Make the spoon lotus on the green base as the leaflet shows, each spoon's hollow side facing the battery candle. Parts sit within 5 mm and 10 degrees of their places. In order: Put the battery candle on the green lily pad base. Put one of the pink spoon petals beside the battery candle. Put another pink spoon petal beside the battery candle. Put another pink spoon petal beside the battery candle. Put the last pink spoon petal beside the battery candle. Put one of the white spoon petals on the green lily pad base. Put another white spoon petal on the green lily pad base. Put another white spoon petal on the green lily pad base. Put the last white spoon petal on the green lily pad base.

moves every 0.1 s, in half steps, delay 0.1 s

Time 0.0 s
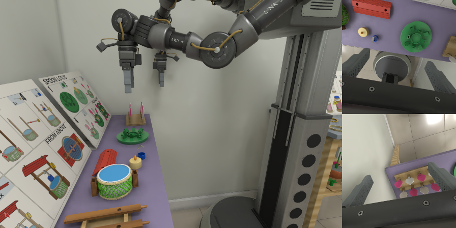C516 R487533515500600500512500401110e503426469 L464525421500600500488500599110e535492401

hold
B500500503
B500500511
B500500522
L501500496 B500500533
R499498494 B500500544
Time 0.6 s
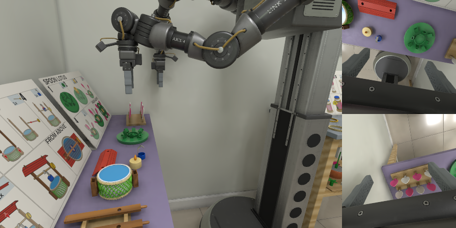C516 R484533510500600500516500401110e502426466 L465525416500600500484500599110e537492399

B500500554
B500500562
B500500568
R501500498 L501498498 B500500575
B500500579
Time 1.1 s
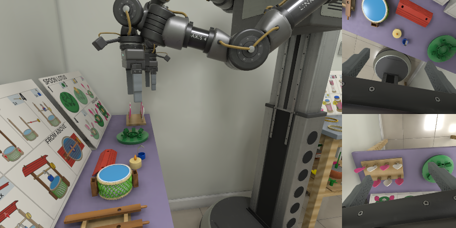C516 R474533481500600500537500407110e501425443 L476525384500600500463500593110e549492384

B500500582
L501500498 B500500584
B500500582
B500500582
B500500578
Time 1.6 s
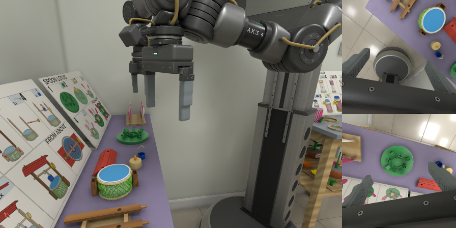C516 R471533438500600500563500422110e508426411 L501525347500600500437500578110e570492368

B500500574
B500500567
B500500559
R499500502 B500500550
R497500503 B500500541
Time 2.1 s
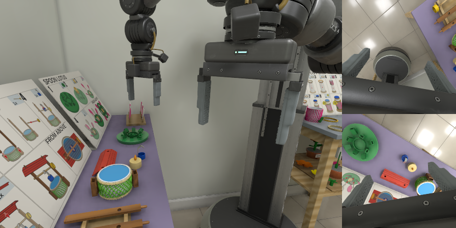C516 R478533404500600500580500440110e521426386 L530525322500600500420499560110e592492360

L497500503 B500500529
B500500518
R497500503
L497498503
hold
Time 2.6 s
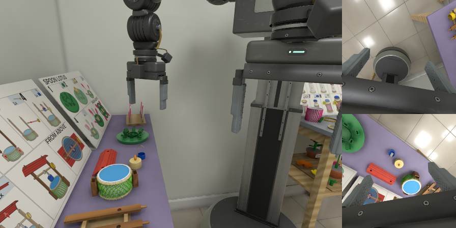C516 R482533394500600500584500446110e528426377 L540525316500600500416499554110e601492359

hold
hold
L501500498
hold
hold
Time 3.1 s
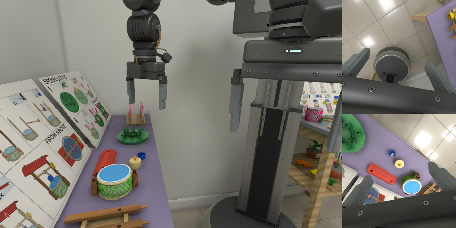C516 R482533394500600500584500446110e527426377 L539525317500600500416500554110e601492359

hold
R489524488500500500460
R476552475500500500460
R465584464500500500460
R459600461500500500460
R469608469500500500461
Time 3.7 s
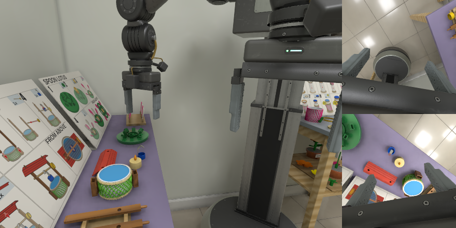C516 R478542390500600500584500446089e523433379 L539525317500600500416500554110e601492359

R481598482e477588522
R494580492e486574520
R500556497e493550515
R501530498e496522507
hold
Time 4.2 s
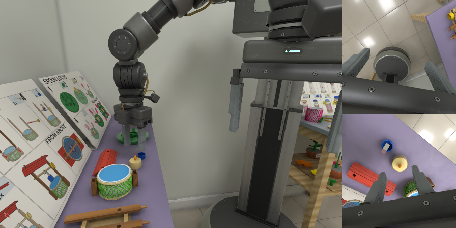C516 R473564386500600501584500446050e517452384 L539525317500600500416500554110e601492359

hold
hold
R514500473500492500500
R526500446500484500500
R532500436500482500500
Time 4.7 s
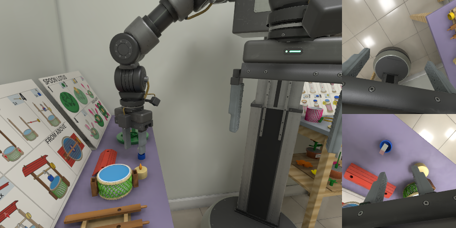C516 R474566384500600500585500447050e518453384 L539525317500600500416500554110e601492359

R525498448500486500500
R515498469
R505500488
hold
hold
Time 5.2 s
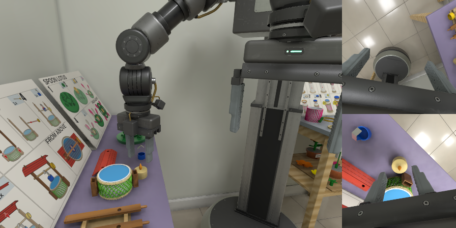C516 R479566373500600501590500456050e522453382 L539525317500600500416500554110e601492359

R500524500500500500496
R500548500
R500558500
R498548499499500502496
R500528500
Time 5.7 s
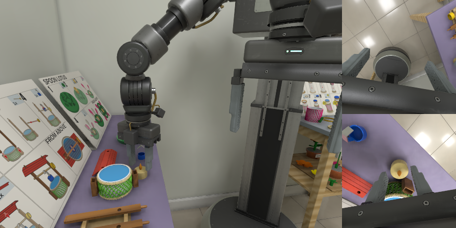C516 R479574373500600501590500456046e520460385 L539525317500600500416500554110e601492359

R502508501500500500496
R501498498
R501494498500498500496
R500474500
R500448500499502502496
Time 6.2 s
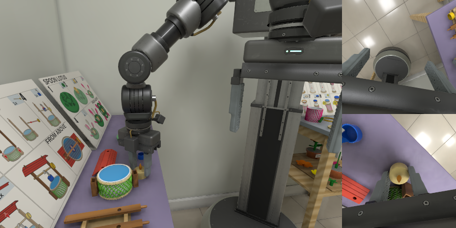C516 R479577373500600501590500456037e519462386 L539525317500600500416500554110e601492359

R500416500500518500500
R502398504500536500500e515414469
R493396528500552500500
R487414557501562498500
R476448586501568498500
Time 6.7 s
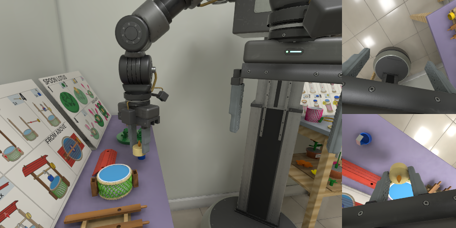C516 R479557374499600500578500438036e524445380 L539525317500600500416500554110e600492359

R467480605501574498500
R466498617500578500500e437488520
R467500615500578500500e426488527
R469500617500580500500
R469500617501580498500e428514537
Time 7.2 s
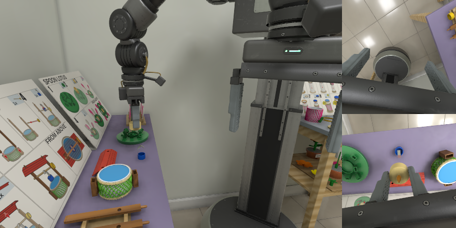C516 R471550400500600500524500403036e512438383 L539525317500600500416500554110e600492359

R467500615500576500500e434524539
R467502615500574500500
R470514612500570500500
R471530601500562500500
R480554572502550501500e461564548
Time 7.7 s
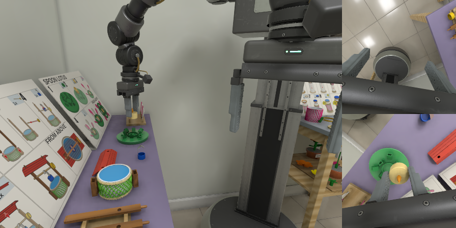C516 R463551430500600500457500410036e493442394 L539525317500600500416500554110e601492359

R489570535502536501500e500584526
R498568509500520500500e518582512
R503550500
R503526497
R500510500
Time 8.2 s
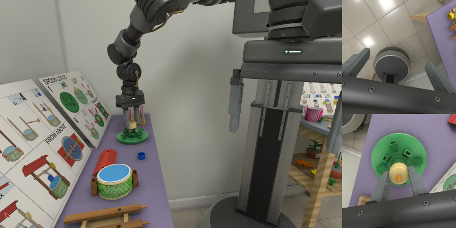C516 R460566440500600500434500425036e490459402 L539525317500600500416500554110e601492359

hold
hold
R501506498
R501516498
R501520498
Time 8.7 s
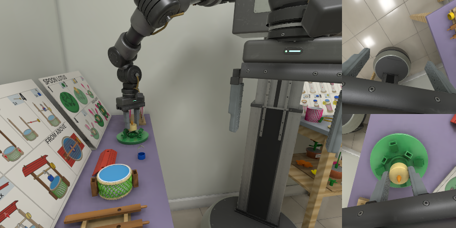C516 R460567440500600500434500425036e490460402 L539525317500600500416500554110e600492359

R500518500
R500514503
R500510500
R500510500
R500512500e509516502
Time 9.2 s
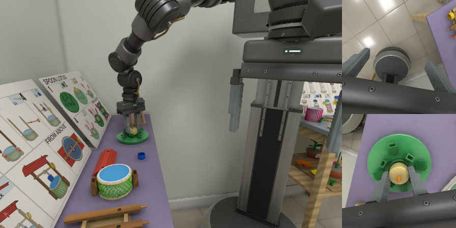C516 R460572440500600500434500425036e491464403 L539525317500600500416500554110e600492359

Re516522500
R501504498500500500510
R501500498500500500509
R502500501
hold
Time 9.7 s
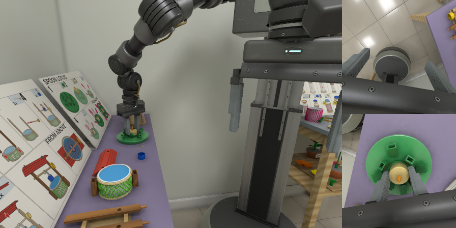C516 R460574439500600500434500425043e493467403 L539525317500600500416500554110e601492359

hold
R500500500
hold
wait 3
R500472500
R499440502500498500497
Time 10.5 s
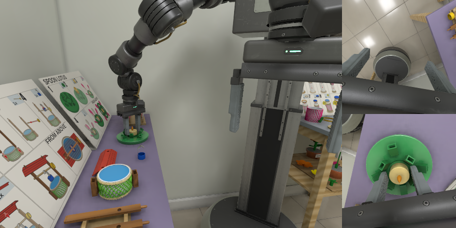C516 R460574440500600500434500425045e493467403 L539525317500600500416500554110e601492359

R498410509500492500500
R497400523500480500500
R486420558500456500497
R474454598500434500500
R468484624501420498500e421508583
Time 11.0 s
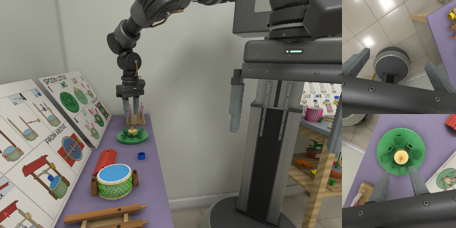C516 R459554445499600500446499416039e490457401 L539525317500600500416500554110e601492359

R467496628501416498500e420508594
R470502615500424500500e432512595
R477504603500436500500e445512589
R483514574500454500497e461508569
R490522546500470500500
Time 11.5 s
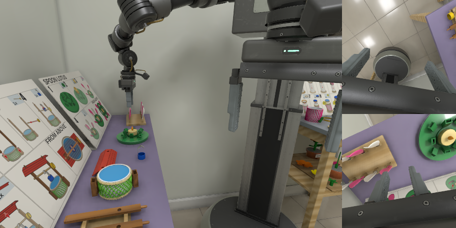C516 R451552475500600500509500400039e472460423 L539525317500600500416500554110e600492359

R495518522
hold
hold
hold
hold
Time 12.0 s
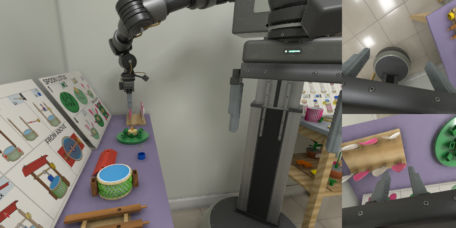C516 R449556481500600500522500402036e470462430 L539525317500600500416500554110e601492359

hold
hold
R500522500500498500500
R502544501
R502552501
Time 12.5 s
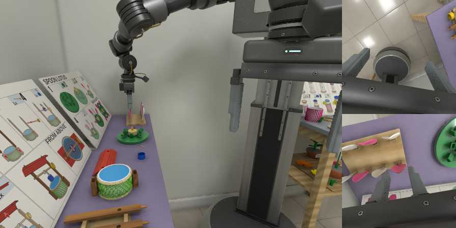C516 R450558481500600500523500403036e470463430 L539525317500600500416500554110e601492359

R500542500500500500497
R500526500
hold
R500500500500500500497
R501498498500500500497
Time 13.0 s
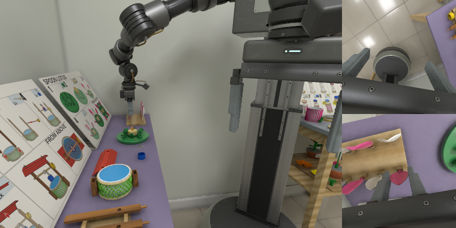C516 R450566481500600500523500403034e472469432 L539525317500600500416500554110e601492359

hold
R500496500500500500497
R500474500500500500497
R501448498500506500497
R508434484502532501497e490446471
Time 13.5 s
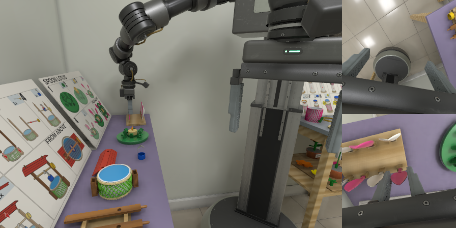C516 R449562481500600500523500403031e471468431 L539525317500600500416500554110e601492359

R515440466500564500497e493436461
R519462451500588500500e502442457
R521484450500600500497e507454460
R522496448500606500500e511460462
R521500453500608500497e510462466
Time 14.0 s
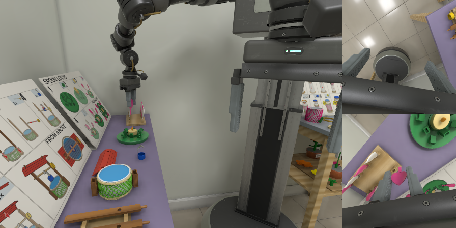C516 R454552471500600500458500409029e471454422 L539525317500600500416500554110e601492359

R521500453500608500500
R520500454500608500500
R520500454500606500497
R520500454500608500500e524486465
R521500450498610499500e534502458
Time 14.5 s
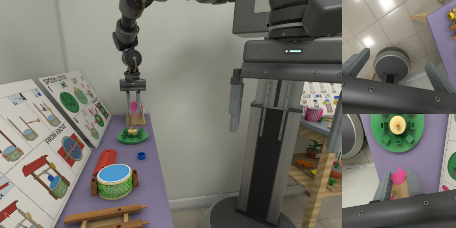C516 R459552459500600500402500482028e474445414 L539525317500600500416500554110e600492359

R522502448500608500500e542506452
R523514447500600500500e549522453
R523528447500588500497e551530457
R516544464500556500500e543546473
R510550485500524500500e528550492
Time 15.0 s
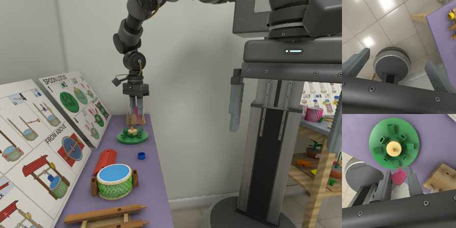C516 R464556446500600500422500563028e485449403 L539525317500600500416500554110e601492359

R512536510
R521516525
R529504534e506526505
R535504536e513540506
R532506534e511536509
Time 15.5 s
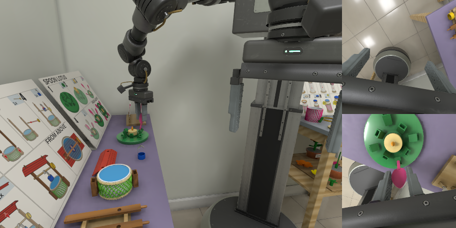C516 R469562450500600500425500566028e489458403 L539525317500600500416500554110e601492359

R527508533
R521508528
R518504520
R511500512
hold
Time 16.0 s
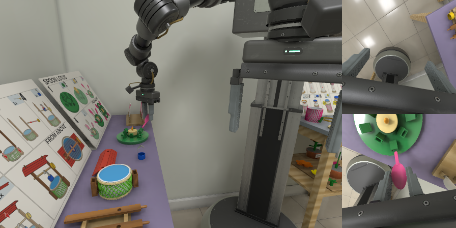C516 R475564457500600500425500566028e490464405 L539525317500600500416500554110e601492359

hold
hold
R498504496
R496506492
R495506491
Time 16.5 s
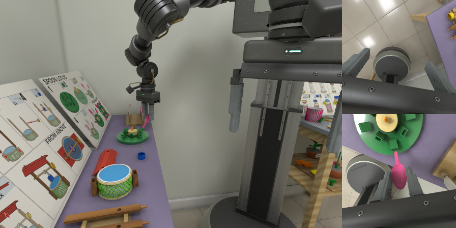C516 R475564457500600500425500566028e490464405 L539525317500600500416500554110e601492359

R494506492
R494510492
R492514494
R492514494
R494512495
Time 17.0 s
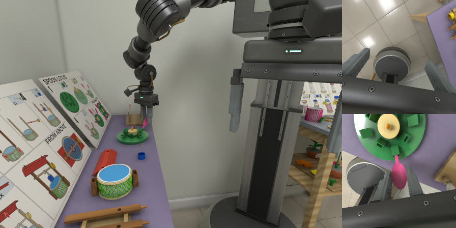C516 R473567454500600500425500566028e491465404 L539525317500600500416500554110e601492359

hold
R498502499500500500515
R498502499
hold
hold
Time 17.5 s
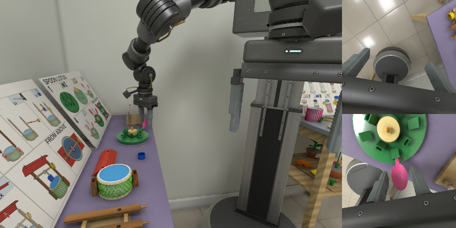C516 R473568454500600500425500566043e491466405 L539525317500600500416500554110e601492359

hold
hold
hold
R500474500
R500446503500502500497
R496424520500512500500
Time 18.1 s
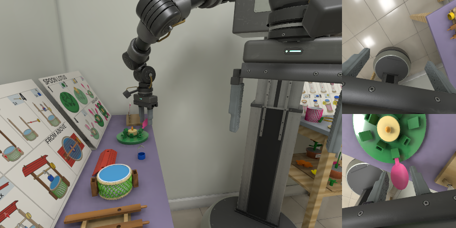C516 R473567454500600500425500566043e491465404 L539525317500600500416500554110e601492359

R492420545500522500497
R483444577500534500500
R477476603498544499500
R472494619498550499500
R470500618500550500500
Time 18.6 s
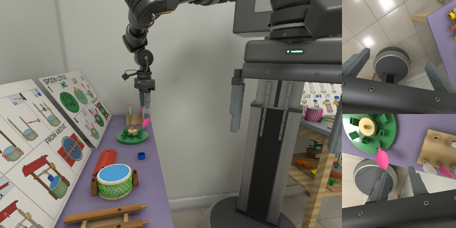C516 R470552468500600500442500582037e478457414 L539525317500600500416499554110e601492359

R475502609500544500500
R480506593500536500500e456506594
R488514565500524500500
R491522542502516501500
R495518519
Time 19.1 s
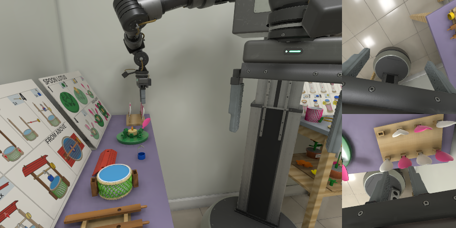C516 R464553493500600499474501597037e464459439 L539525317500600500416500554110e601492359

hold
hold
hold
hold
hold
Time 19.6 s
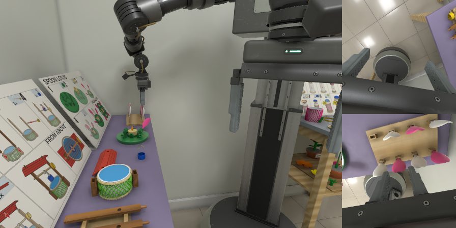C516 R463555496500600500477500597037e464461441 L539525317500600500416500554110e600492359

R503510500
R506522499
R506534499
R503538500
R502536501
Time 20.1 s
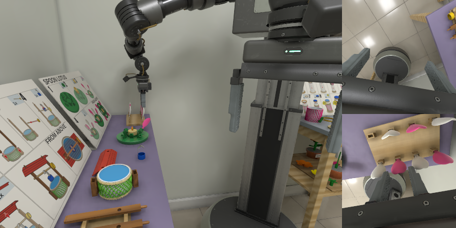C516 R464559496500600500477500597037e465463441 L539525317500600500416500554110e600492359

R500530500500500500497
R500518500
hold
R502500501500500500497
hold
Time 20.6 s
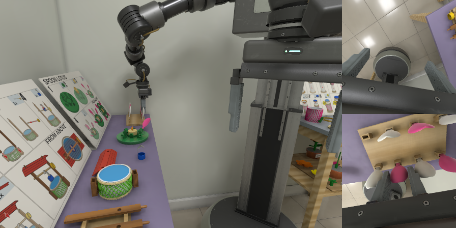C516 R464566496500600500477500597034e467468442 L539525317500600500416500554110e600492359

R500500500500500500497
R500500500500500500497
R500500500500500500497
R500494500500500500497
R500474500500500500497
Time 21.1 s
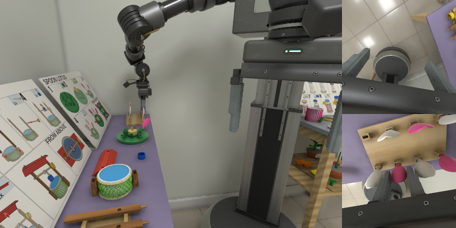C516 R464566496500600500477500597031e467468442 L539525317500600500416500554110e600492359

R500446500
R501414498500494500497
R499396489500488500500e473412488
R494406456500480500497e484402463
R489432419498474499500e507420428
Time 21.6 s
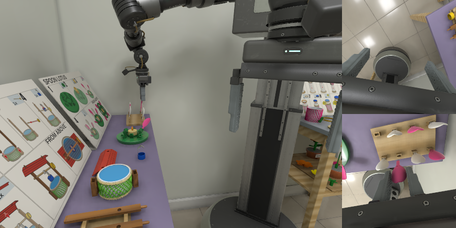C516 R463547494499600500472499596029e463456440 L539525317500600500416500554110e600492359

R485464389498470499497
R484486375500468500500
R483498372500466500500
R483500372500466500497
R482500374500468500500e574492408
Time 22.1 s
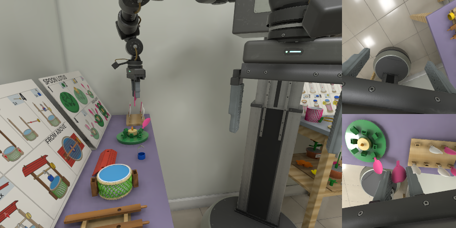C516 R459541466500600500447500585028e472443416 L539525317500600500416500554110e600492359

R484504375500468500500
R486520382500472500500
R486542395500474500500
R491570433500482500500
R496588471500490500500
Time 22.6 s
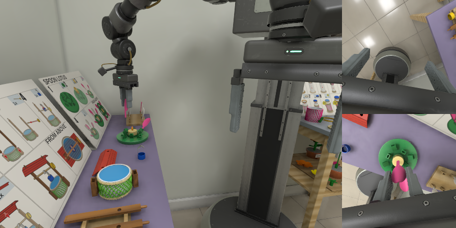C516 R455546436500600500427500568028e489444398 L539525317500600500416500554110e601492359

R499584494
R497562500
R489532491499500502500
R479512478
R473502467
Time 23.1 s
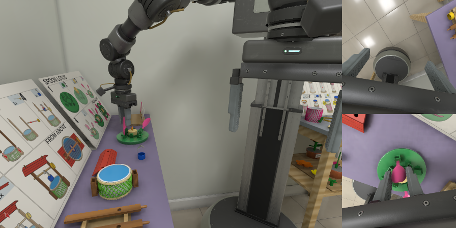C516 R454562433500600500425500566028e491456400 L539525317500600500416500554110e601492359

R470504465
R468506466
R470508467
R478506474
R484504482
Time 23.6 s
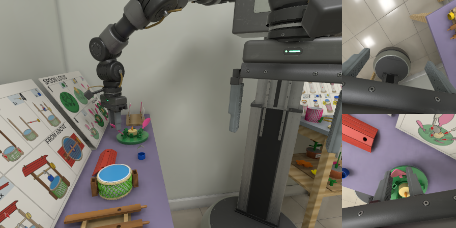C516 R446564424500600500425500566028e489456401 L539525317500600500416500554110e601492359

R490500490
hold
hold
hold
R503502505
R505504509
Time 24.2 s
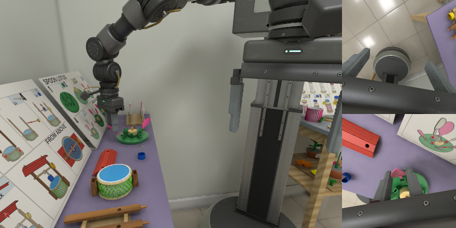C516 R445564422500600500425500566028e488456402 L539525317500600500416500554110e601492359

R508506512
R508506509
R508510506
R506514505
R506516505
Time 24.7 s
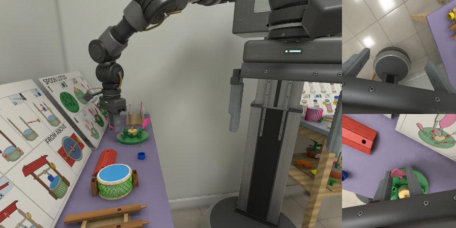C516 R446565424500600500425500566028e489458402 L539525317500600500416500554110e601492359

R505514507
hold
R502502501500500500514
hold
hold
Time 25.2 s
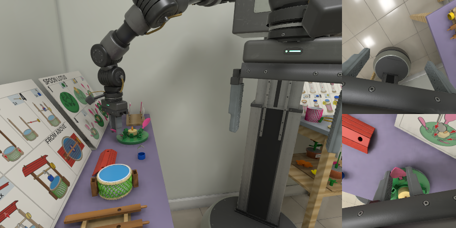C516 R447568425500600500425500566028e489460403 L539525317500600500416500554110e601492359

hold
hold
hold
R500474500
R500448503500500500497e497458485
R499424520500506500500
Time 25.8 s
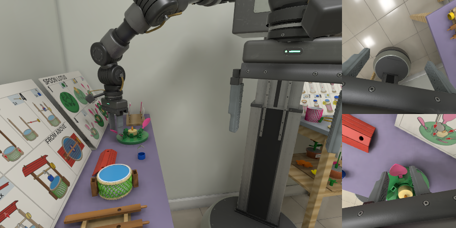C516 R447565425500600500425500566042e489459402 L539525317500600500416500554110e601492359

R501420543500512500500
R499442577500518500500
R497474604500522500500
R496494618501526498500
R495500623501528498500
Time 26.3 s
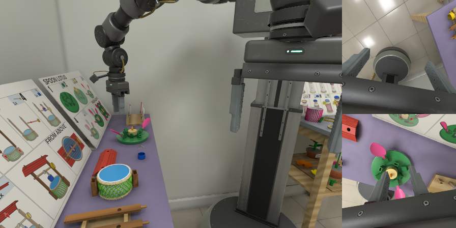C516 R447551443499600500435500576039e484449404 L539525317500600500416500554110e601492359

R496500618500528500500
R499500618500530500500
R499500618500530500500e446508588
R497500620500528500500
R494500620500528500500
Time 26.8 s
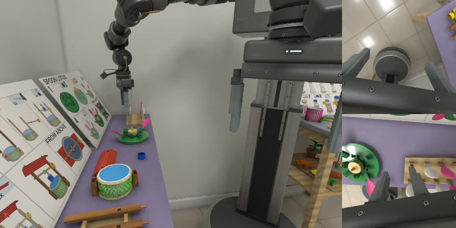C516 R446552473500600500457500590039e470452423 L539525317500600500416500554110e601492359

R495500616500526500500
R497502604500522500500
R500506591500518500500
R500514562500512500500
R500520541
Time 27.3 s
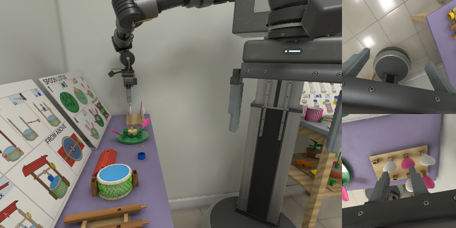C516 R445553500500600500476500597039e461455447 L539525317500600500416500554110e601492359

R499516517500502500500
hold
hold
hold
hold
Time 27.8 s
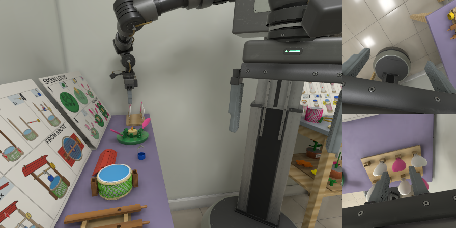C516 R445555503500600500477500597039e460457453 L539525317500600500416500554110e601492359

R502524501
R503546500
R503554500
R500542500500500500497
R502526501e509522502
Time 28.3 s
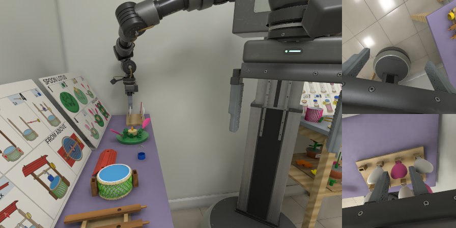C516 R445564503500600500477500597039e461462454 L539525317500600500416500554110e601492359

Re507516498
R501500498500500500497
hold
R500498500502500501497
hold
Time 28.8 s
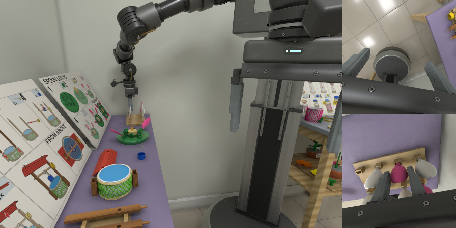C516 R445566503500600500477500597033e463465454 L539525317500600500416500554110e601492359

R500500500500500500497
R500500500500500500497
hold
R500494500500500500497
R500474500
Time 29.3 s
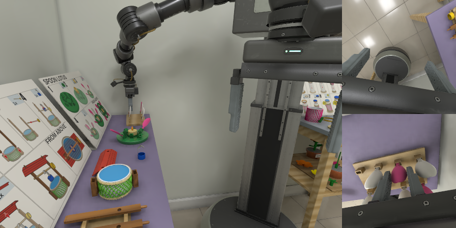C516 R445566503500600500477500597030e463465454 L539525317500600500416500554110e601492359

R502446501500498500497
R503416500500484500500
R502398491500464500497e482432475
R512408461500440500500e486414454
R523428425498424499497e501426426
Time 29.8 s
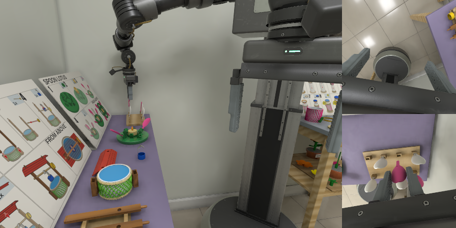C516 R445548502500600501461499592029e460456450 L539525317500600500416500554110e601492359

R530460398498410499500e521452403
R533486385500404500500e535474394
R535498379500400500497e549486387
R536500382501400498500
R536500384501398498500
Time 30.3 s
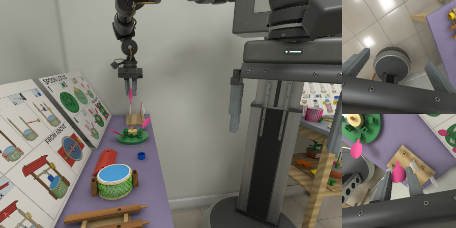C516 R453540475499600500406499535028e466444426 L539525317500600500416500554110e601492359

R536500384498398499500
R536500382498402499500
R534504383500408500500
R532522389500414500500
R528546406500426500500
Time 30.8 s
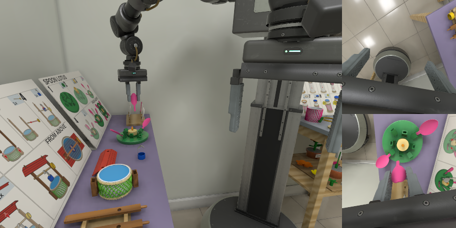C516 R462541445500600500413500451028e487445400 L539525317500600500416500554110e601492359

R518572440500448500500
R508586475498472499500
R501580496
R502562501
R513532490
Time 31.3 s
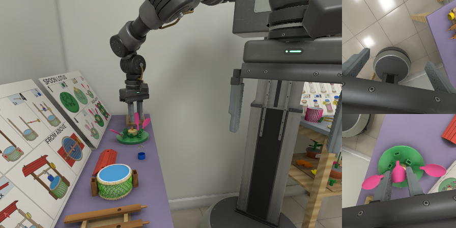C516 R465559435501600500434501425028e499458395 L539525317500600500416500554110e601492359

R525510479
R534502468
R537504468
R534508468
R531508471
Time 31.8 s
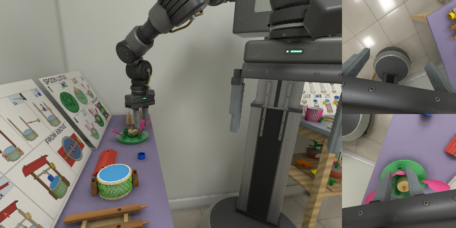C516 R472563428500600500433500425028e506461391 L539525317500600500416500554110e601492359

R526506478
R520502485
R512500492
R504500495500500500497
hold
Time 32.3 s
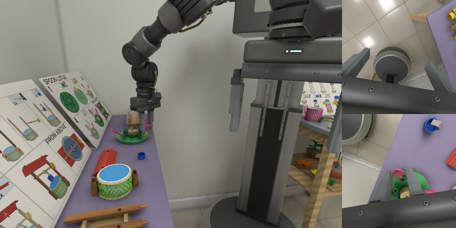C516 R477564424500600500433500425028e513461388 L539525317500600500416500554110e601492359

hold
hold
R502500501
hold
hold
hold
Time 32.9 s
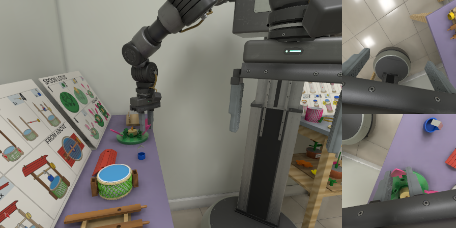C516 R477564424500600500433500425028e514461388 L539525317500600500416500554110e601492359

R492502504
R486502507
R487504510
R491506508
R494512508
R496514505
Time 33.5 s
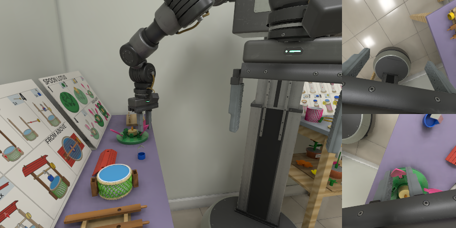C516 R475565426500600500433500426028e511462389 L539525317500600500416500554110e601492359

R497516503
R497514503
R499510504
R497504503500500500515
R499500502
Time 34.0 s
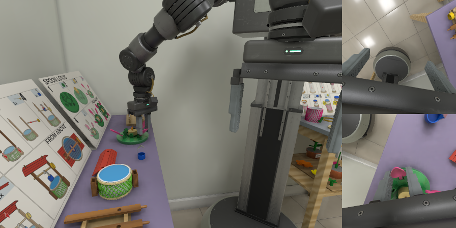C516 R474568427500600500433500426028e510465391 L539525317500600500416500554110e601492359

hold
hold
hold
hold
R500474500
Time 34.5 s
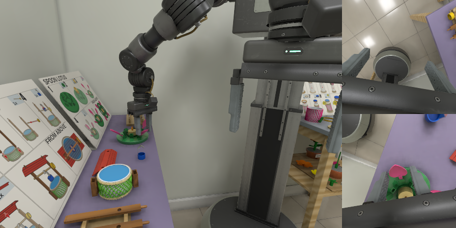C516 R474568427500600500433500426043e510465391 L539525317500600500416500554110e601492359

R500446503500502500497
R496422520499516502500e479446488
R494420545500536500500e457444501
R486444579500554500500e433466525
R480476606500568500500e414492551
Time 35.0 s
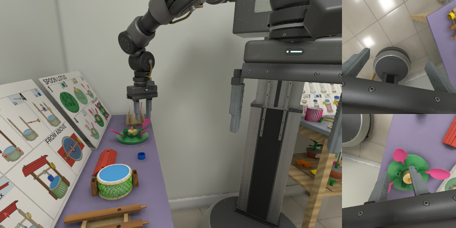C516 R473553433499600500422499437040e506456389 L539525317500600500416500554110e601492359

R480496621500578500500
R479500620500582500500
R480500621499586502500
R482500620499590502497
R481498617502590501500
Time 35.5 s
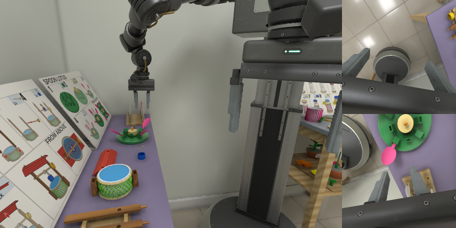C516 R468552463498600500400498504040e483457407 L539525317500600500416500554110e601492359

R480500618502590501500
R480500618502588501500
R480500618502586501500e443496613
R480498621502582501500
R480498618502578501500
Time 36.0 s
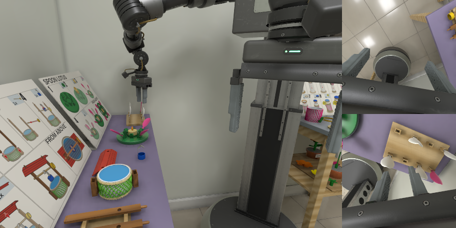C516 R462552494498600502433497574037e466458434 L539525317500600500416500554110e601492359

R483502608502566501500
R486506589502552501500
R491514565502536501500
R494520539502522501500
R497516516
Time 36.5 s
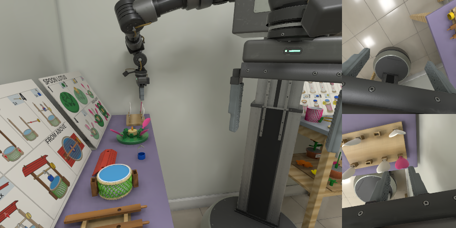C516 R459554517499600503475497597037e459458459 L539525317500600500416500554110e601492359

hold
R500500500
hold
R501504498
R501522498
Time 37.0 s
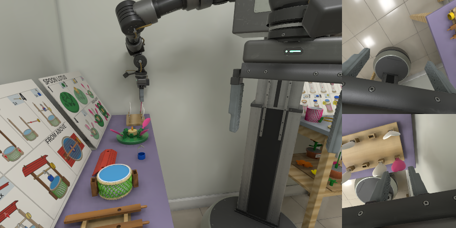C516 R458556518499600504478496597037e459459461 L539525317500600500416500554110e601492359

R501542498
R501550498e516542503
R502542501500500500497e520546498
R503526500e514532496
Re507514498
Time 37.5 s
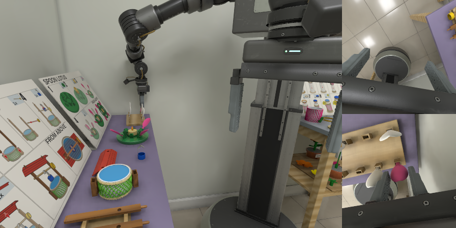C516 R459565518499600504477496597035e462466462 L539525317500600500416500554110e601492359

R501502498500500500497
R500500500
R500500500500500500497
R500500500500500500497
hold
R500496500500500500497
R500474500
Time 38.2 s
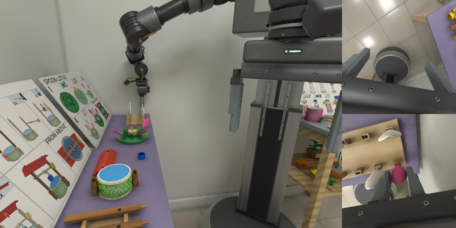C516 R459566518499600504477496597031e463468461 L539525317500600500416500554110e601492359

R500446500500502500497
R500414500500508500500
R499396492500516500497e472418487
R499406457498526499500e475406464
R498430421497534500497e489418434
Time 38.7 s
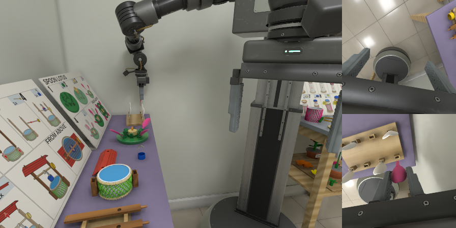C516 R458550518499600504483496598029e459457459 L539525317500600500416500554110e601492359

R494460391497538500500
R493486380498540499500
R492500371498542499497e535484386
R493502373498544499500e542484387
R495500374497544500500
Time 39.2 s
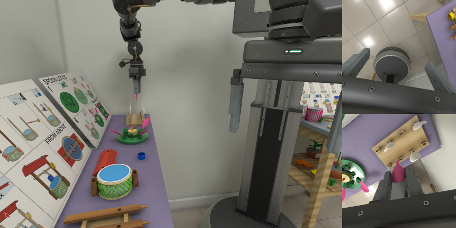C516 R457541491500600502516498599028e461443436 L539525317500600500416500554110e601492359

R493500373497544500500
R493500373499542502500
R493504373499540502497
R493520383499538502500
R495544400500532500500
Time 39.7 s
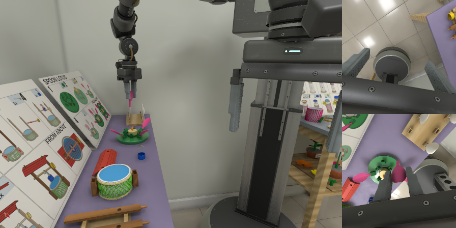C516 R455541459500600501552499586028e474437412 L539525317500600500416500554110e601492359

R495570437500524500500
R497586472499514502500e518574497
R500582497e517584504
R499562504e516572506
R488532511500500500500e501542514
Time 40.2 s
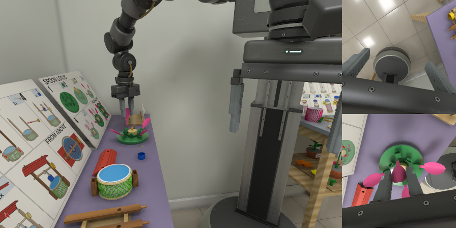C516 R454558444500600500566500575028e482449405 L539525317500600500416500554110e601492359

R478512521
R469502529
R464506535
R463508532
R467508530
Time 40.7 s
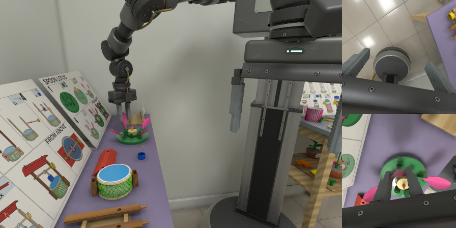C516 R449562449500600500566500575028e479455412 L539525317500600500416500554110e601492359

R475504524
R483502517
R491500508
hold
hold
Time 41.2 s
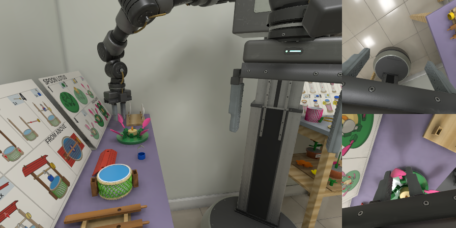C516 R443564455500600500566500575028e475457418 L539525317500600500416500554110e601492359

hold
R504502498
R509504495
R512506495
R509508495
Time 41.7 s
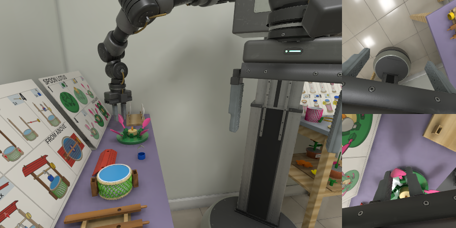C516 R444564454500600500566500575028e475457417 L539525317500600500416500554110e601492359

R508512494
R506514492
R506514492
R505512494
R504508495
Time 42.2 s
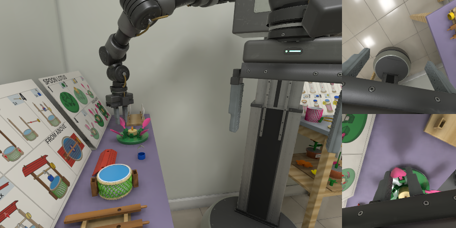C516 R445568453500600500566500575028e477459416 L539525317500600500416500554110e601492359

R501502498500500500515
hold
hold
hold
hold
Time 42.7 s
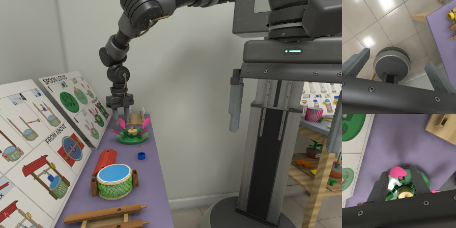C516 R446568452500600500566500575043e477460416 L539525317500600500416500554110e601492359

hold
R502478501
R503452503500498500497
R508428512500484500500
R518422528500468500500
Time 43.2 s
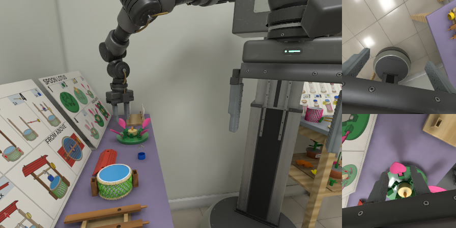C516 R446562453500600500565500576043e477457415 L539525317500600500416500554110e601492359

R535442555500448500497
R550470580498432499500
R559490595498420499500
R558498597500420500500e476532551
R554504586500430500500e470516555
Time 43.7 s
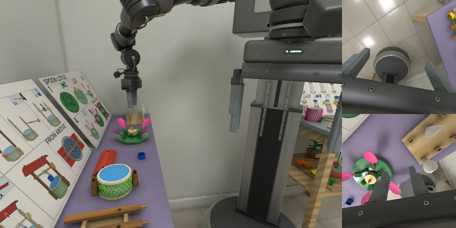C516 R457552470500600500516500599039e475456417 L539525317500600500416500554110e601492359

R548508571501444498497e474518556
R535516552501460498497
R520522532500476500500
R510516513500488500500
hold
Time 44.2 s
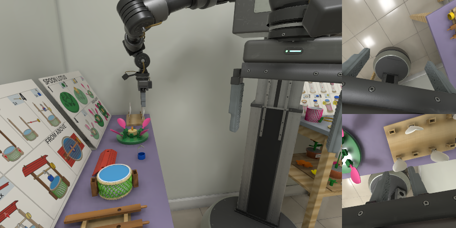C516 R466555484500600500478500598036e470462428 L539525317500600500416500554110e601492359

hold
hold
hold
R502522501
R502544501
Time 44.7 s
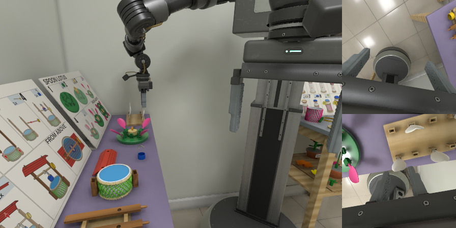C516 R466556484500600500477500597036e471463429 L539525317500600500416500554110e601492359

R502552501
R500542500500502500497
R500526500
hold
hold
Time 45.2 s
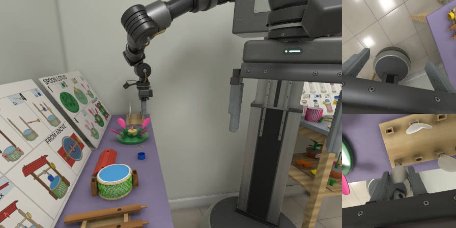C516 R466566485500600500478500598036e473470430 L539525317500600500416500554110e601492359

hold
hold
R500500500500500500497
hold
R501494498500500500497
R501472498500500500497
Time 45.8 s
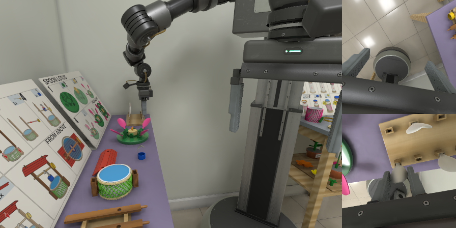C516 R466566485500600500478500598032e474470430 L539525317500600500416500554110e601492359

R499448494500500500497
R488436467500502500497
R479440434500506500497
R472460399500510500500
R467486382500514500497
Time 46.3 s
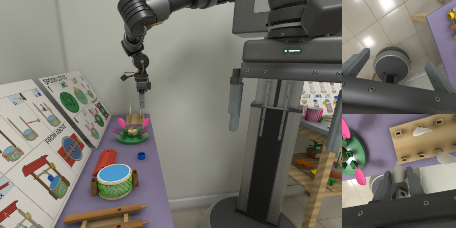C516 R464554478500600500480500598030e473461423 L539525317500600500416500554110e601492359

R464498374500514500500
R463502376500514500497
R467508390500512500500
R473516407500510500500
R484528440500506500497
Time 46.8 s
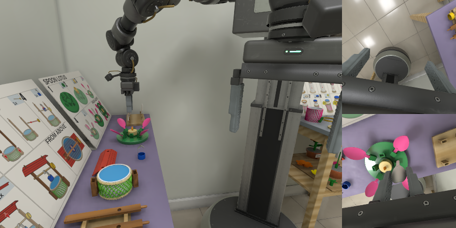C516 R455553448500600500492500600028e484452404 L539525317500600500416500554110e601492359

R491532470
R496524492
R498510499
hold
R503498500499500502497
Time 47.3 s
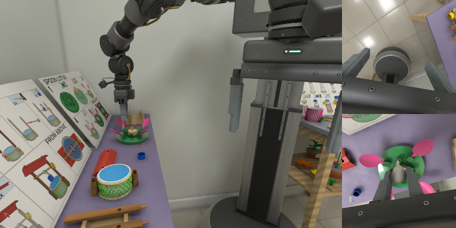C516 R453559439500600500494500600028e487454402 L539525317500600500416500554110e601492359

hold
R500500500
hold
R502506501
R504512501
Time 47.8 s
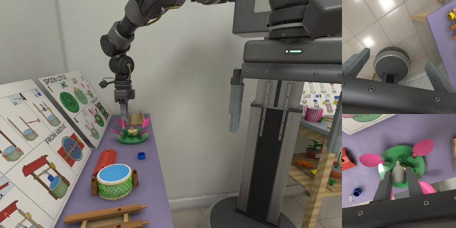C516 R453558439500600500494500600028e487454402 L539525317500600500416500554110e601492359

R504516501
R500514500
R490506500
R482502500
R477506499
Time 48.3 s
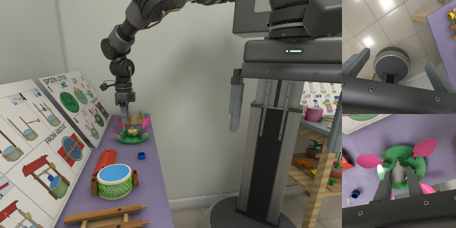C516 R453561439500600500494500600028e487456403 L539525317500600500416500554110e601492359

R480510499
R487514500
R497514500500500500500
R501512498
R501506498500500500515
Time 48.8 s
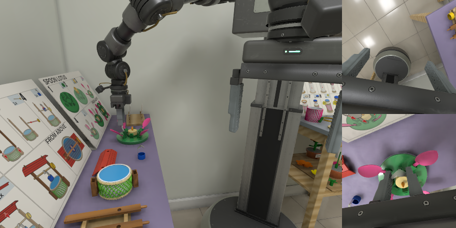C516 R449564439500600500494500600028e485458406 L539525317500600500416500554110e601492359

R500504500
hold
hold
hold
hold
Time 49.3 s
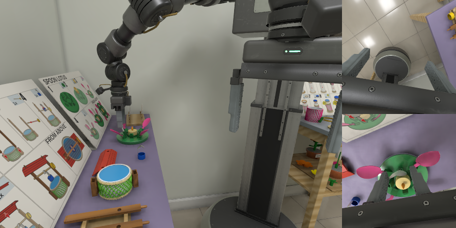C516 R449565439500600500494500600043e485459406 L539525317500600500416500554110e601492359

R500470503
R500442510500498500497
R498432543500496500500e479456503
R501444581500492500500e460470529
R497464614500490500500e449496556
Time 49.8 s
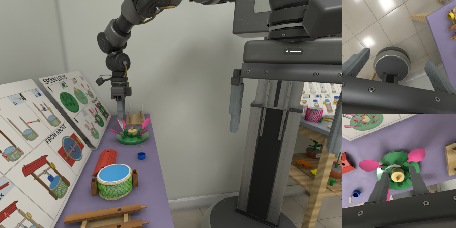C516 R449555444500600500492500600040e484453405 L539525317500600500416500554110e601492359

R495488628498488499500e445518576
R494500633501488498500e445528589
R496502631500488500500
R498502622500490500497
R499504608500492500500
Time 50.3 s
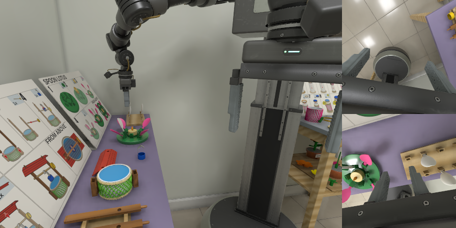C516 R448552477500600500482500598040e470456424 L539525317500600500416500554110e601492359

R499514580500494500500
R499522551500496500500
R499518523
hold
hold
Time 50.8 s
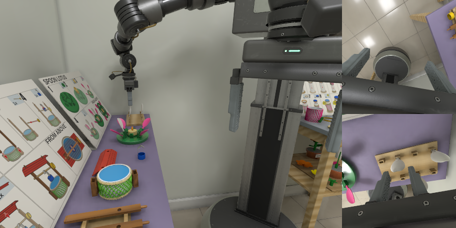C516 R447556492500600500478500598037e465461440 L539525317500600500416500554110e601492359

hold
hold
hold
R500522500
R503544500500498500500
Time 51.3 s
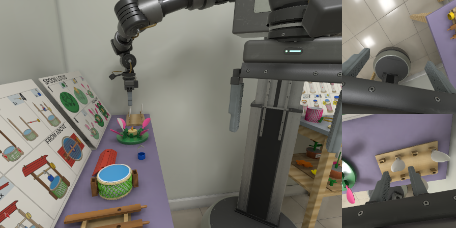C516 R447556492500600500478500598037e465461440 L539525317500600500416500554110e601492359

R503552500
R502544501500500500497
R502526501
hold
R501500498500500500497
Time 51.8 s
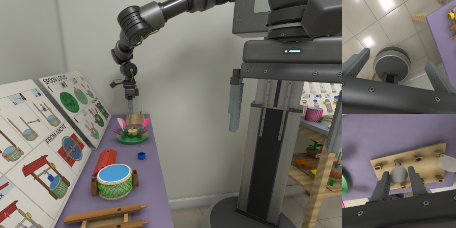C516 R448566492500600500478500598034e467468442 L539525317500600500416500554110e601492359

R501500498500500500497
R500500500
R500496500500500500497
R500474500500500500497
R500450497500496500497
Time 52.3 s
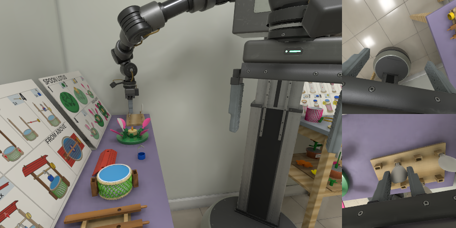C516 R448565492500600500478500598031e467468442 L539525317500600500416500554110e601492359

R503426484500484500497
R509416464500468500497e491432454
R517440426500448500500e510440425
R523474397500430500497
R527496380500418500500e555492395
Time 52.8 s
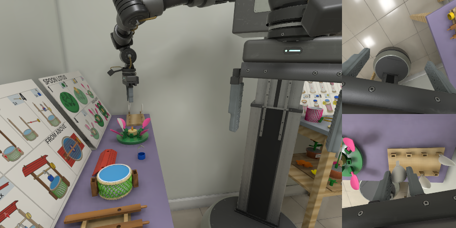C516 R450549482500600500452500588029e466456432 L539525317500600500416500554110e601492359

R527500380500412500497e556478401
R527500380500412500500e563478404
R526500381501412498500
R527500382501418498497
R526504384500428500500
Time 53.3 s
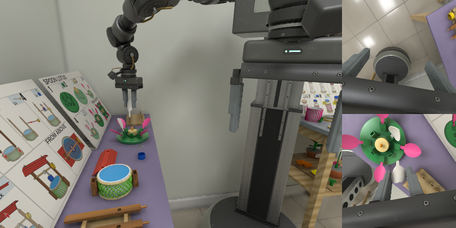C516 R456549451500600500404500529028e482452407 L539525317500600500416500554110e601492359

R521520406498448499500
R516538430498466499500
R509546464500484500497e535538490
R503540487499494502500
R500524500
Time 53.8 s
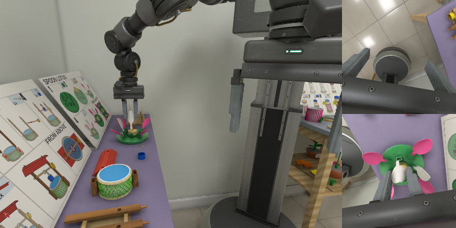C516 R461556432500600501400500494028e498456395 L539525317500600500416500554110e601492359

hold
hold
hold
hold
R497506503
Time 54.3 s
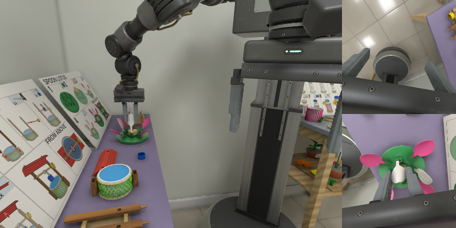C516 R461558432500600500400500494028e499459395 L539525317500600500416500554110e601492359

R496514505
R496516505
R499514502
R502508491
R502502481
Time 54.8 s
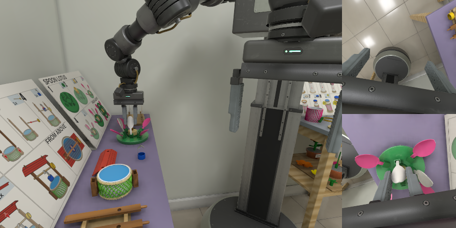C516 R460561433500600500400500494028e498461397 L539525317500600500416500554110e601492359

R502502478
R502508481
R502514488
R501516496
R500512500
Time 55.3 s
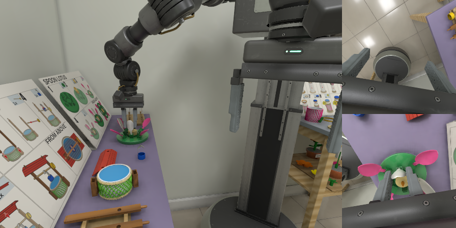C516 R460563429500600500400500494028e500462395 L539525317500600500416500554110e601492359

R502508501500500500515
hold
hold
hold
hold
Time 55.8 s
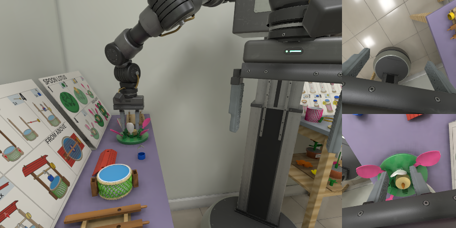C516 R461565429500600500400500494043e500463396 L539525317500600500416500554110e601492359

hold
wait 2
R499472502500502500500
R500444510500506500497
R500432541500522500500
R502442579500540500497
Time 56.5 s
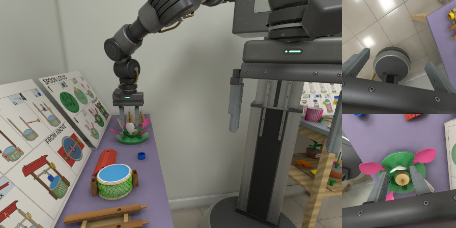C516 R460560429500600500400500496042e500459395 L539525317500600500416500554110e601492359

R499464611500556500500
R501488625500562500500
R500500629500568497500e418510580
R501500631501572498500e418506590
R501500631500574500497
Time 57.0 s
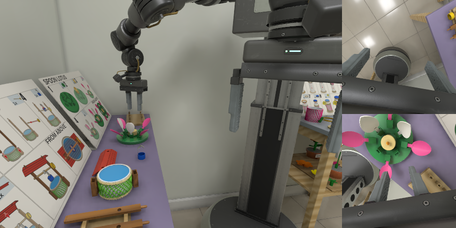C516 R460552456500600500409500542039e484457406 L539525317500600500416500554110e601492359

R502500629500572500497
R501500631500570500500
R500500629500566500500
R501502618500558500500
R502504605500548500500
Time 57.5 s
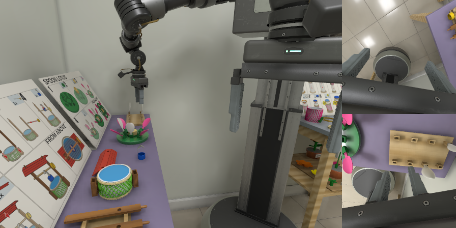C516 R461552489500600500452500588036e466459434 L539525317500600500416500554110e601492359

R501514574500532500500
R502522548502520501500
R501516521
R501506506
hold
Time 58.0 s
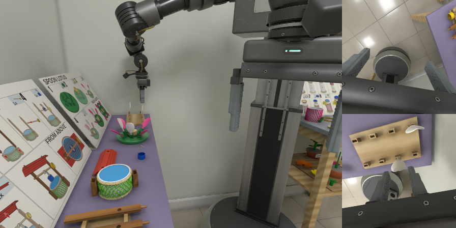C516 R461555507500600500478500597036e462462452 L539525317500600500416500554110e601492359

hold
R503510500
R504522498
R504534498
R501538498
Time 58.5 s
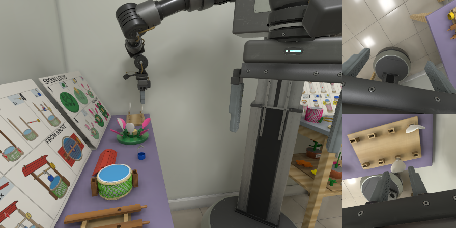C516 R461558507499600500477500597036e463464452 L539525317500600500416500554110e601492359

R500536500
R500530500500500500497
R502518501
R500506500
R501498498500500500497
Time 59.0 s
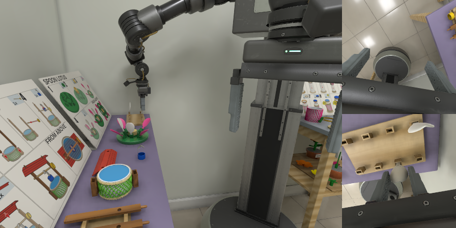C516 R461566507500600500477500597034e465469453 L539525317500600500416500554110e601492359

hold
R500500500500500500497
R500500500500500500497
hold
R500496500500500500497
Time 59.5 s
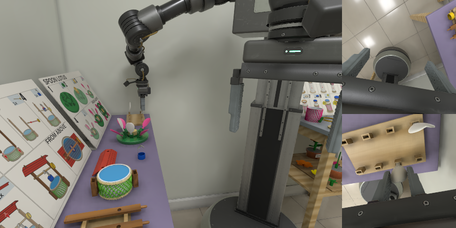C516 R461566507500600500477500597031e465469453 L539525317500600500416500554110e601492359

R500476500
R501452496500504500497
R500436474500520500500
R499434448500540500497
R498458415500564500500
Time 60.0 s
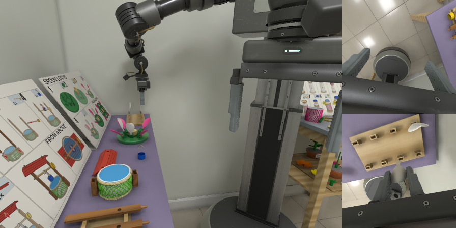C516 R461556504500600500487500599029e463463450 L539525317500600500416500554110e601492359

R496484395498584499497
R498498389498594499500
R497500394501598498500
R499500398501598498497
R497500397500598500500
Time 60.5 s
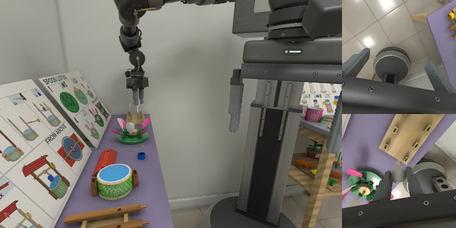C516 R460552478500600500559500581028e466450429 L539525317500600500416500554110e601492359

R497500394500596500500e544476422
R497500391500594500500e561494410
R496508404500578500500e561510423
R498520421500560500500e553522445
R498530452500534500500e537528468
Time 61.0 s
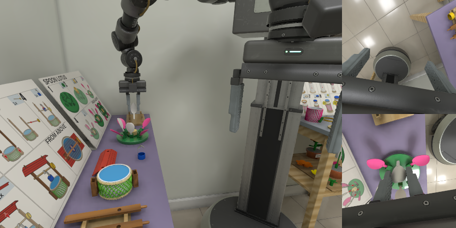C516 R460553452500600500599500516028e478445409 L539525317500600500416500554110e601492359

R501532477e526534485
R501522496500504500500e514530496
Re506514499
hold
hold
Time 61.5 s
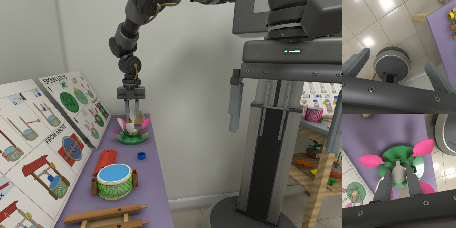C516 R459558447500600500600500506028e484452404 L539525317500600500416500554110e601492359

hold
R501506498
R503514497
R503516497
R500514500
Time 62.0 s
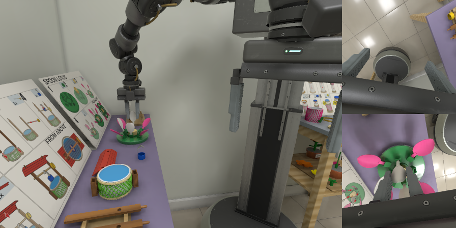C516 R460560446500600500600500505028e484453404 L539525317500600500416500554110e601492359

R500508510
R500502518
R498502522
R498508519
R498512512
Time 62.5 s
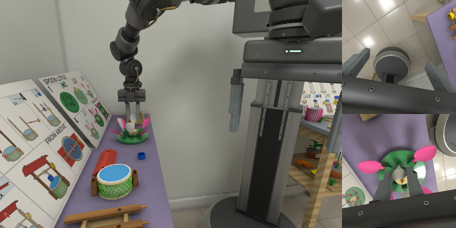C516 R459562450500600500600500506028e483455406 L539525317500600500416500554110e601492359

R500514503e507524504
R500512500e514528499
R501508498500498500514e513522497
hold
hold
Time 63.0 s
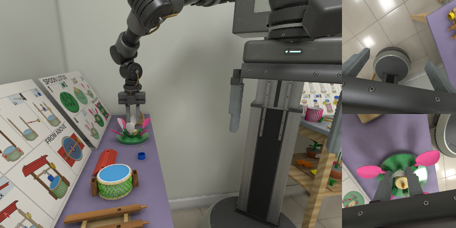C516 R459565450500600500600500506028e485460407 L539525317500600500416500554110e601492359

hold
hold
hold
R500472503
R498444512500492500497
R488432542500466500500
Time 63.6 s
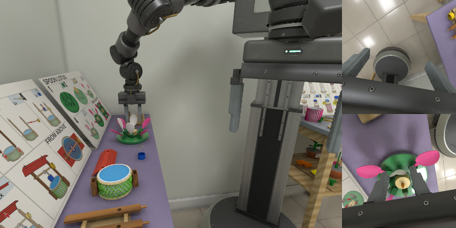C516 R459563451500600500600500506042e485459407 L539525317500600500416500554110e601492359

R481442580500438500500
R471466611500416497500
R468490624500404497500e437520596
R465500627501396498500e435510607
R468500624500394500500e441502609
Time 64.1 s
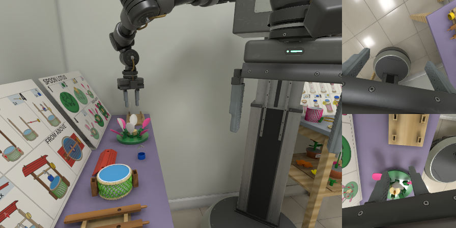C516 R454552471501600501581499558039e474457419 L539525317500600500416500554110e601492359

R469498622500394500497e447502617
R471498624500398500500e459508616
R469500617502410501500e472514609
R473506605502424501500e480508600
R480516577500446500500e488506581
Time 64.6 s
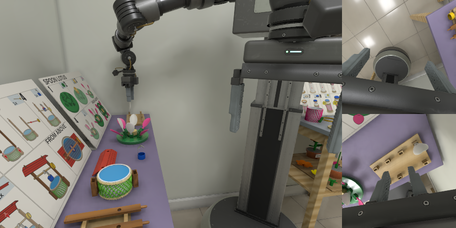C516 R445552502500600501506499600036e461459448 L539525317500600500416500554110e601492359

R487522547500468500500
R493516521502484501500
hold
hold
hold
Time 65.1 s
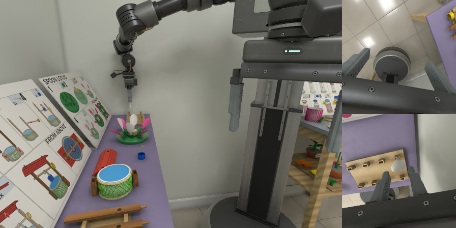C516 R442555514500600502477498597036e460461461 L539525317500600500416500554110e601492359

R503522500
R503544500497502500500
R503552500
R502544501500502500497
R500526500
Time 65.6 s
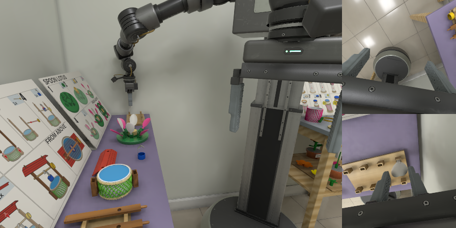C516 R443562514500600501478499598036e462465463 L539525317500600500416500554110e601492359

R500508500500500500497
R501502498500500500497
hold
R500502500500500500497
hold
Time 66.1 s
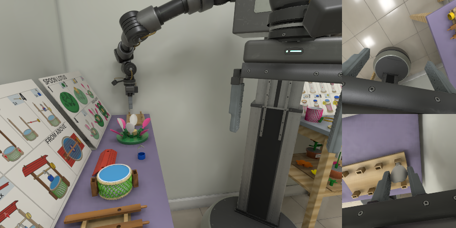C516 R443566514500600501478499598032e462467464 L539525317500600500416500554110e601492359

hold
R500496500500500500497
R500474500
R501444498500494500497
R501410496500472500500e482448475
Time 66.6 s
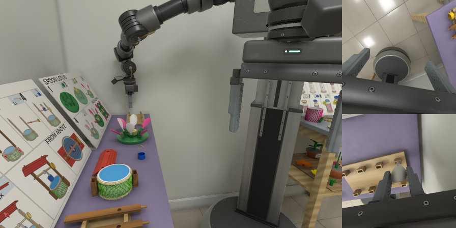C516 R443562514500600501478499598030e462466463 L539525317500600500416500554110e601492359

R506394484500446500497e476422470
R517414452500420500500e482418446
R527450416498402499497e498438418
R533480397500394497500e511460405
R533494397501394498500e524488405
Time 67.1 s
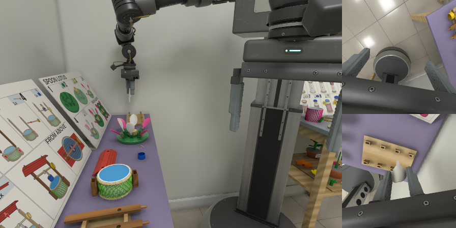C516 R446543503499600501426499567029e458450451 L539525317500600500416500554110e601492359

R532500402500394500497e535506401
R532502407500394500500e534496411
R533500410498394499500e535492420
R531500409500394497500e543496416
R531500409501396498500e553504414
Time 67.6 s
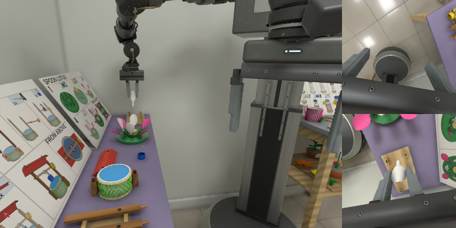C516 R455543478499600500402499480028e466448427 L539525317500600500416500554110e600492359

R531500406500394500497
R533500403500394500500
R536502400501394498500
R535506394501398498500
R534516396498402499500
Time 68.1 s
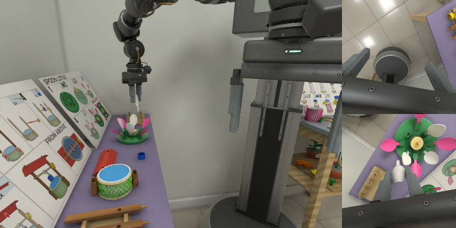C516 R463544453500600500459500409028e483449405 L539525317500600500416500554110e600492359

R525546425498426499500
R515570460500454500500
R505570488500478500500
R500550500
R497524503
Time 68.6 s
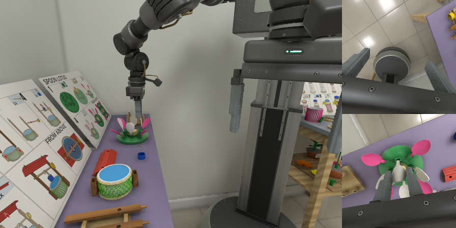C516 R467557440500600500506500400028e499459395 L539525317500600500416500554110e601492359

R502508501
hold
hold
R496504499
R493512499
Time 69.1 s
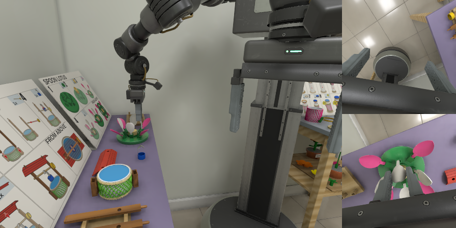C516 R467559440500600500506500400028e499461396 L539525317500600500416500554110e601492359

R494516501
R499512502
R507506501
R517502501
R523504501
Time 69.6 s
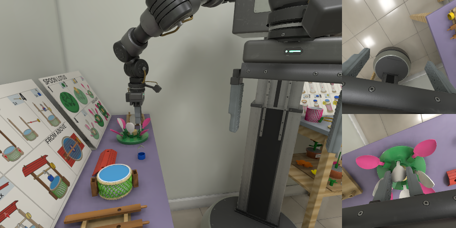C516 R467561440500600500505500400028e499463397 L539525317500600500416500554110e601492359

R520508501
R513514500
R504514501
R500512500
R499508502500500500515
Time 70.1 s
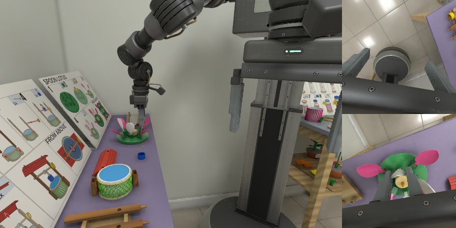C516 R471564440500600500506500400028e502465396 L539525317500600500416500554110e601492359

R500504500
hold
hold
hold
hold
hold
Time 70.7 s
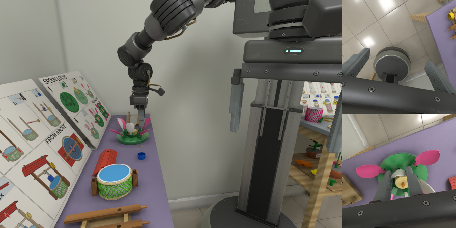C516 R471565440500600500506500400028e502466396 L539525317500600500416500554110e601492359

hold
hold
hold
R500476500
R500448500500500500527
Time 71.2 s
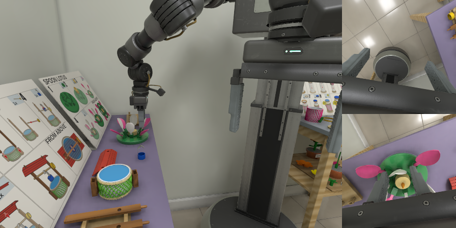C516 R471565440500600500506500400043e502466396 L539525317500600500416500554110e601492359

R500418500
R500402500
R500402500e474406484
R500410500e472402490
R500426500e482422493
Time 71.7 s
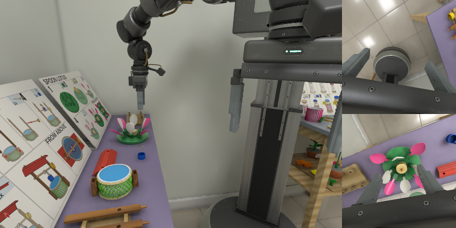C516 R470543440500600500506500400070e499451393 L539525317500600500416500554110e600492359

R502446501
R502472501
R500490500
hold
hold
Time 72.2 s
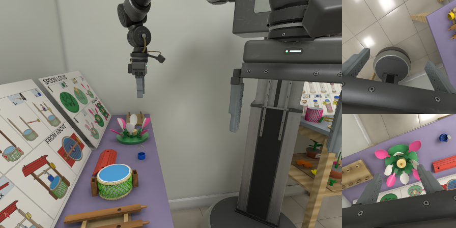C516 R471533440500600500506500400070e496440392 L539525317500600500416500554110e601492359

hold
hold
hold
hold
hold
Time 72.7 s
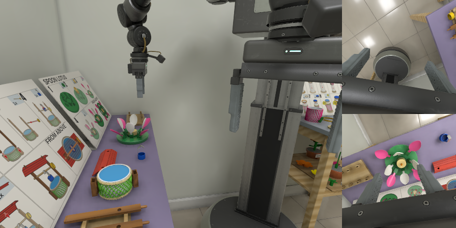C516 R471533440500600500506500400070e496440392 L539525317500600500416500554110e601492359

hold
hold
hold
hold
hold
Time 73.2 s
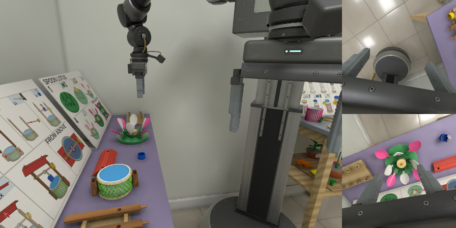C516 R471533440500600500506500400070e496440392 L539525317500600500416500554110e601492359

done
